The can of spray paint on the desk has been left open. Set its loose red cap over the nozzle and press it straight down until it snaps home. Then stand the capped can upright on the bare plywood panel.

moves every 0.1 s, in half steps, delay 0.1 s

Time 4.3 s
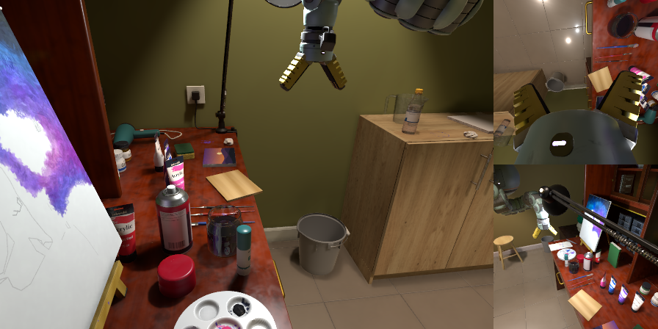C526 R536532418500600500402500482087e559486386

hold
R493500494498504501500
R481500486496508502500
R462498473493516503500
R446498460491524504500e482496499
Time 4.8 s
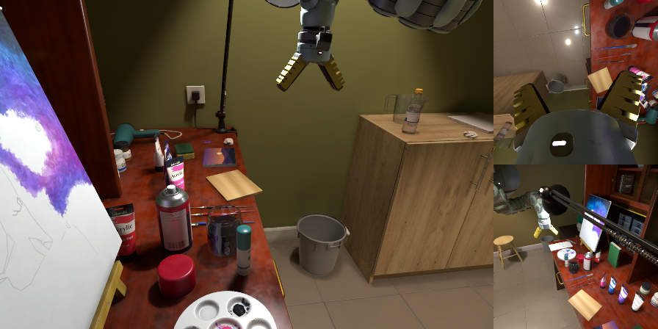C526 R533532416499600498401499486087e559485386

R433496450489528505500e478502500
R427496446487532505500e477504503
R425494445486532508500e474502505
R425490447486532508500e474502506
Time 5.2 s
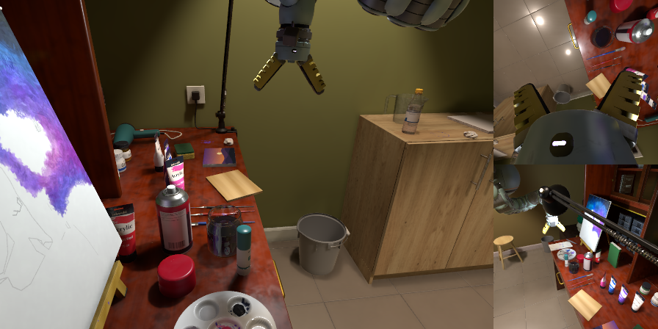C526 R519531406495599491400495508087e554485386

R424486448486534508500e472502510
R422482448485534506500e469500513
R424478448483534507500e467494514
R424474449484532509500
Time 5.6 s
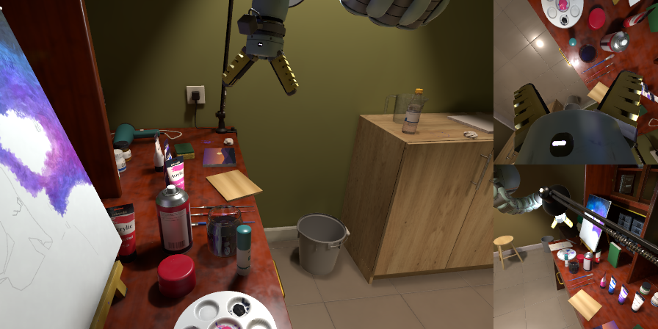C526 R503528395487598483405493532087e548485388

R423468452486532508500
R424466454486534508500
R425462456483534507500e458488524
R424458458484532509500e451486527
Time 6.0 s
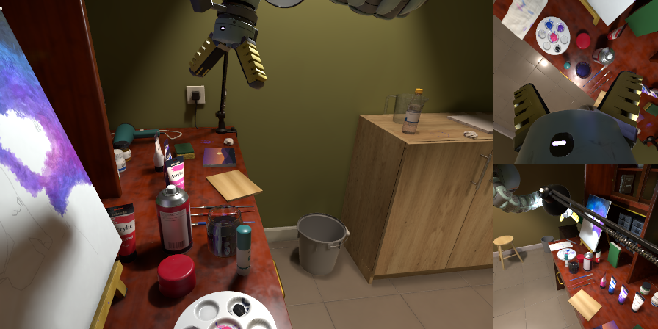C526 R485521383477595477418494557087e537481393

R425452460486532508500
R428452459485532506500
R430450462486532508500
R433454465486532508500
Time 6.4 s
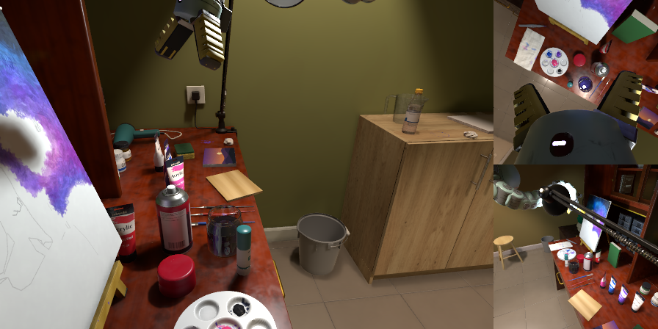C526 R472513376469592476432496573087e529475398

R444460470487526505500
R459468480489518505500
R477480488493510505500
hold
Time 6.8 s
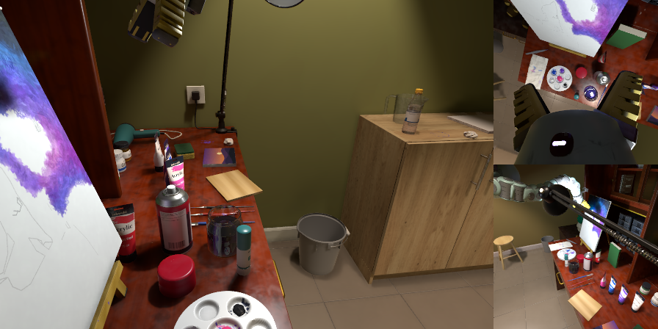C526 R461505371461589475445500584087e520465400

hold
R498500501
hold
hold
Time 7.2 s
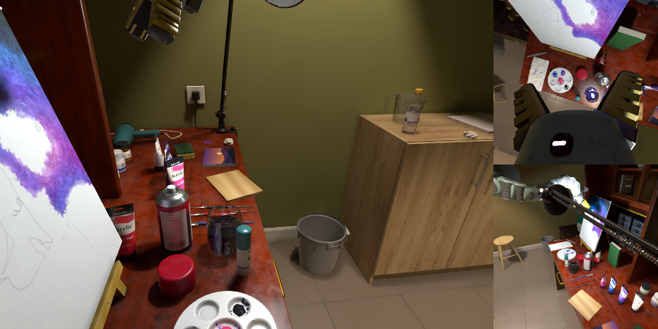C526 R461505371461588474446500584087e520465399

hold
R500502500
R500506500
R500514500e500514500
R500520500e500524500
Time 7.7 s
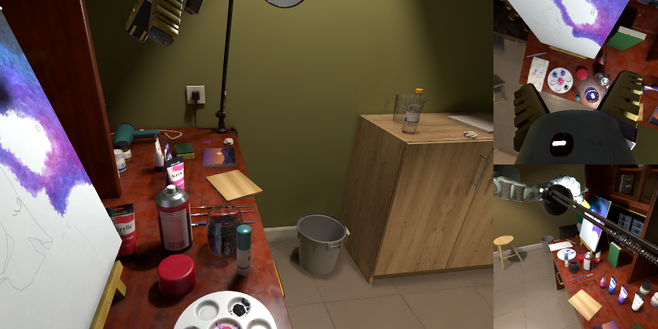C526 R461506371461588474446500584087e520465399

R500526500e500530500
R500530500e500532500
R500538500e500538500
R500546500e500544500
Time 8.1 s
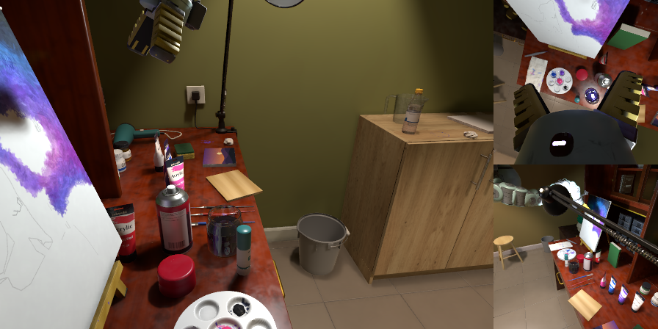C526 R461513371461588474446500584087e520473399

R500550500e500548500
R500556500e502552499
R500554500e502550499
R500546500e500546500
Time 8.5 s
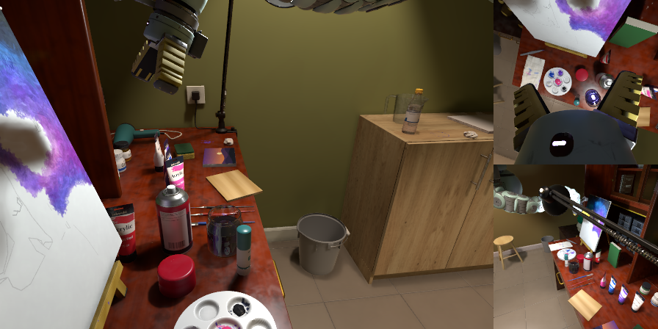C526 R461525371461588474446500584087e520484399

R500544500e500544500
R500542500e500542500
R500540500e500542500
R500542500e500544500
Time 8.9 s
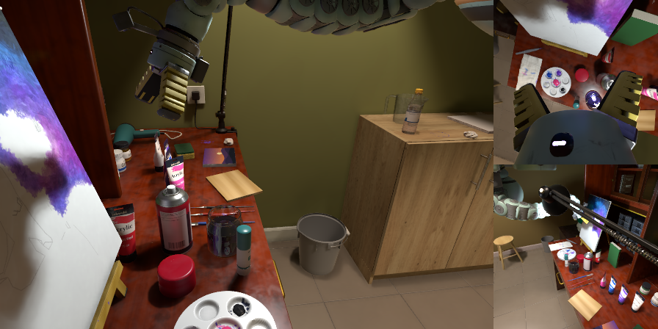C526 R461534371461588474446500584087e520493399

R500546500e500544500
R500542500e500542500
R500542500e500542500
R500542500e500542500
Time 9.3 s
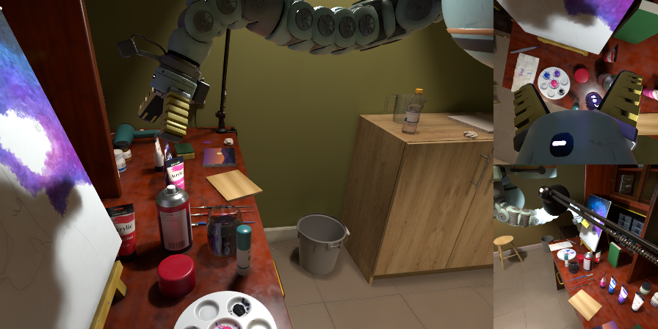C526 R461542370461588474446500584087e520500399

R498540501e500540500
R500540500e500540500
R500540500e500540500
R500540500e500540500
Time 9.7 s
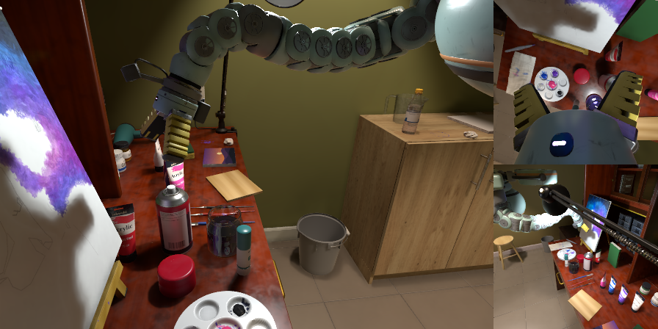C526 R461551371461588474446500584087e520509399

R500540500e500540500
R500540500e500540500
R500540500e500542500
R500544500e500544500
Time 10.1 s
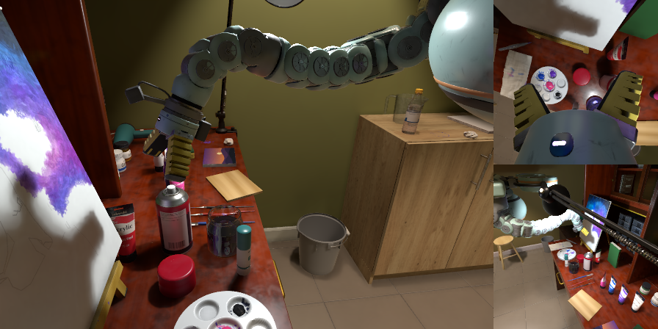C526 R461559371461588475446500584087e520518399

R500542500e500542500
R500540500e500540500
R500542500e500542500
R500542500e500542500
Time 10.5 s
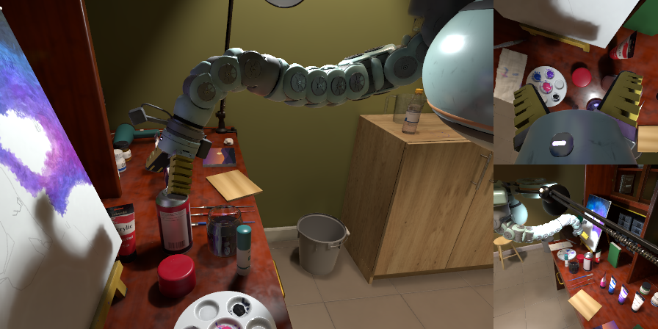C526 R461570370461588474446500584087e520529399

R500542500e500542500
R500542500e500544500
R500544500e500544500
R500542500e500544500
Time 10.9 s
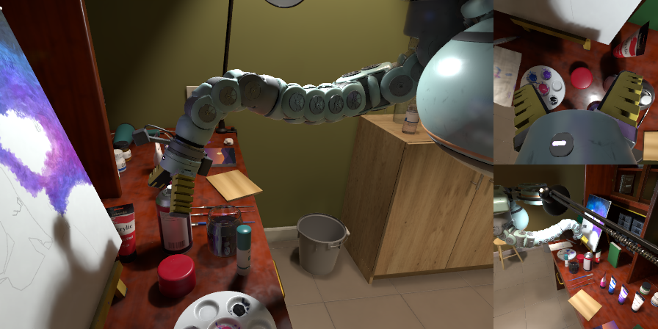C526 R461579371461588474446500584087e520538399

R500544500e500544500
R500546500e500544500
R500542500e500542500
R500542500e500542500
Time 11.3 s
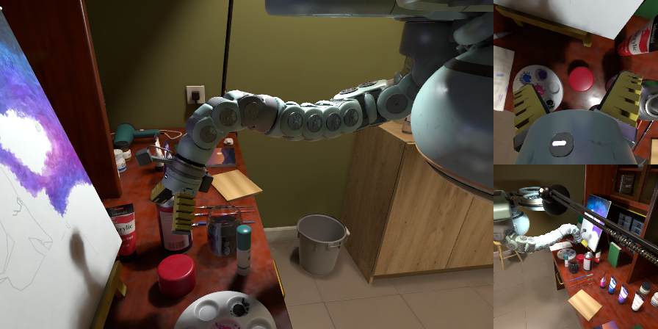C526 R461588370461588474446500584087e520547399

R500540500e500542500
R501544502e500544500
R500542500e500540500
R500538500e500536500
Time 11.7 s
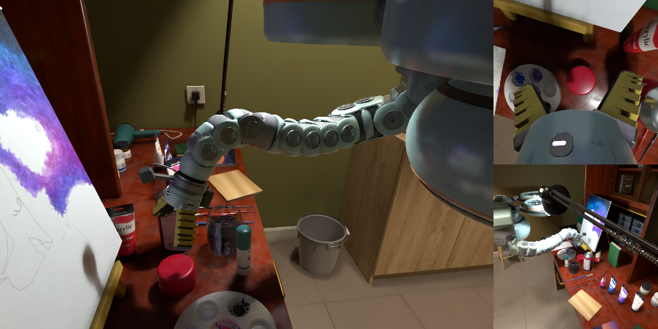C526 R461597371461588474446500584087e520556399

R500534500e500534500
R500530500e500532500
R500526500e498530501
R500518500e498524501
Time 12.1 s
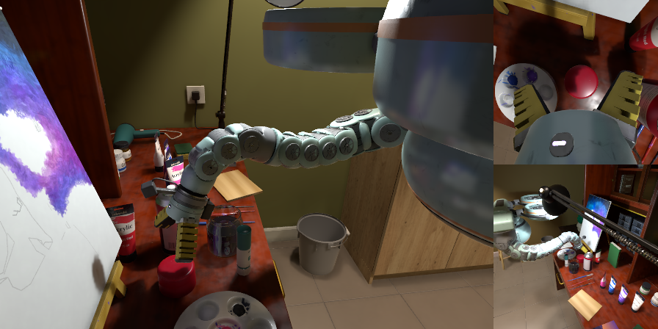C526 R461604371461588474446500584087e520563399

R500510500
hold
hold
hold
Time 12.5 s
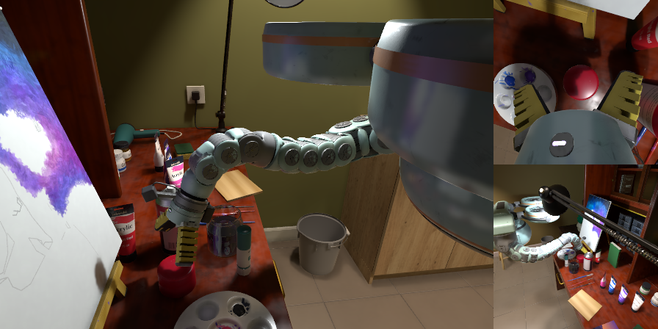C526 R461605371461588474446500584087e520565399

hold
R500502500
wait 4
R500502500
R502512504
R506526508
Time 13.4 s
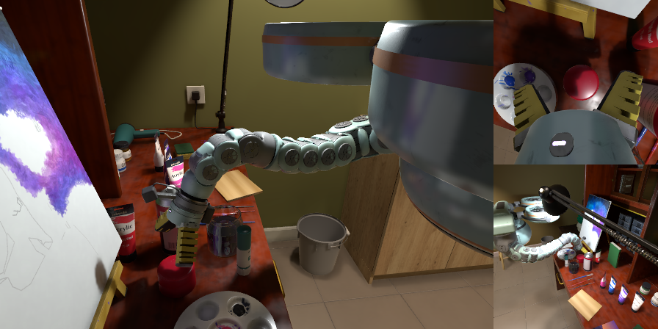C526 R461606371461588474446500584087e520565399

R507550510500502500500
R506570508
R500570506
R499562503
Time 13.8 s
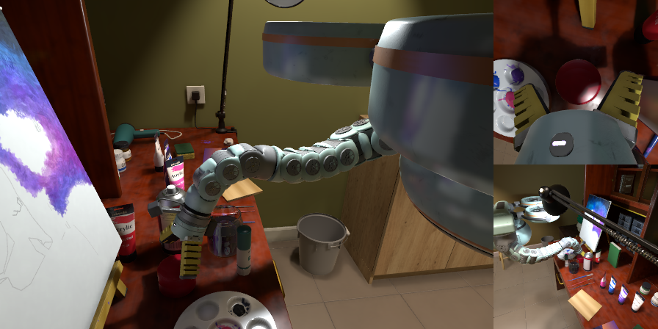C526 R462618373461588475446500584087e522573400

R497544499
R498526496
R499514498
hold
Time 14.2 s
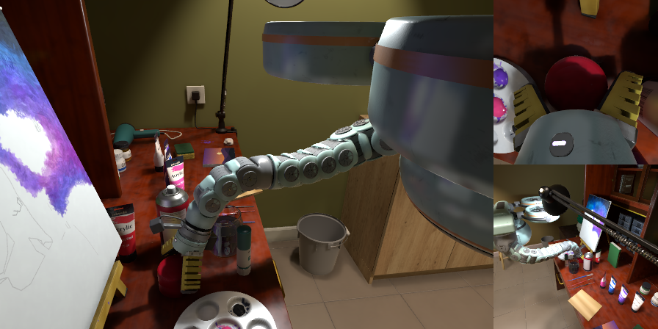C526 R462625372461588475446500584087e521575400

hold
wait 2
R498500501500500500490
hold
hold
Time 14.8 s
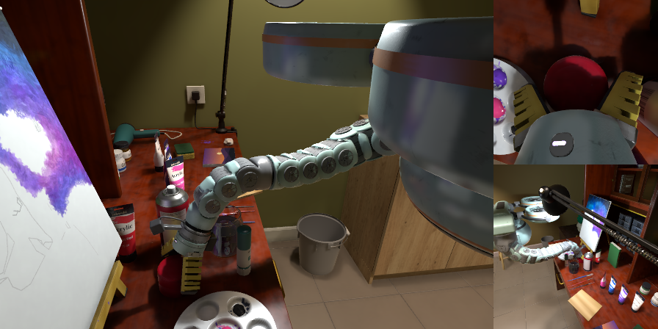C526 R461625372461588475446500584087e521575400

hold
hold
R500500500500500500494
hold
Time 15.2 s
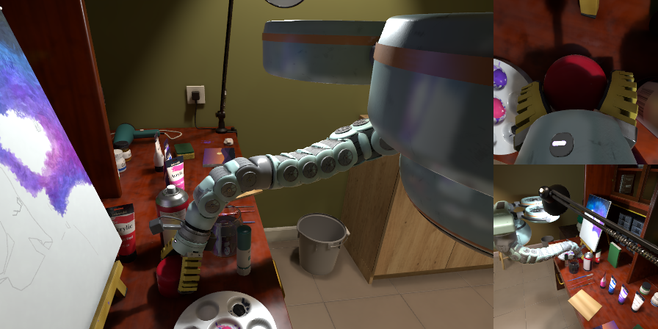C526 R461625372460588475446500584077e521575400

hold
hold
R500500500500500500507
hold
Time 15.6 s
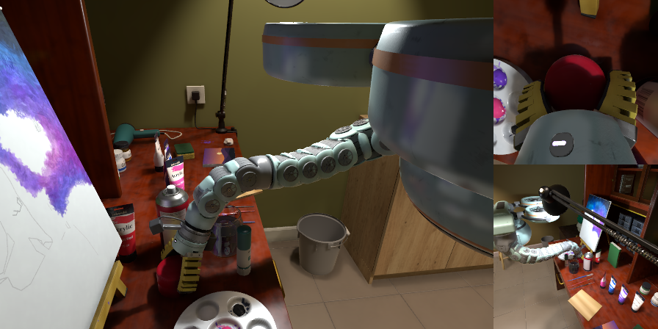C526 R461625372460588475446500584075e521575400

R500502500e505516491
Re510524487
R504504498e507524486
Re504516490
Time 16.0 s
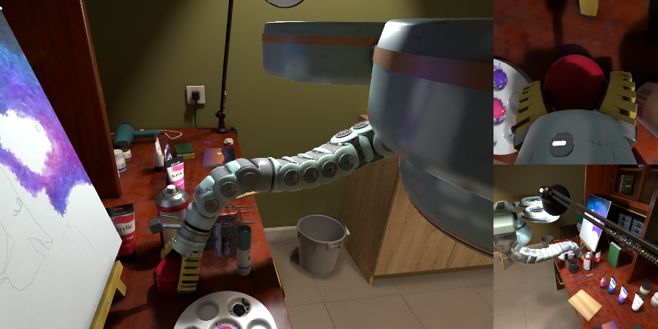C526 R461625372460588474446500584076e522579398

hold
R500504500e501512493
Re499514492
hold
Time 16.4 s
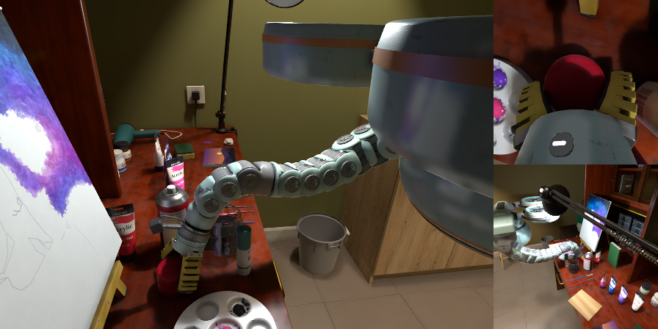C526 R461625372460588474446500584077e522581397

hold
R503504501502500499500e502508495
Re501510493
hold
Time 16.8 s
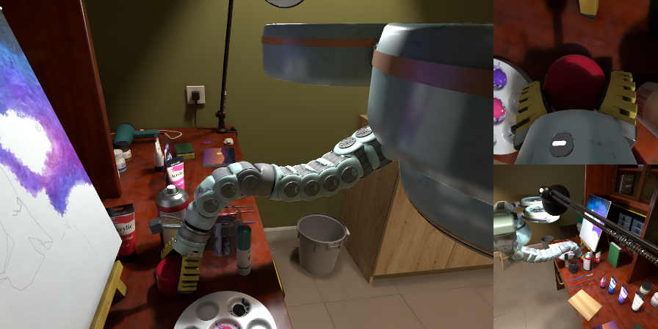C526 R461625372461588474446500584077e522582396

hold
hold
hold
hold
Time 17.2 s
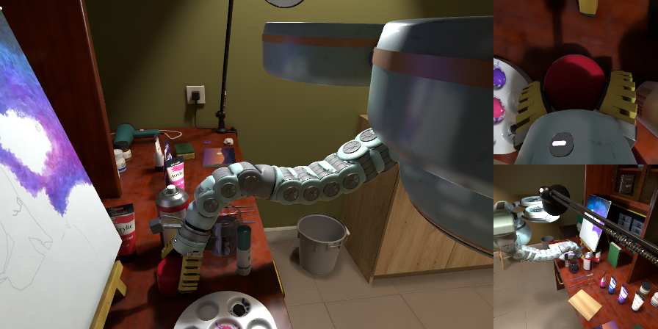C526 R461625372461588475446500584077e522582396

hold
Re502496495
hold
Re503488492
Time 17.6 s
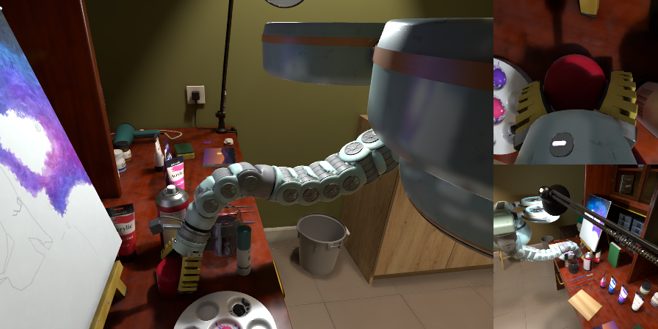C526 R461625372461588474446500584077e522582396

R501496502
R500482500
R499460498
R499432498
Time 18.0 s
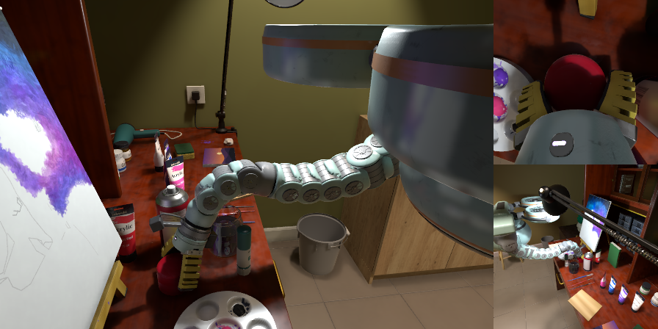C526 R462621372461588475446500584077e522579395

R498408501
R498394501
R500388506500500500500e490424496
R507388517e496422502
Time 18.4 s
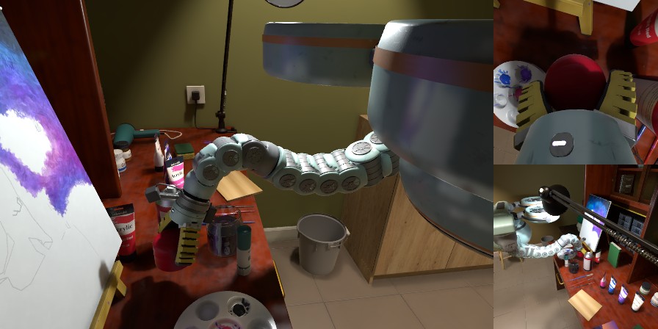C526 R462600373460588474446500584077e520568395

R518402532e500436515
R532424550e508460540
R542448563502498499500e518480562
R548470573
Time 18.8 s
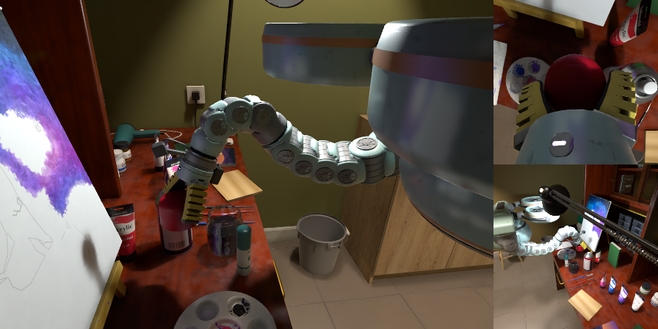C526 R467584380460588474446500584077e522559400

R549484575499498498500
R541494561e529498574
R529498542e524494546
R514496518
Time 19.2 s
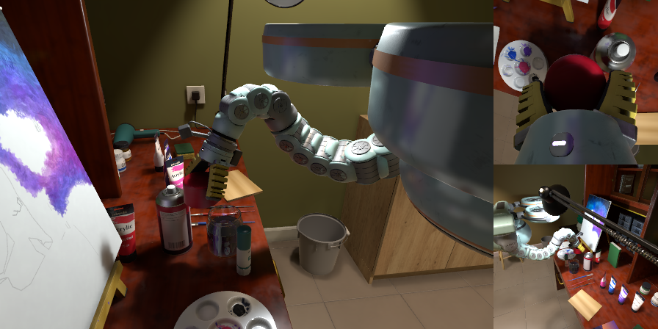C526 R476581395460588474446500584077e529559419

R506500508
hold
hold
R498500501502500499500
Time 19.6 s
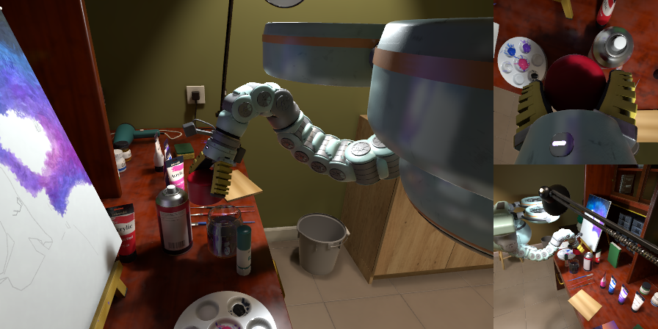C526 R477581396460588474445500584077e529559420

hold
hold
R492494501
R483488505
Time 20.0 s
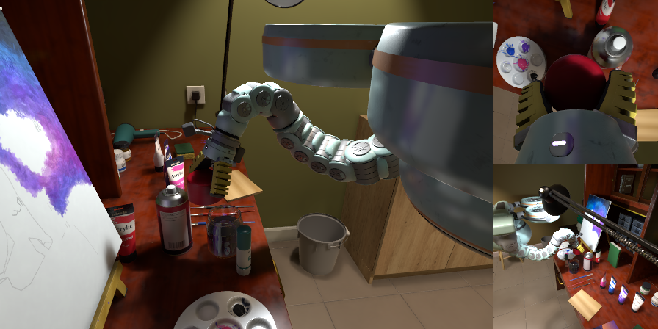C526 R477581396461588475445500584077e529558419

R468480507e486476467
R457478512e478466457
R451482517501502502500e470466465
R447486523501502502500e467462473
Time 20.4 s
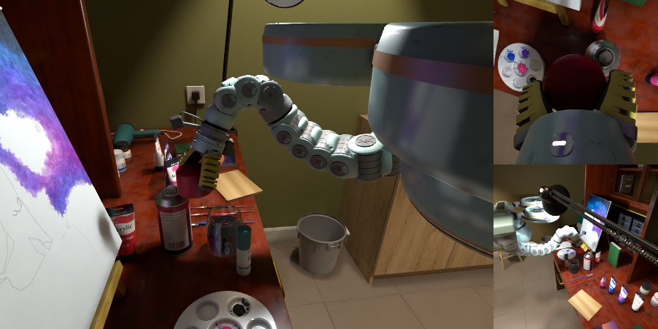C526 R468577398461588474445501584077e523552412

R446492527e470454480
R448498526e468456492
R454512524
R461526521
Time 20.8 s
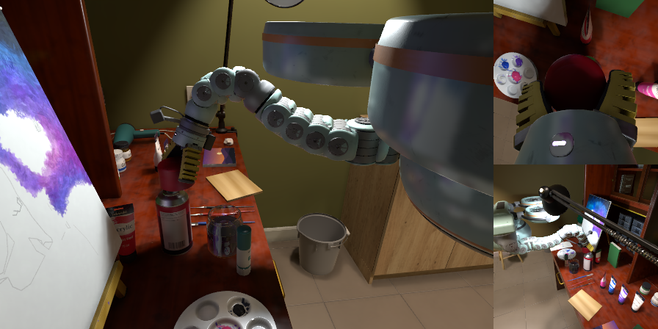C526 R458577403461589474445500584077e516543410

R479540513
R494540507
R499534503
R500524500
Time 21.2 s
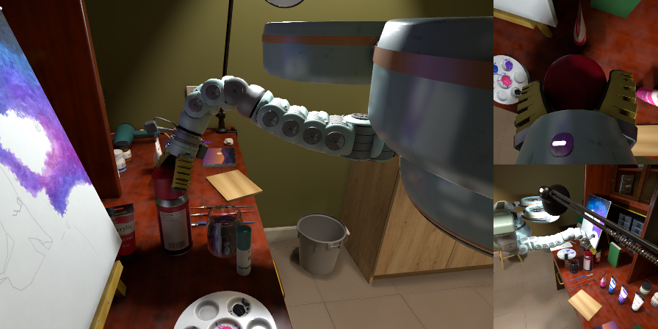C526 R455584404461588474446500584077e515545411

R500518500
R502516499
R504516500
R504516500500500500505
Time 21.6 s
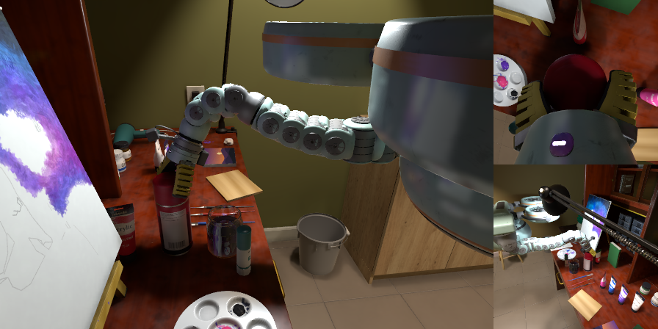C526 R455587404460588474446500584077e516549411

R507522501
R509526501
R509528501
hold
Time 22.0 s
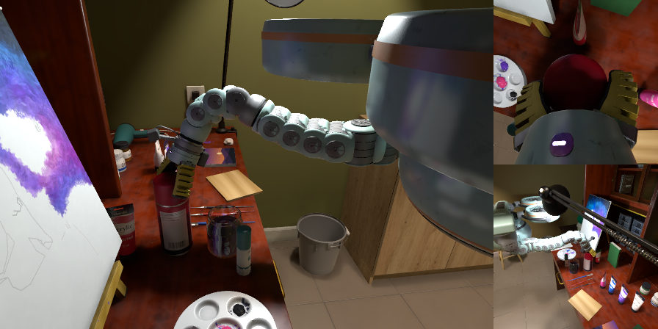C526 R455588404459587474446500584077e516551411

hold
hold
hold
R512532502500500496490
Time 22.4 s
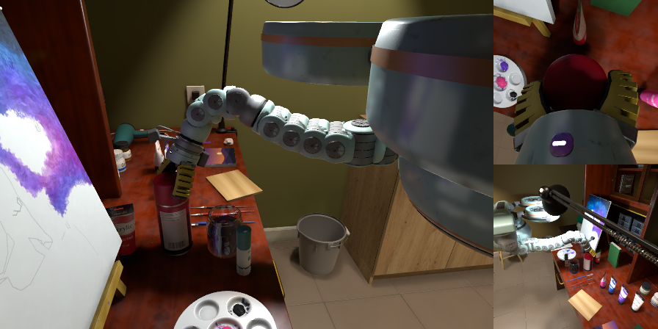C526 R455588404459587474446500584076e516551411

R513538501
R515544500502500495500
R516548502
hold
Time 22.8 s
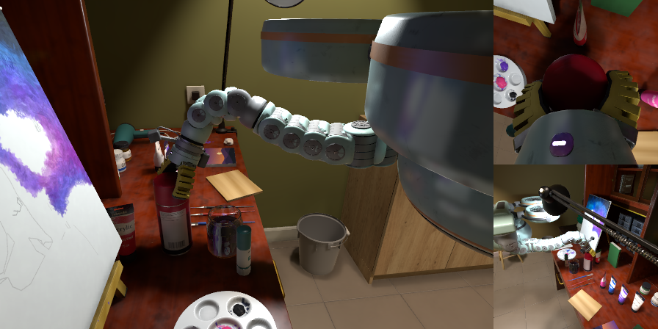C526 R455589404458587473445499584075e517553411

R514544503
hold
hold
R507520501502500495510
R500500500
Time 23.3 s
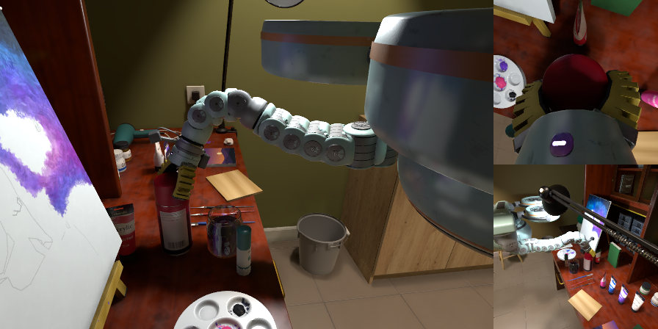C526 R455589404459588474445500584075e517552411

R498496501
R496492500
hold
hold
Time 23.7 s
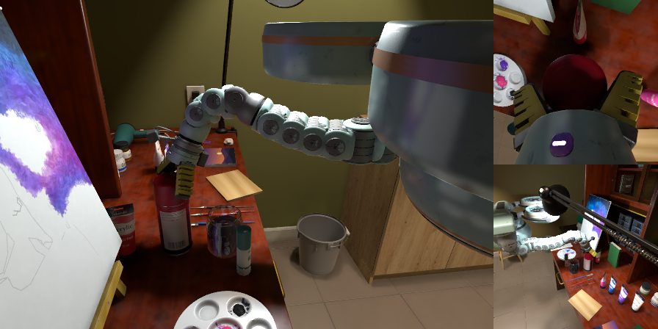C526 R455588404461588474445500584087e515549411

R503500501494498507500
R506498504489494515500
R513502510485492521500
R512502508483490527500e541548535
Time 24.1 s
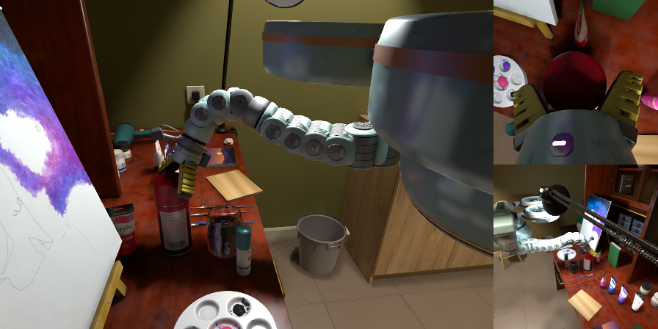C526 R456588405455584469443500582087e518552412

R509506507479490528500e542556547
R506510504478490529500e539562555
R503514503477488527500e533562558
R502518499477488527500e527566558
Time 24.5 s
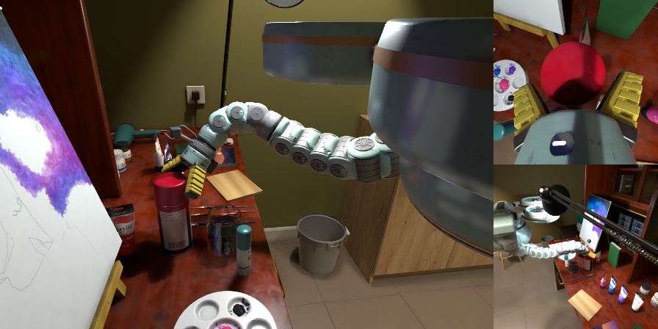C526 R458590407441565452437499577087e528567425

R498522496474488526500e523570553
R498528494472488527500
R495530493472490527500
R491530495474492526500
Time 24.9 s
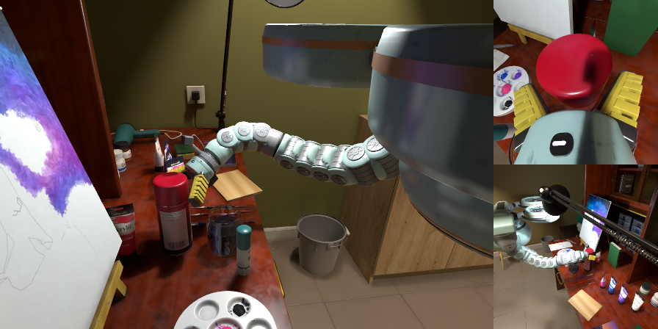C526 R457594406436546439431500573087e531578432

R491534493473490524500
R490532491473490524500
R492524492480492519500
R495518493487496514500
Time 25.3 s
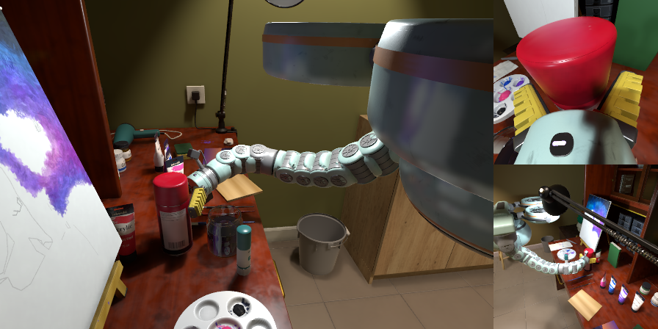C526 R455602404434520427426501567087e530591434

hold
hold
R498500501500500500500
hold
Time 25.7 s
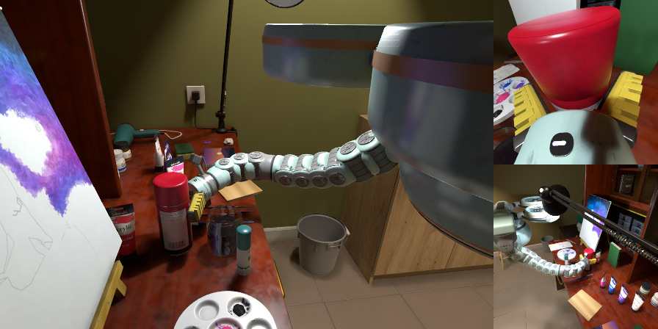C526 R455602404434516426425500567087e530592434

R500500500
hold
R500500500500500500483
hold
hold
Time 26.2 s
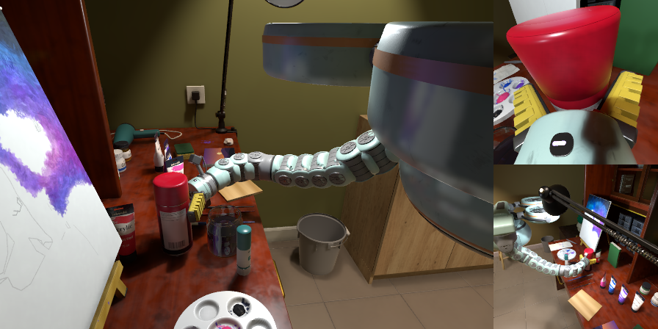C526 R454602404434516426425500567087e530592434

hold
hold
hold
hold
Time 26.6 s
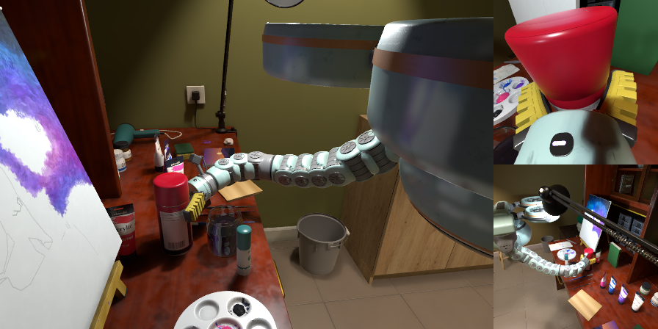C526 R454602404434516426425500567077e530592434

hold
hold
hold
R499494498500500500490
R499484498
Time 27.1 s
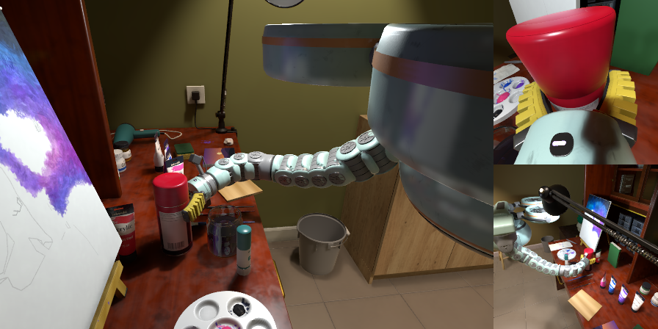C526 R455602404434516426425500567074e530592434

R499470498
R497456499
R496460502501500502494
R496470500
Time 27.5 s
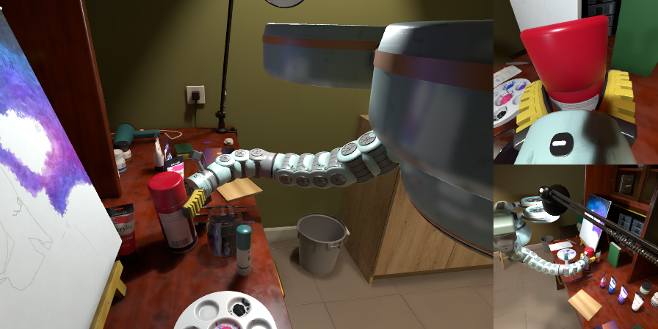C526 R455597404434516426425500567071e530590435

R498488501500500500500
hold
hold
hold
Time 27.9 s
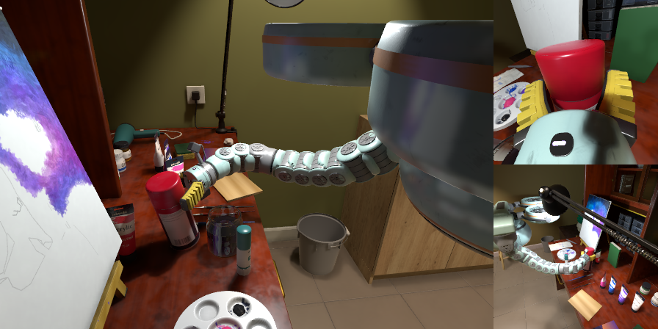C526 R455594404434516426425500567075e530589435

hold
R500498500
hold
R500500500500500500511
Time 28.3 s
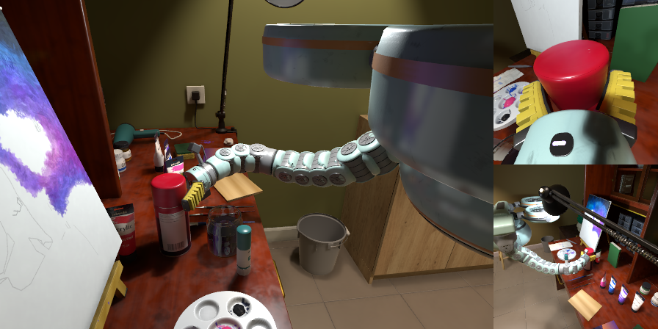C526 R455594404434516426425500567076e530589435

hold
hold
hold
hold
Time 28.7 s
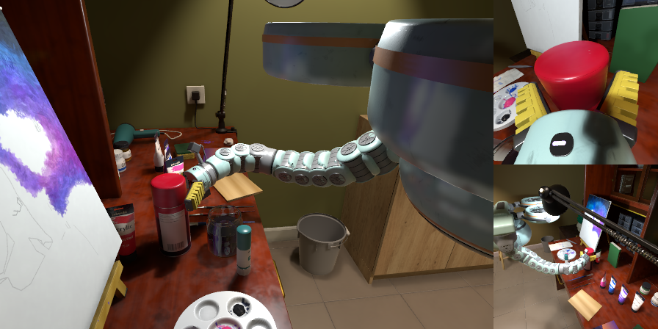C526 R455594404434516426425500567083e530589435

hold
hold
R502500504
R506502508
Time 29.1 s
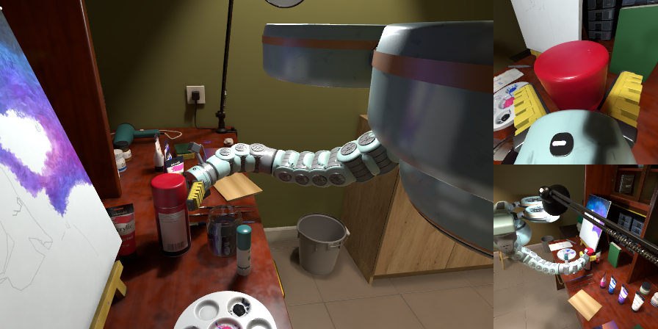C526 R455594404434516426425500567087e530589435

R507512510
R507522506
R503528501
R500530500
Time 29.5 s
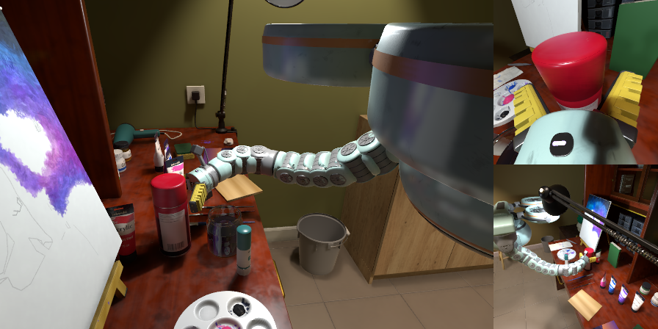C526 R456597405434516426425500566087e531591436

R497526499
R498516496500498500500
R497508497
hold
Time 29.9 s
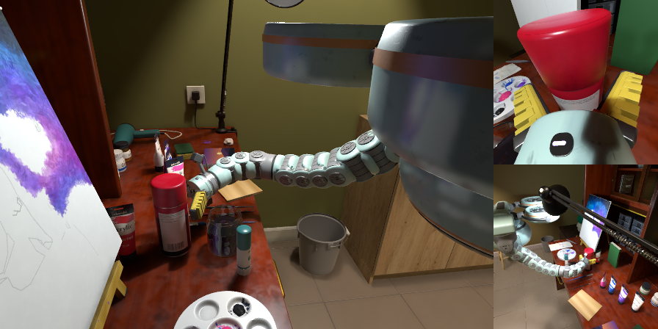C526 R455602405435516426425500566087e530592435

R500500500
hold
hold
hold
R494502496
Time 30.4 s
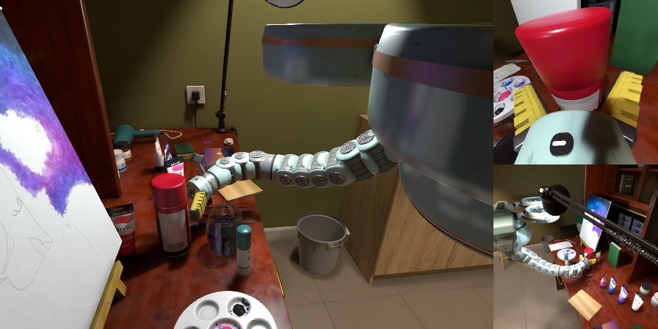C526 R455602405435516426425500566087e530592435

R489502489
R487502486
R490502487
R494502492
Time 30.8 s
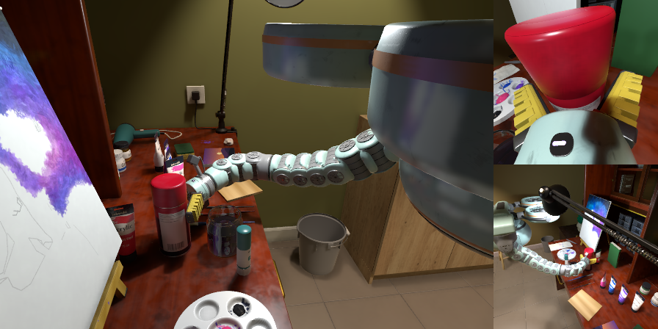C526 R453603402435516426425500566087e528591433

hold
hold
hold
R500502500500500500467
hold
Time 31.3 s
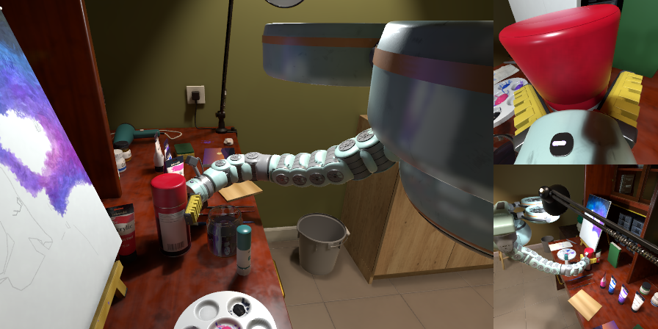C526 R453603402435516426425500566087e528591433

R501500502
hold
hold
hold
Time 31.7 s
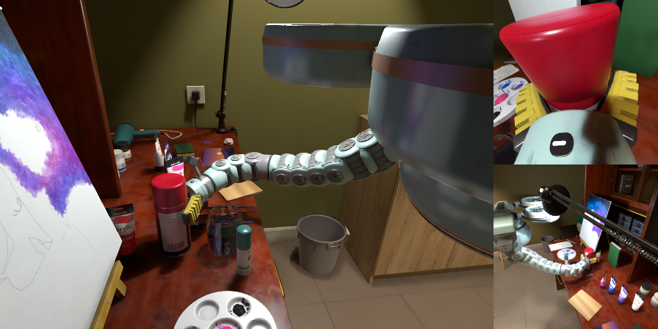C526 R453603402435516426425500566080e528591433

R499500498
hold
hold
hold
R499496498
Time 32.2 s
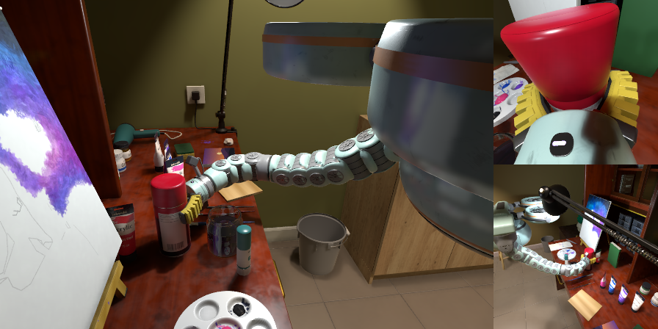C526 R453603402435516426425500566075e528591433

R499490498
R499480498
R498468501
R496462502
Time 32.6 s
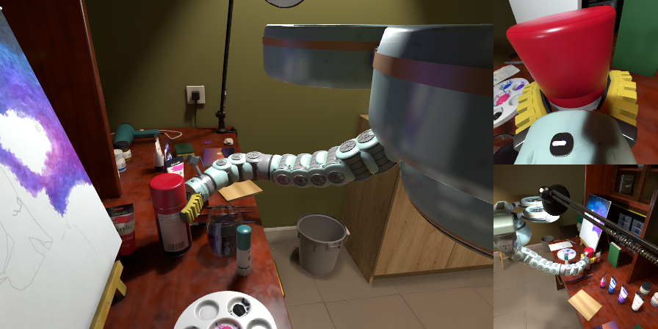C526 R453601402435516426425500566074e528591433

R496466502
R497474499
R498482501
R498488501
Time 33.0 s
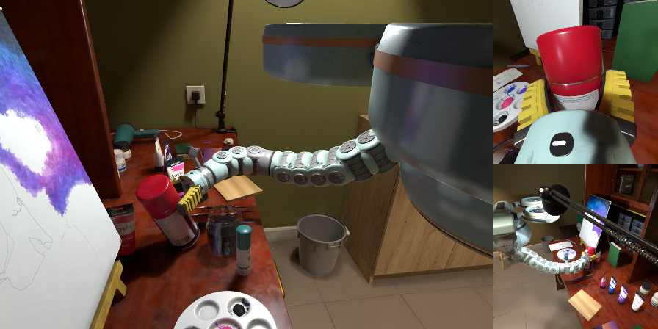C526 R453596402435516426425500566068e528589434

hold
hold
hold
R499498503
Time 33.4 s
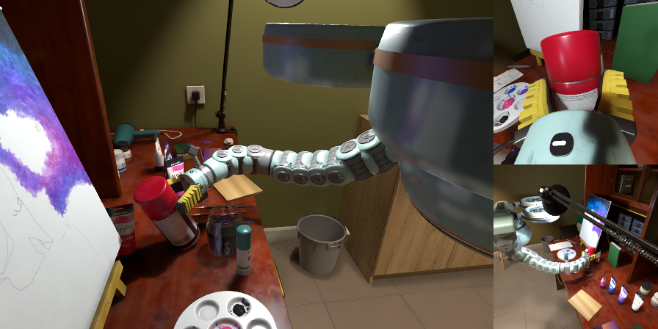C526 R453595402435516426425500566066e528589434

R502502506498500501500
R507506510496500502500
R510506513497500503500
R515508515497500503490
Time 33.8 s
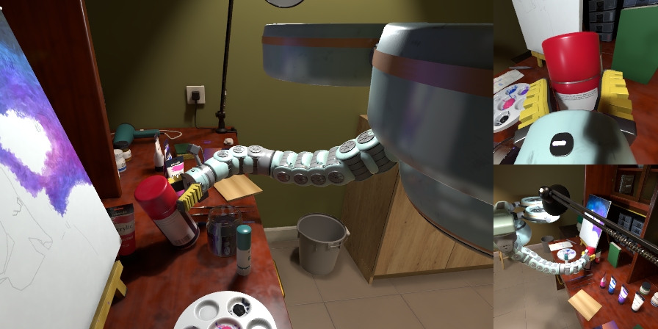C526 R454595403435513425425500566064e529590435

R517510519495502504500
R517510521493500505500
R517510519495500504500
R516512517495500504500
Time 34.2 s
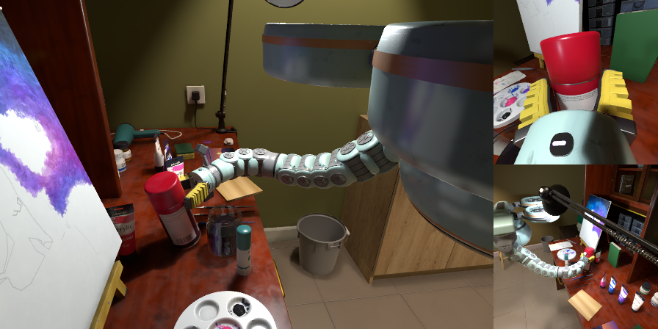C526 R458596408434507425425500566064e533594438

R513512516495500504504
R512512512496500502500
R508508508496500502500
R504502505496500502500
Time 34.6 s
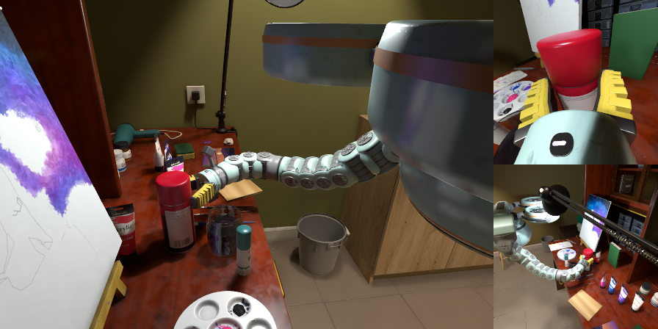C526 R461598411434503425425500566060e536596440

R504502505
hold
R501502502500500500500
R499502498
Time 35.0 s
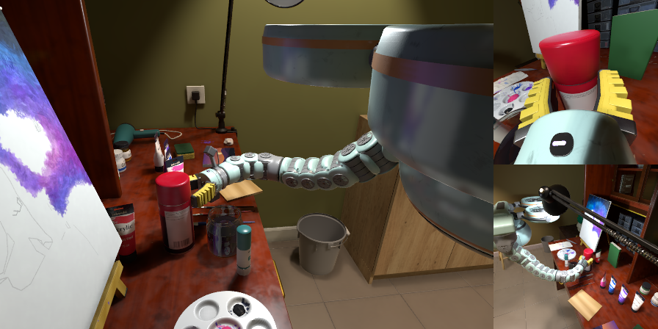C526 R461598411434502425425500566057e536597441

hold
hold
R499502498500500500529
hold
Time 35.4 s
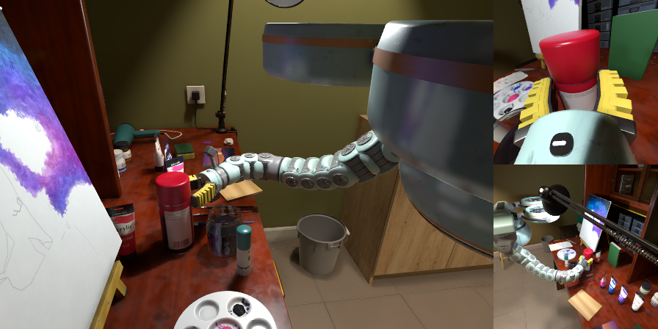C526 R461598411434502425425500566057e536597441

hold
hold
hold
hold
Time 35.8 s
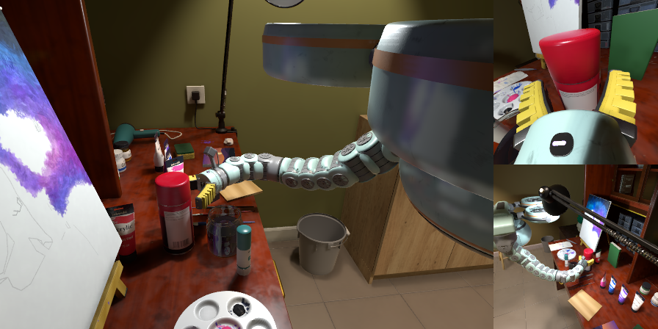C526 R461598411434502425425500566078e536597441

hold
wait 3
R499500498
R497502497
R492504492498500501500
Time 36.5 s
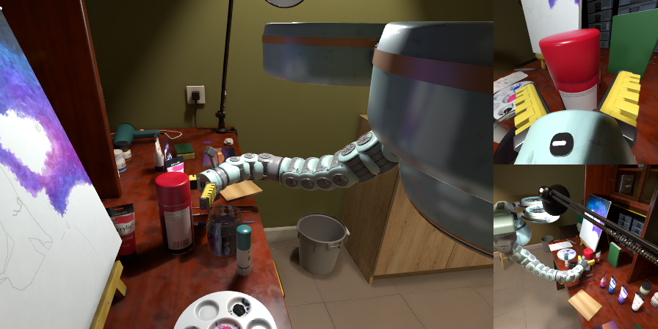C526 R461598411434502425425500566085e536597440

R486506487
R484508483498500501500
R484506483
R486508487
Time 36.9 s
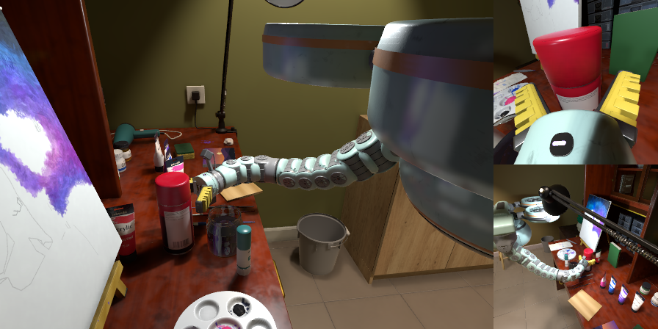C526 R458599408434500425425500566085e533596438

R490506491498500501500
R494502496
hold
R500500500
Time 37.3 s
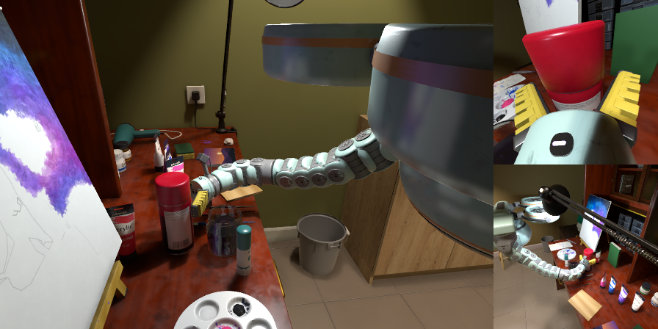C526 R456600406434499425425501566085e531595437

hold
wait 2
R500498500501500502463
hold
R500500500
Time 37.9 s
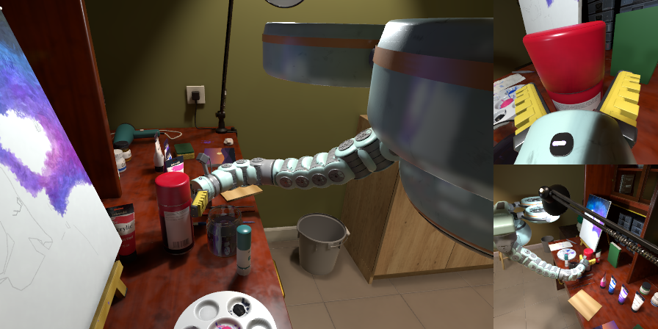C526 R456600406434499425425500566085e531596437

hold
hold
hold
hold
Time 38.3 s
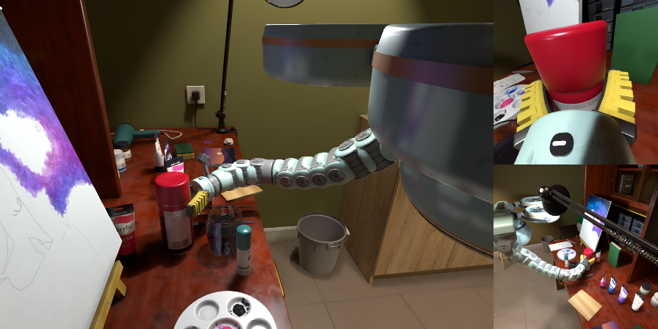C526 R456600406434499425425500566073e531596437

hold
hold
hold
hold
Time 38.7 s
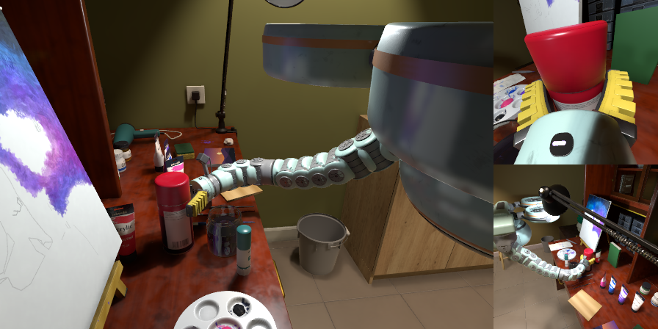C526 R456600406434499425425500566072e531595437

hold
R498498501
R498496501
R498494501
R500492500
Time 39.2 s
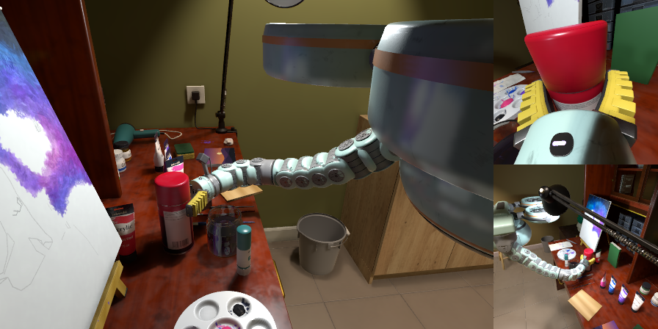C526 R456600406434499425425500566072e531595437

R498488501
R497486499
R496486500
R498488501
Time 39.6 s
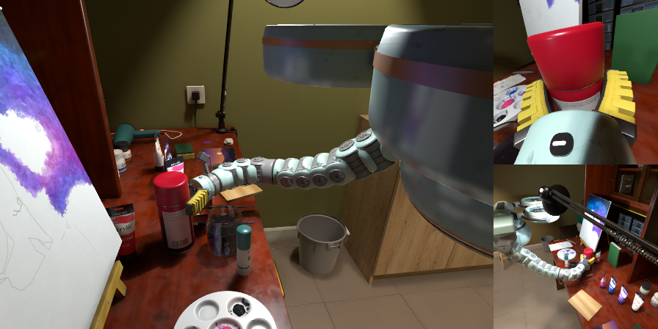C526 R456599406434499425425500566071e531595437

R499490503
R498490501500500500500
R496490502
R498492501
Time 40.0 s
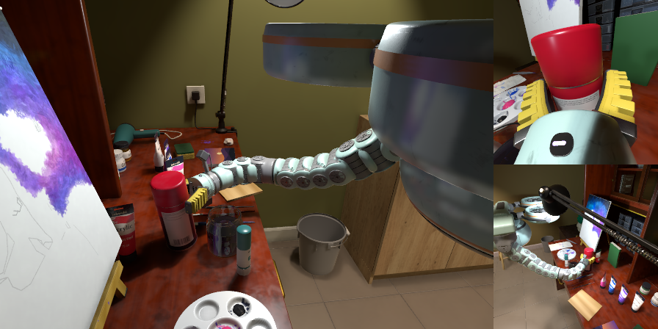C526 R456598406434499425425500566070e531595437

hold
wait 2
R498496501
hold
R498492501
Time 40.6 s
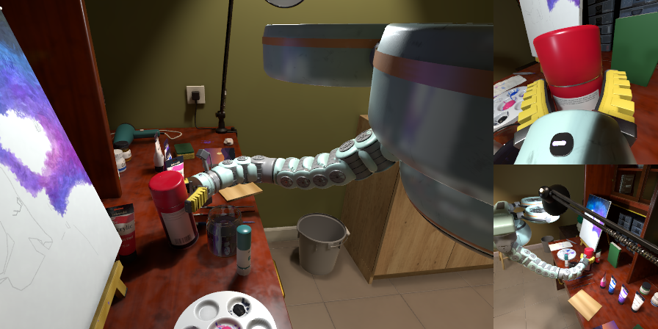C526 R456597406434499425425500566069e531595437

R498490501
R498488501
hold
R497490499
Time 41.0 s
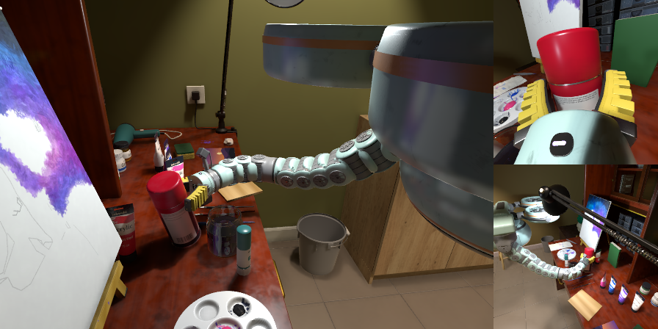C526 R457596406434500425425500566069e532595437

R497488499
hold
R498492501
hold
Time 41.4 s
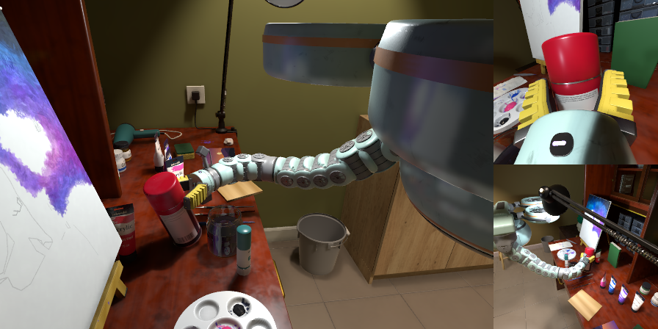C526 R456595406434499425425500566064e532594437

hold
R500506500
R500504500
hold
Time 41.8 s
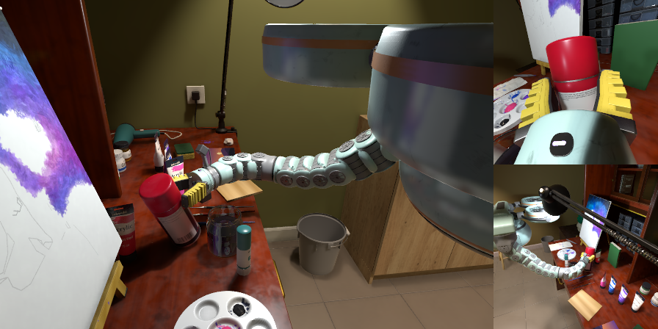C526 R456594406434499425425500566060e531594437

R500504500502500499490
hold
R503504503
R504504505
R508506509
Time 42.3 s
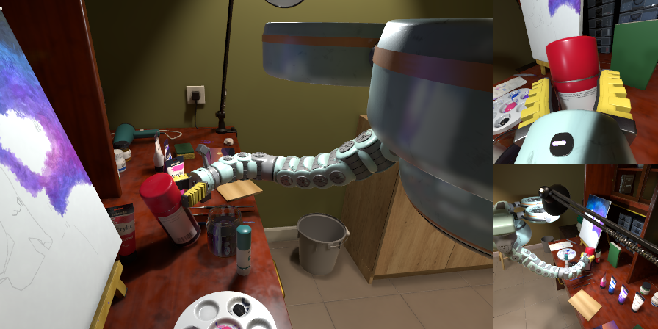C526 R457594407434499425425499566060e532594438

R512506512
R515508515499500498500
R513508514
R511508511
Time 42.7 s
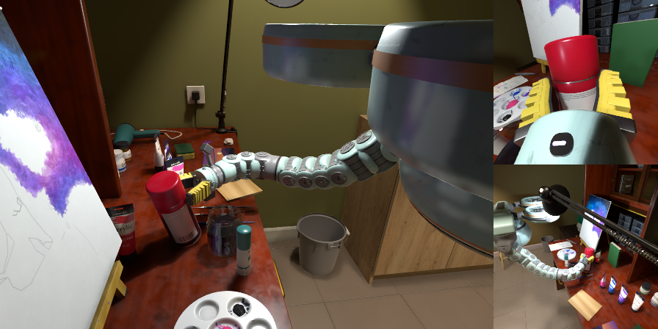C526 R459594410434499425425500566059e534596440

R508506508
R505506502
R502504499500500500504
hold
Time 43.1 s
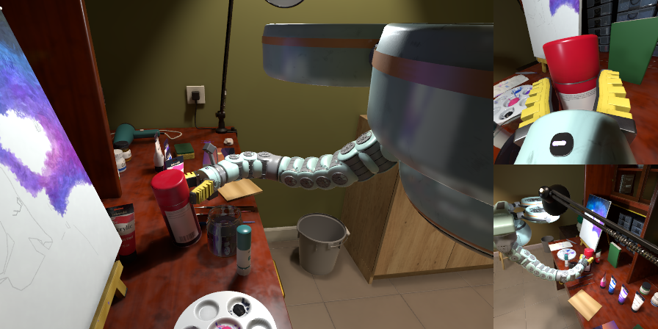C526 R460595411434499425425500566059e535597441

hold
hold
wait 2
R500498500500500500500
hold
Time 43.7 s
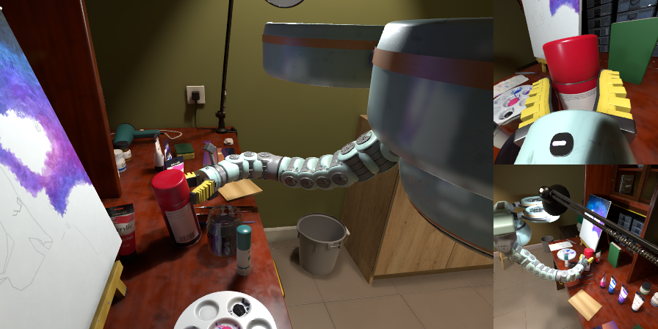C526 R460595411434499425425500566059e536597441

hold
hold
R500496500
hold
hold
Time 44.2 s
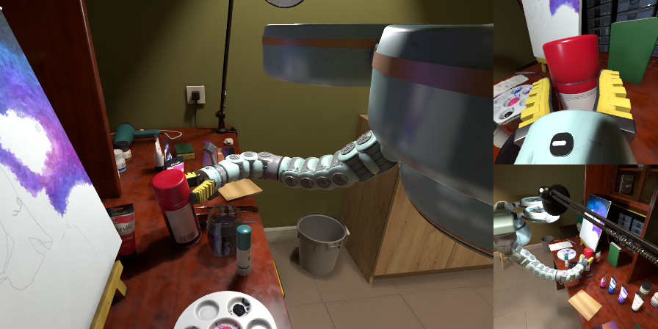C526 R461595411434499425425500566059e536597441

R497500499500500500504
hold
R499502498500500500507
R499504498500500500535
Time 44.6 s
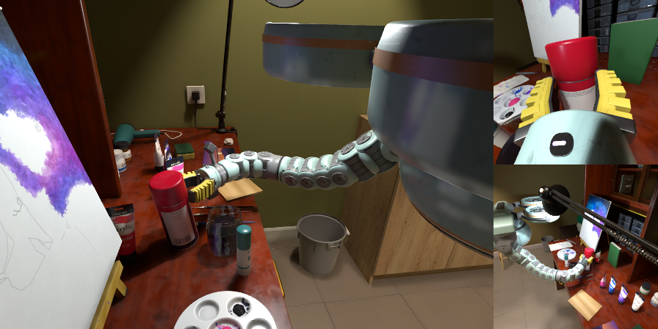C526 R460594411434499425425500566051e536596441

hold
hold
hold
R501500502
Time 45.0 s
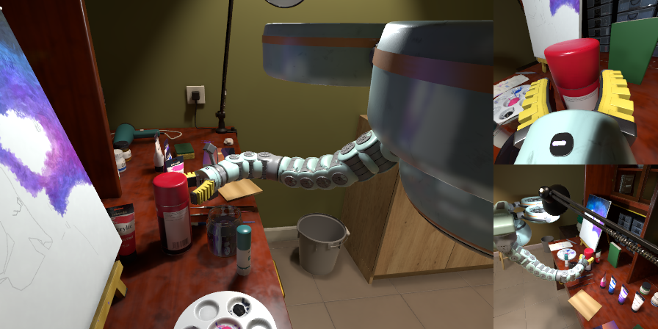C526 R460595411434499425425500566071e535596441

hold
hold
hold
hold
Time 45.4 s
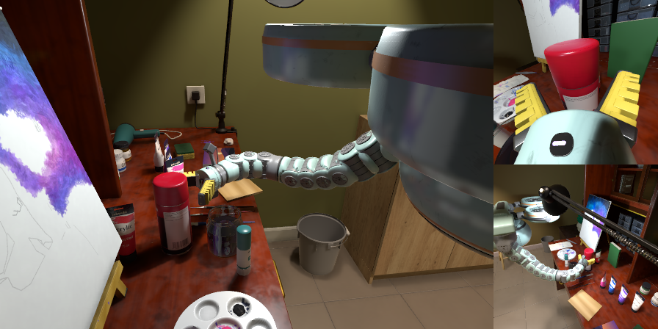C526 R460595411434499425425500566084e536596441

hold
R499502498502500499500
R499510498505500496500
R498516496508500492500
R497518499511500489500
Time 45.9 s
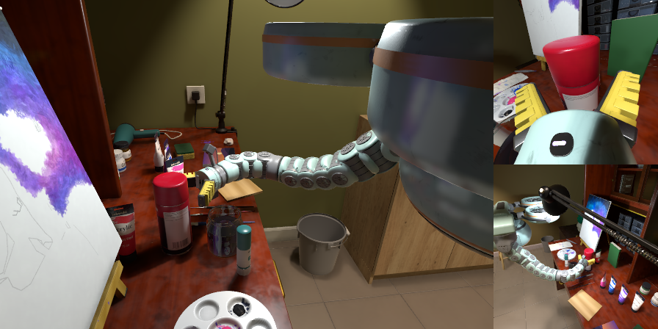C526 R460597411434503425425500566084e535596441

R498520501514500487500
R501520502515500485500
R501518502516500487500
R500514500513500490500
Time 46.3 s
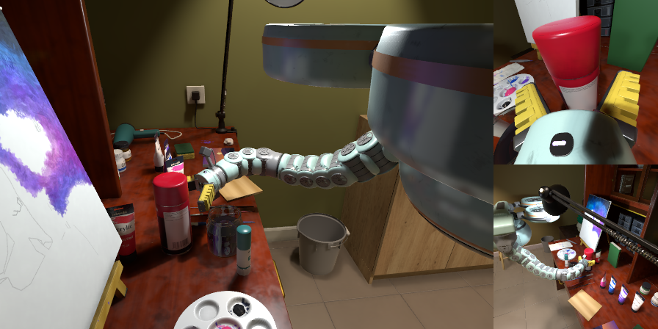C526 R460601411435518426425500566084e535594441

R498508501508500492500
R500504500
hold
hold
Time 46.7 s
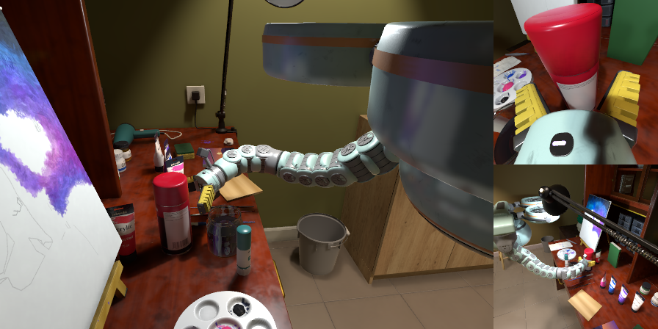C526 R460602411436523427425500566084e534593440

R497500497
R492500492
R487500486
R485500480
R482500477
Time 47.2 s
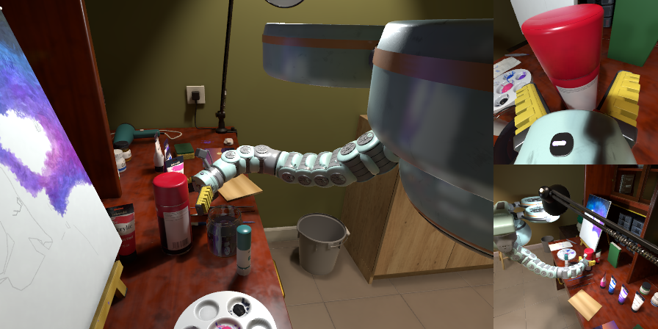C526 R458602409436522427425500566084e532592438

R481502480
R485500485
R490498491
R496498495
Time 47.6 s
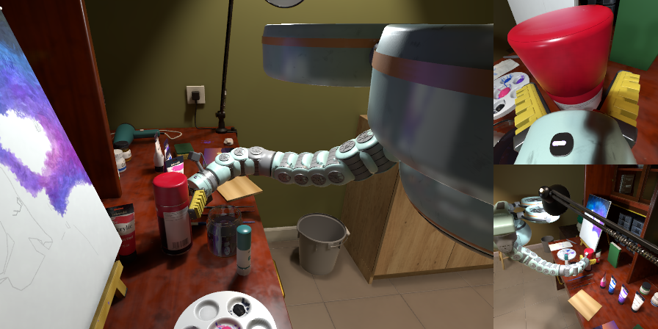C526 R455602405436522427425500566084e529590436

hold
hold
hold
R497500499500500500470
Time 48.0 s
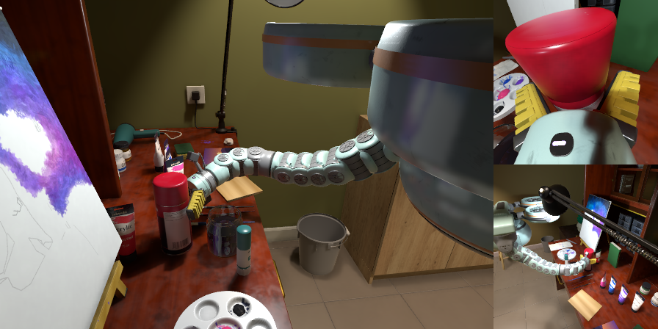C526 R454602405436522427425500566084e529590435

hold
hold
R500500500
hold
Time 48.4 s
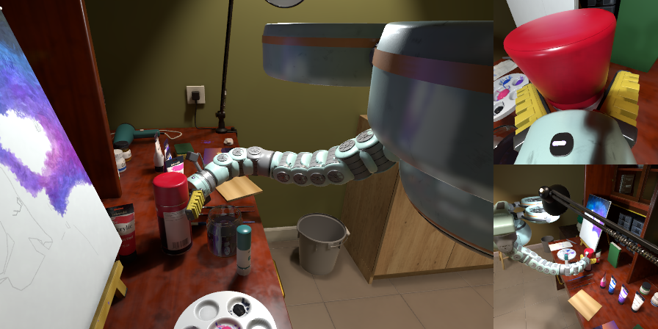C526 R454602405436522427425500566082e529590435

R500500500
hold
hold
hold
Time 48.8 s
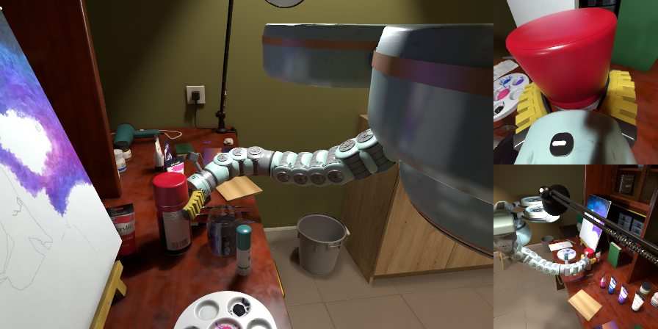C526 R454602405436523427425500566074e529590435

hold
hold
R500498500
R500496500
R500494500
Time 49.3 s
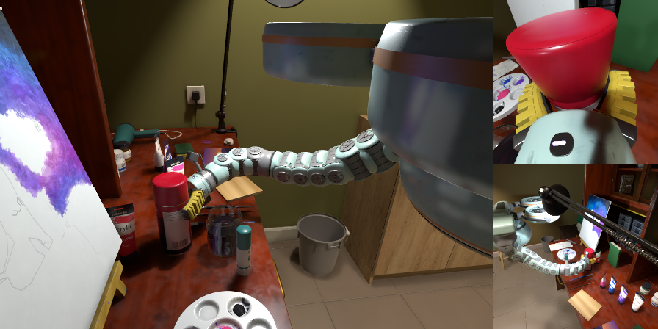C526 R454602405436523427425500566074e529590435

R499490498
R497488499
R497486499
R496484502501500502500
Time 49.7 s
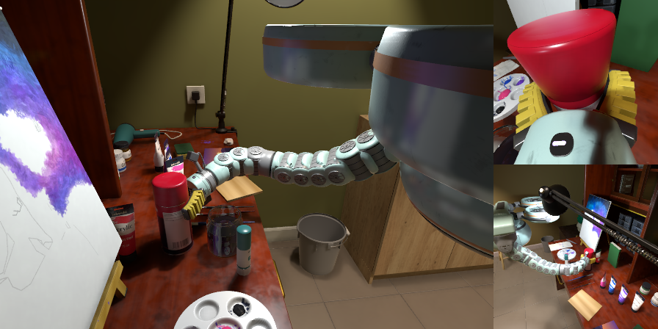C526 R455601404436523427425501566074e529590435

R498486501
R498488501
R498490501
hold
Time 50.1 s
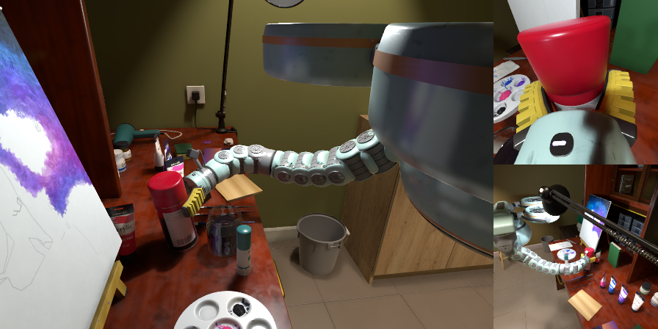C526 R455599404436523427425500566073e529589435

hold
hold
hold
R496494502
R496492502
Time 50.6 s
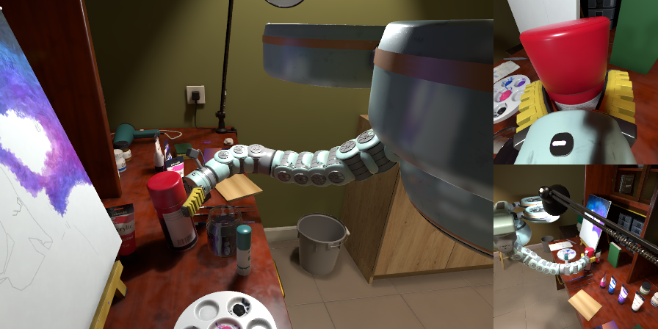C526 R455599404436523427425500566072e529589435

R498490501
R499490503
R498490501
R496488502
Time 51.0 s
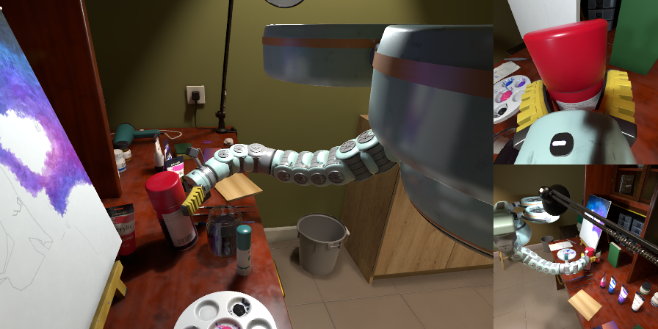C526 R455598404436523427425500566071e529589435

R498490501
R499492503
R499494503
hold
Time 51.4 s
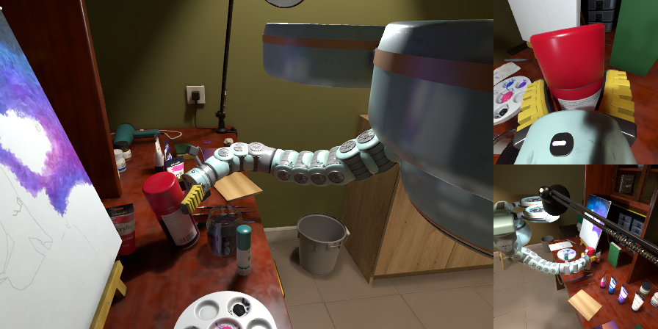C526 R454597404436522427425500566070e529589435

hold
hold
R499496503500500500519
R502498504
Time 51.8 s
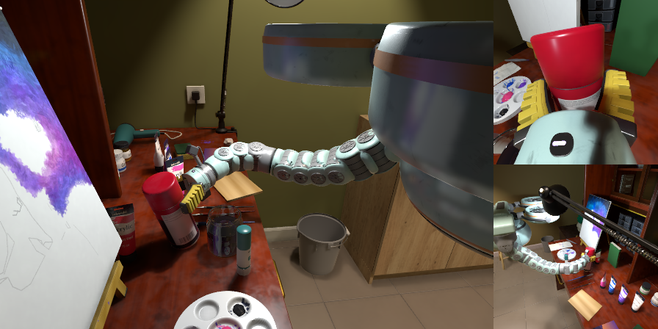C526 R454597404436523427425500566069e529588436

R506500508497500503500
R507502510494500507500
R507504510491500508500
R508510508489500509500
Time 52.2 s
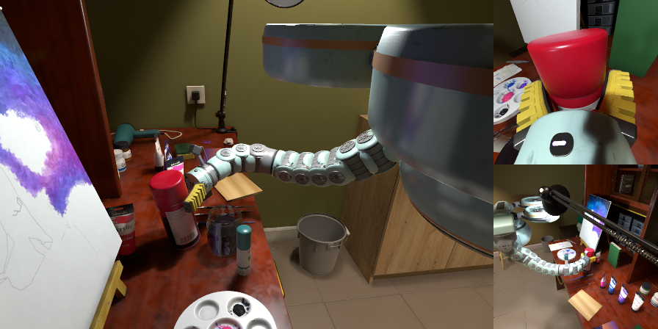C526 R456597407435516426425500566081e531591437

R507512506487500510500
R508512508489500509500
R506510508491500508500
R504506505493500505500
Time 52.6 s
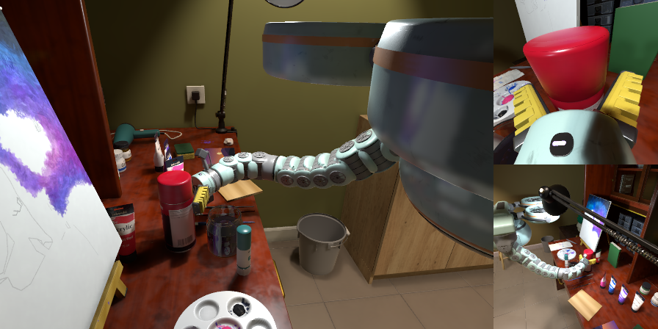C526 R457599408434505425425500566087e532595438

R501502502497500503500
hold
hold
R499500498
R498500496
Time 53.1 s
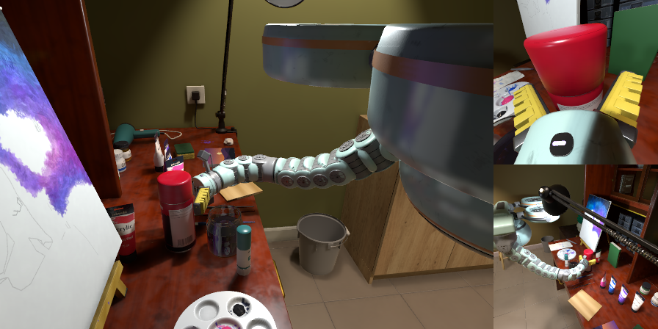C526 R457600408434503425425500566087e532596438

R495500493
R492502491
R492502491
R495500493
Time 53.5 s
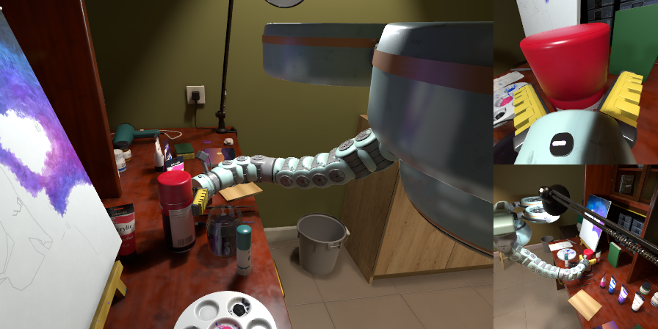C526 R456600407434503425425500566087e531595437

hold
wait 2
R498500501500500500467
R497500499
hold
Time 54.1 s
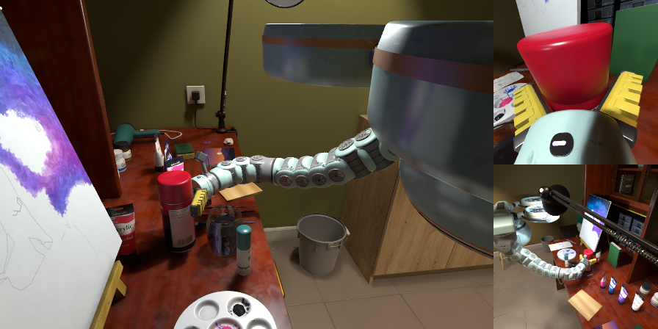C526 R455600406434504425425500566087e530595437

hold
hold
hold
hold
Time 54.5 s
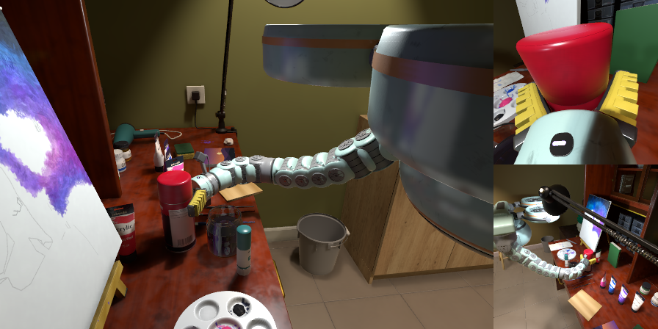C526 R455600406434504425425500566081e531595437

hold
hold
hold
hold
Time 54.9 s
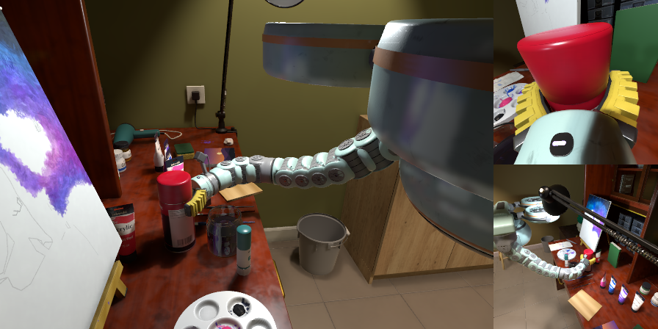C526 R455600406434504425425500566075e531595437

R497498499
R497496497501500497500
R496496495505500496500
R492494492505500496500
R492492491506500493500
R490492491506500493500
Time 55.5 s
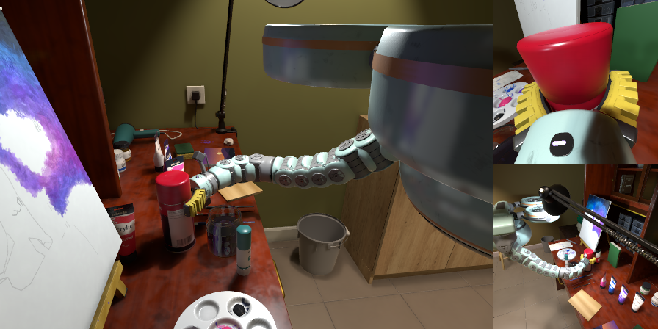C526 R455600405434507425425500566075e530593436

R492492492507500495500
R491492495507500495500
R493492494505500496500
R494492496506500498500
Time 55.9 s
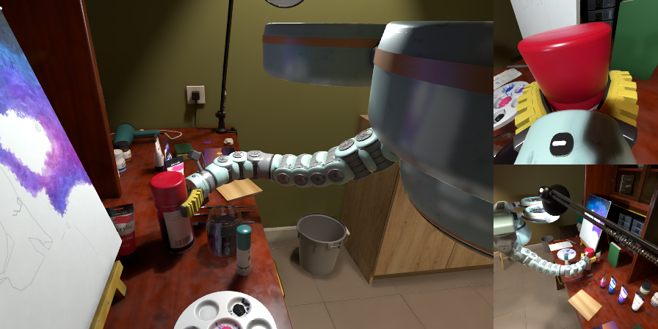C526 R453599403435514426425501566075e528591435

R497492497
R497490499
R498490501
R498490501
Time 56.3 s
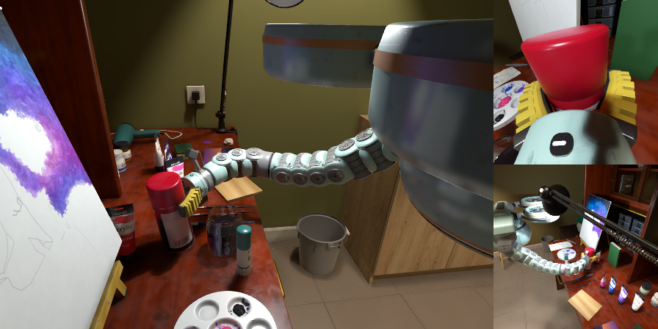C526 R453598403435516426425500566073e528590434

hold
R498492501
R496492502
hold
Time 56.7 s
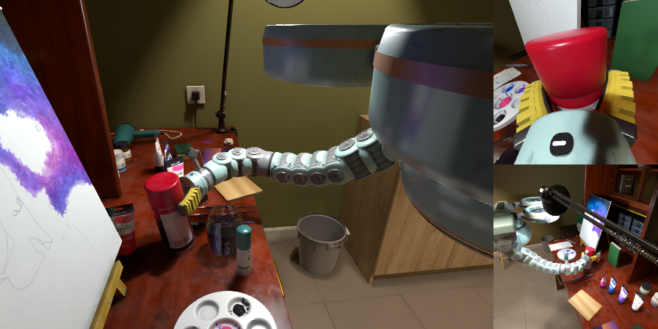C526 R453597403435516426425500566073e528590434

hold
hold
hold
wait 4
R499496503503500497500
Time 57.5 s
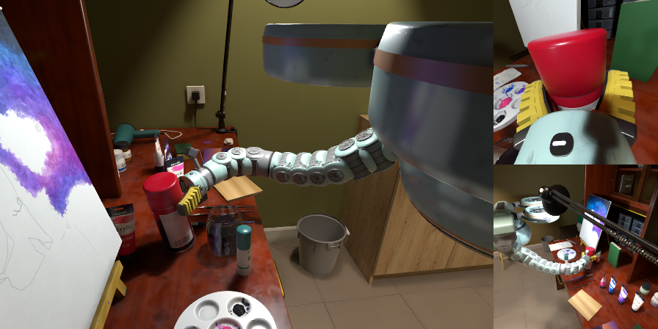C526 R453597403435515426425500566072e528590434

R499494503507500495500
R499494503508500492500
R499494503509500492500
R498494501508500492500
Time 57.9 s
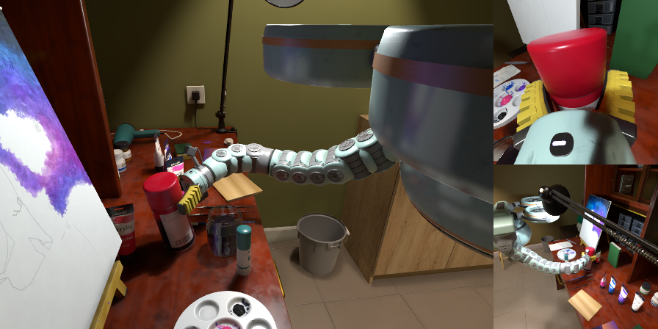C526 R453597403435522427425500566072e528588435

R499492503507500495500
R498492501506500498500
R498492501504500498500
R498492501
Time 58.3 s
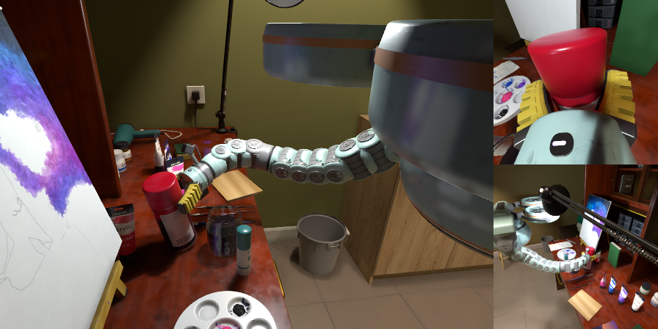C526 R453596403436528428425500566071e527586434

hold
R497492503
hold
hold
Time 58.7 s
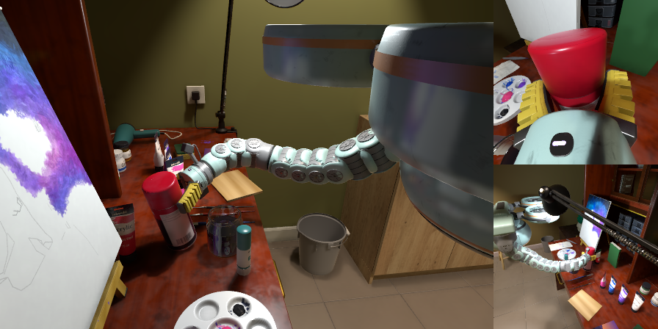C526 R453596403437528428425500566071e527586434

R498494501
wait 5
R498492501
R498490501
R499486503
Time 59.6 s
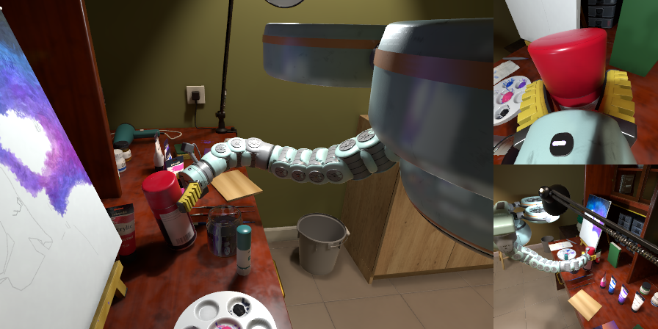C526 R453595403437528428425500566071e527585434

R499486503
R498488501
hold
hold
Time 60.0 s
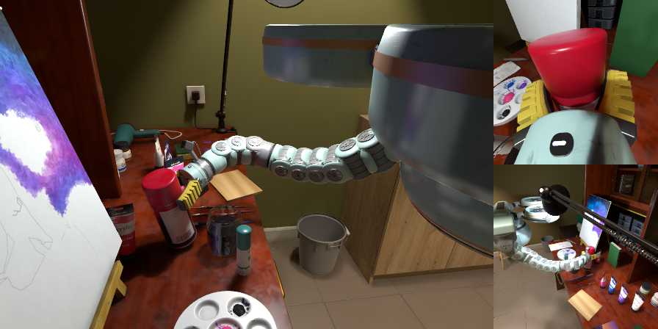C526 R453594403437528428425500566071e527585434

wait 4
R495492504
hold
hold
hold
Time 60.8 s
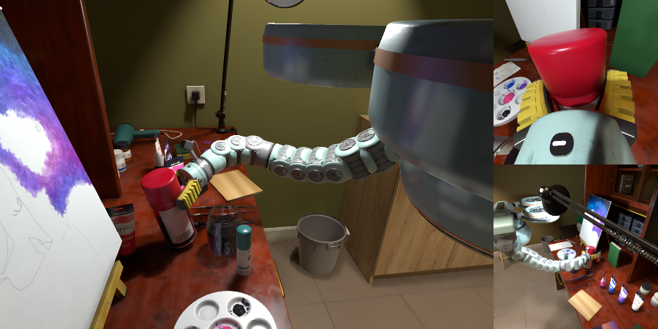C526 R453594403436527428425500566071e526585434

hold
hold
R499492503
R500492506500502500500
R500490511
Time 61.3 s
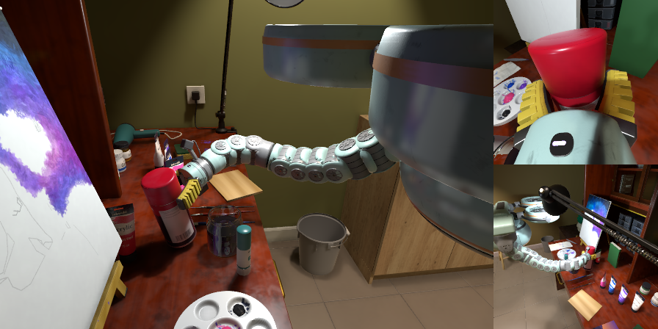C526 R453593403436528428425500566071e527585435

R503490518500504500500
R506486524500506500500
R510488533500506500500
R512488538500508500500e519496520
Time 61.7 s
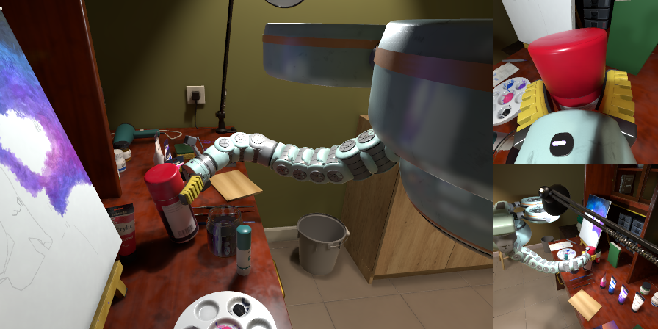C526 R454592407434528430427500569071e529585437

R515488550500510500500
R517486556501512502500
R519488566501514502500
R521492571500516500500
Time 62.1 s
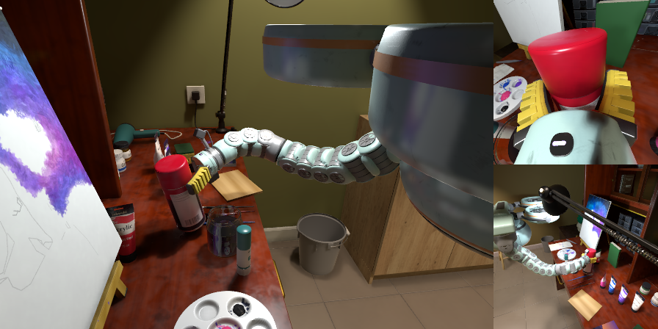C526 R459590420428528437434500575071e536586444

R525494579500518500500
R525494585500518500500
R525494585500518500500
R526496587500520500500
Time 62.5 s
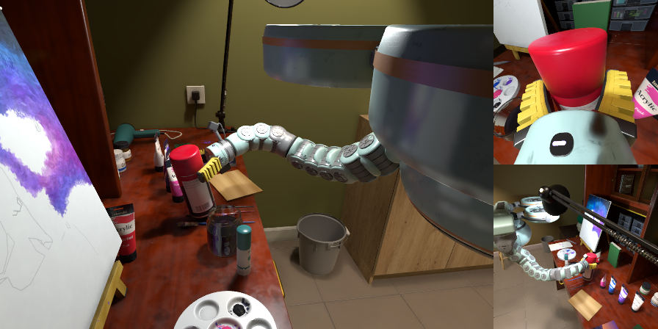C526 R464590437420528447445500584071e544587452

R528496588501520502500
R529494590500520500500
R527494589500518500500
R525494585500518500500
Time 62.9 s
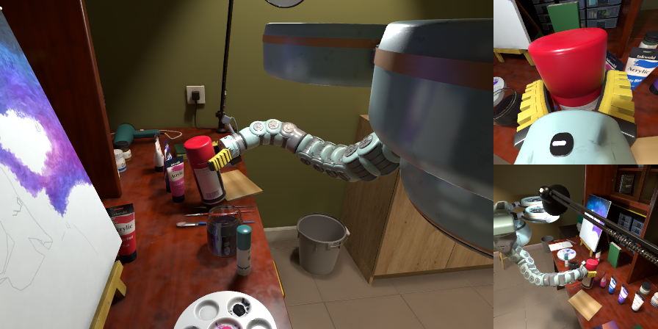C526 R471590456413528459458500591071e552586460

R525494579501518502500e528490521
R523494575501518502500e523488518
R520494568500516500500
R518494562500514500500
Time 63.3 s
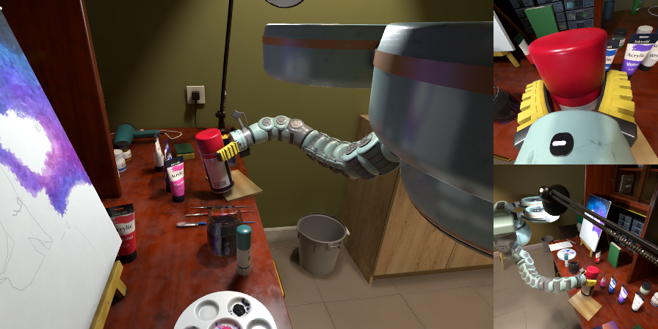C526 R476590472408528471470500595071e557585464

R516494552500512500500
R515494546500510500500
R510494535500508500500
R508496529
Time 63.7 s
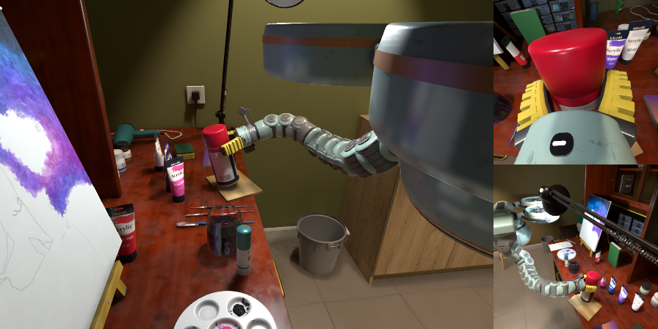C526 R479590481407528478477500597071e559584466

R505496522500504500500
R503494516
R501494508
R500494504501502502500
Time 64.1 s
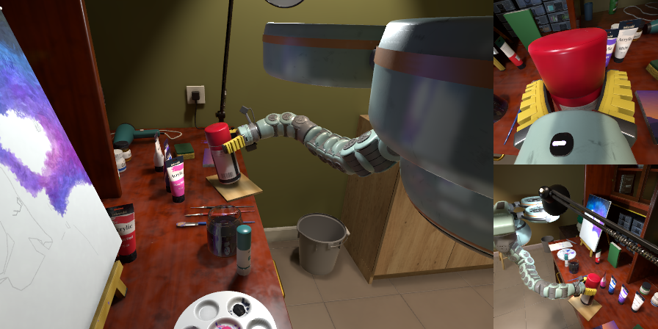C526 R480590484406528479479500598071e559583467

hold
R499494503500500500500
hold
hold
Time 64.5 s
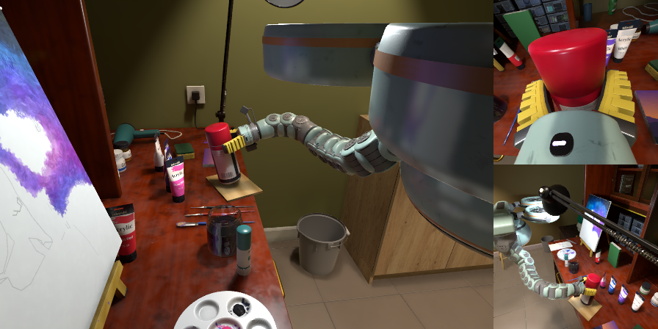C526 R480590484406528480479500598071e559583467

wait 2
R499496503
R499500503
R499502503
R499504503
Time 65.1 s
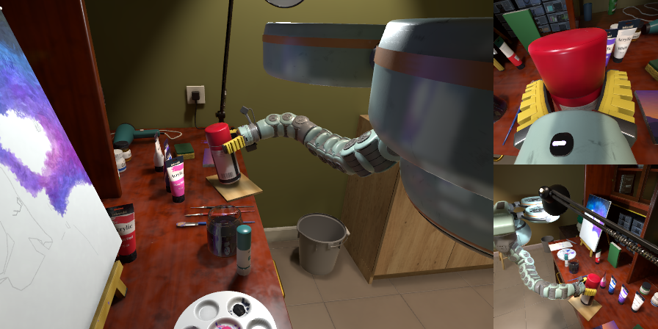C526 R480591484406528480479500598071e559584467

R499502503
R499502503
R499500503
R498500501
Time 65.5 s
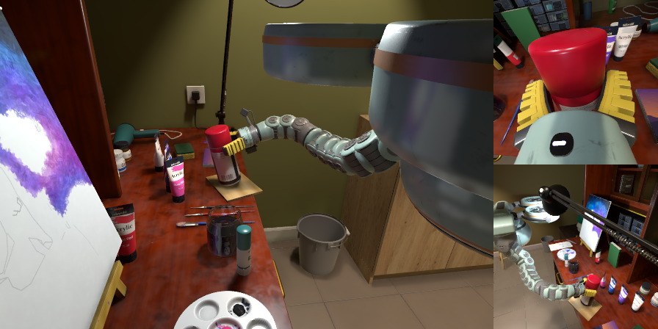C526 R480593485406528480479500598071e559585467

R498498501
R499500503
R499500503
R499500503
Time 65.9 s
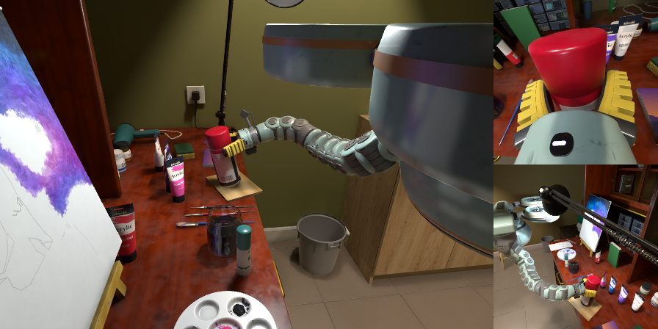C526 R480594485406527480479500598071e559586467

hold
R498494501
hold
hold
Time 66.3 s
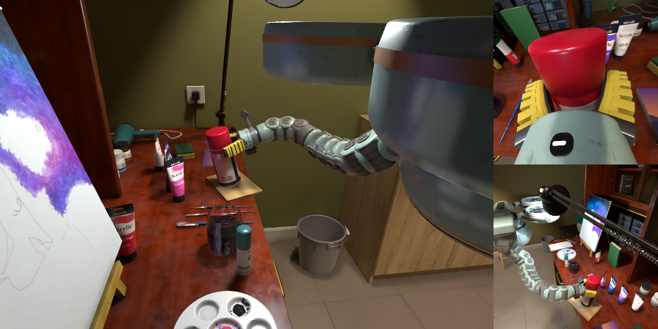C526 R480594485406528480479500598071e559585467

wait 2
R501494502
hold
R503496503
R506496504
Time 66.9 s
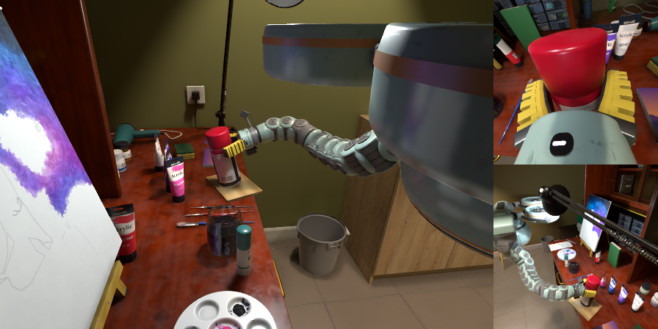C526 R481594484406527480479500598071e560586467

R511496506
R516498506
R520500507
R522500506
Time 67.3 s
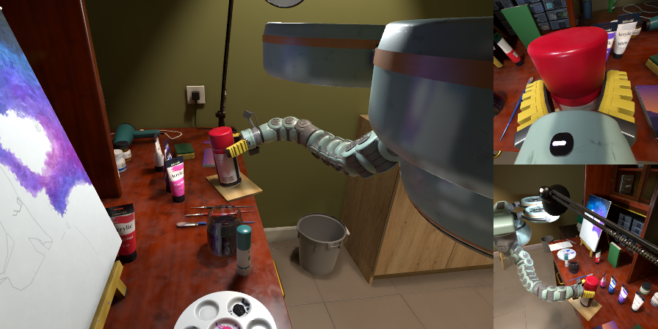C526 R484595485406527480479500598070e563587468

R519502505
R513502505
R508502503
R505500502
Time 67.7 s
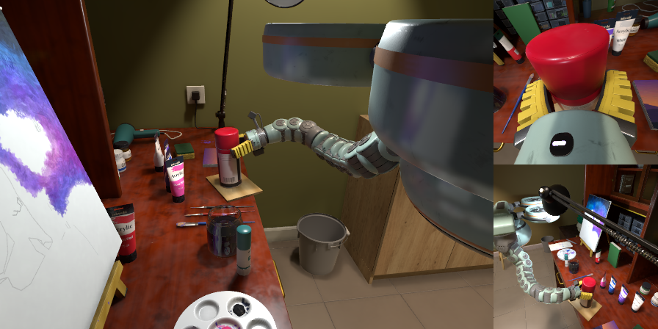C526 R487595486406527480479500598070e566588468

R503500501
hold
hold
R498504501500500500517
hold
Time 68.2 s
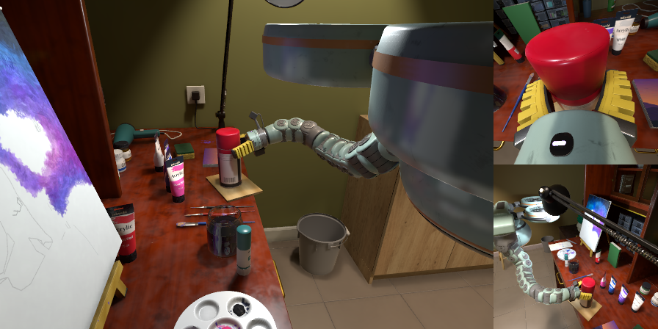C526 R488596486406527480479500598070e567588468

hold
hold
hold
R503500501
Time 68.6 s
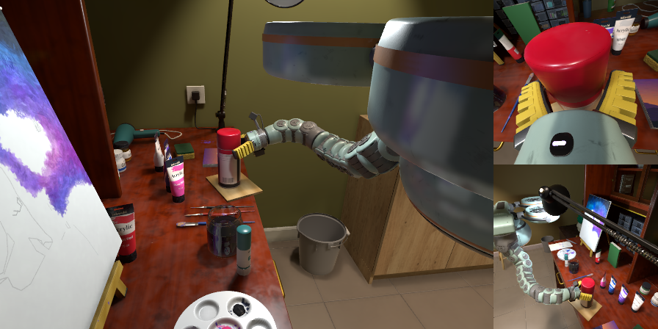C526 R488596486406527480479500598081e567588468

R507500501
R514500503
R526498504
R536496509
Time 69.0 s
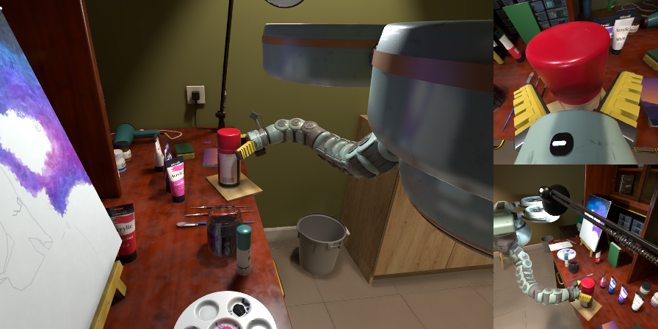C526 R490596487406527480479500598087e570588469

R549490512
R557484513
R562480513
R559478512e551498513
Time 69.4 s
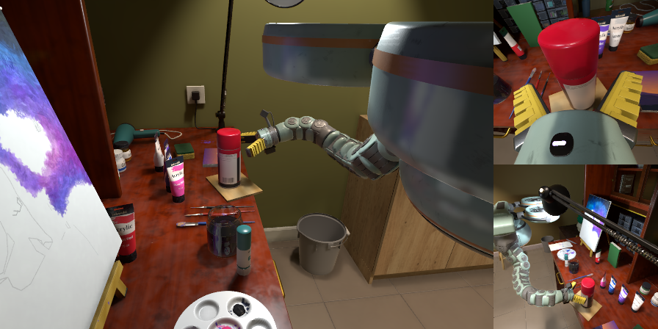C526 R501593489406527481480499598087e580588471

R550478511e541498511
R540478507
R526484506
R517492504
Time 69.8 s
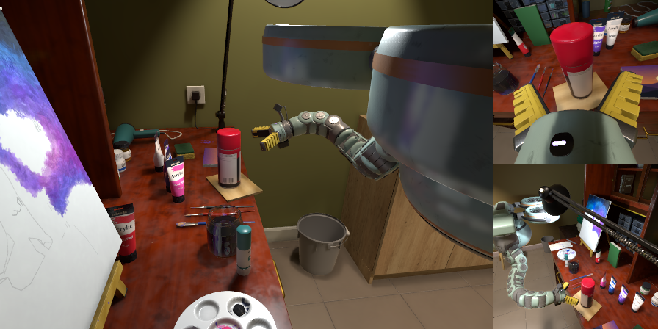C526 R511589491406527480480499598087e588586472

R507496501
hold
hold
hold
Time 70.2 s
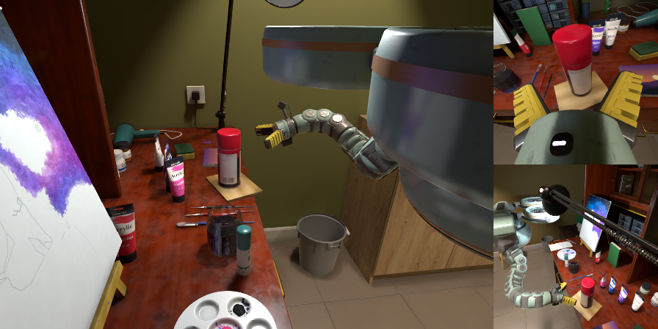C526 R512588491406527480479500598087e588586473

hold
hold
R502502499
R502504499
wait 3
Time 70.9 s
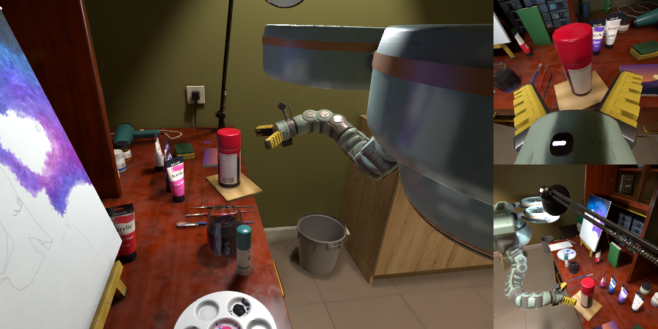C526 R512588491406527480479500598087e588587473

hold
hold
hold
hold
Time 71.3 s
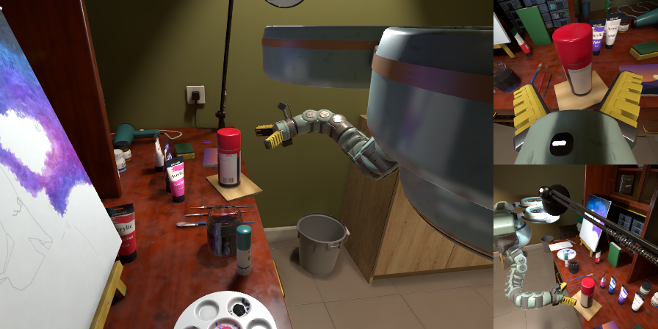C526 R512588491406527480479500598087e588587473

hold
hold
hold
hold
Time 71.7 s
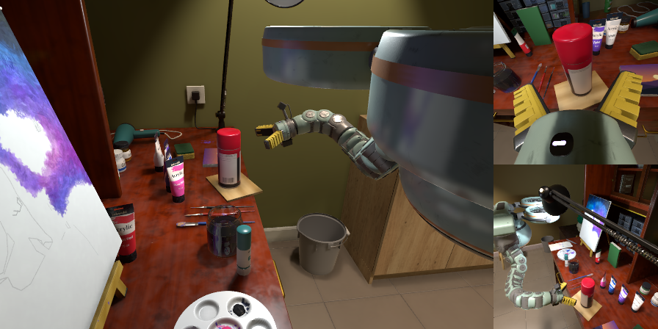C526 R512588491406527480479500598087e588587473

done
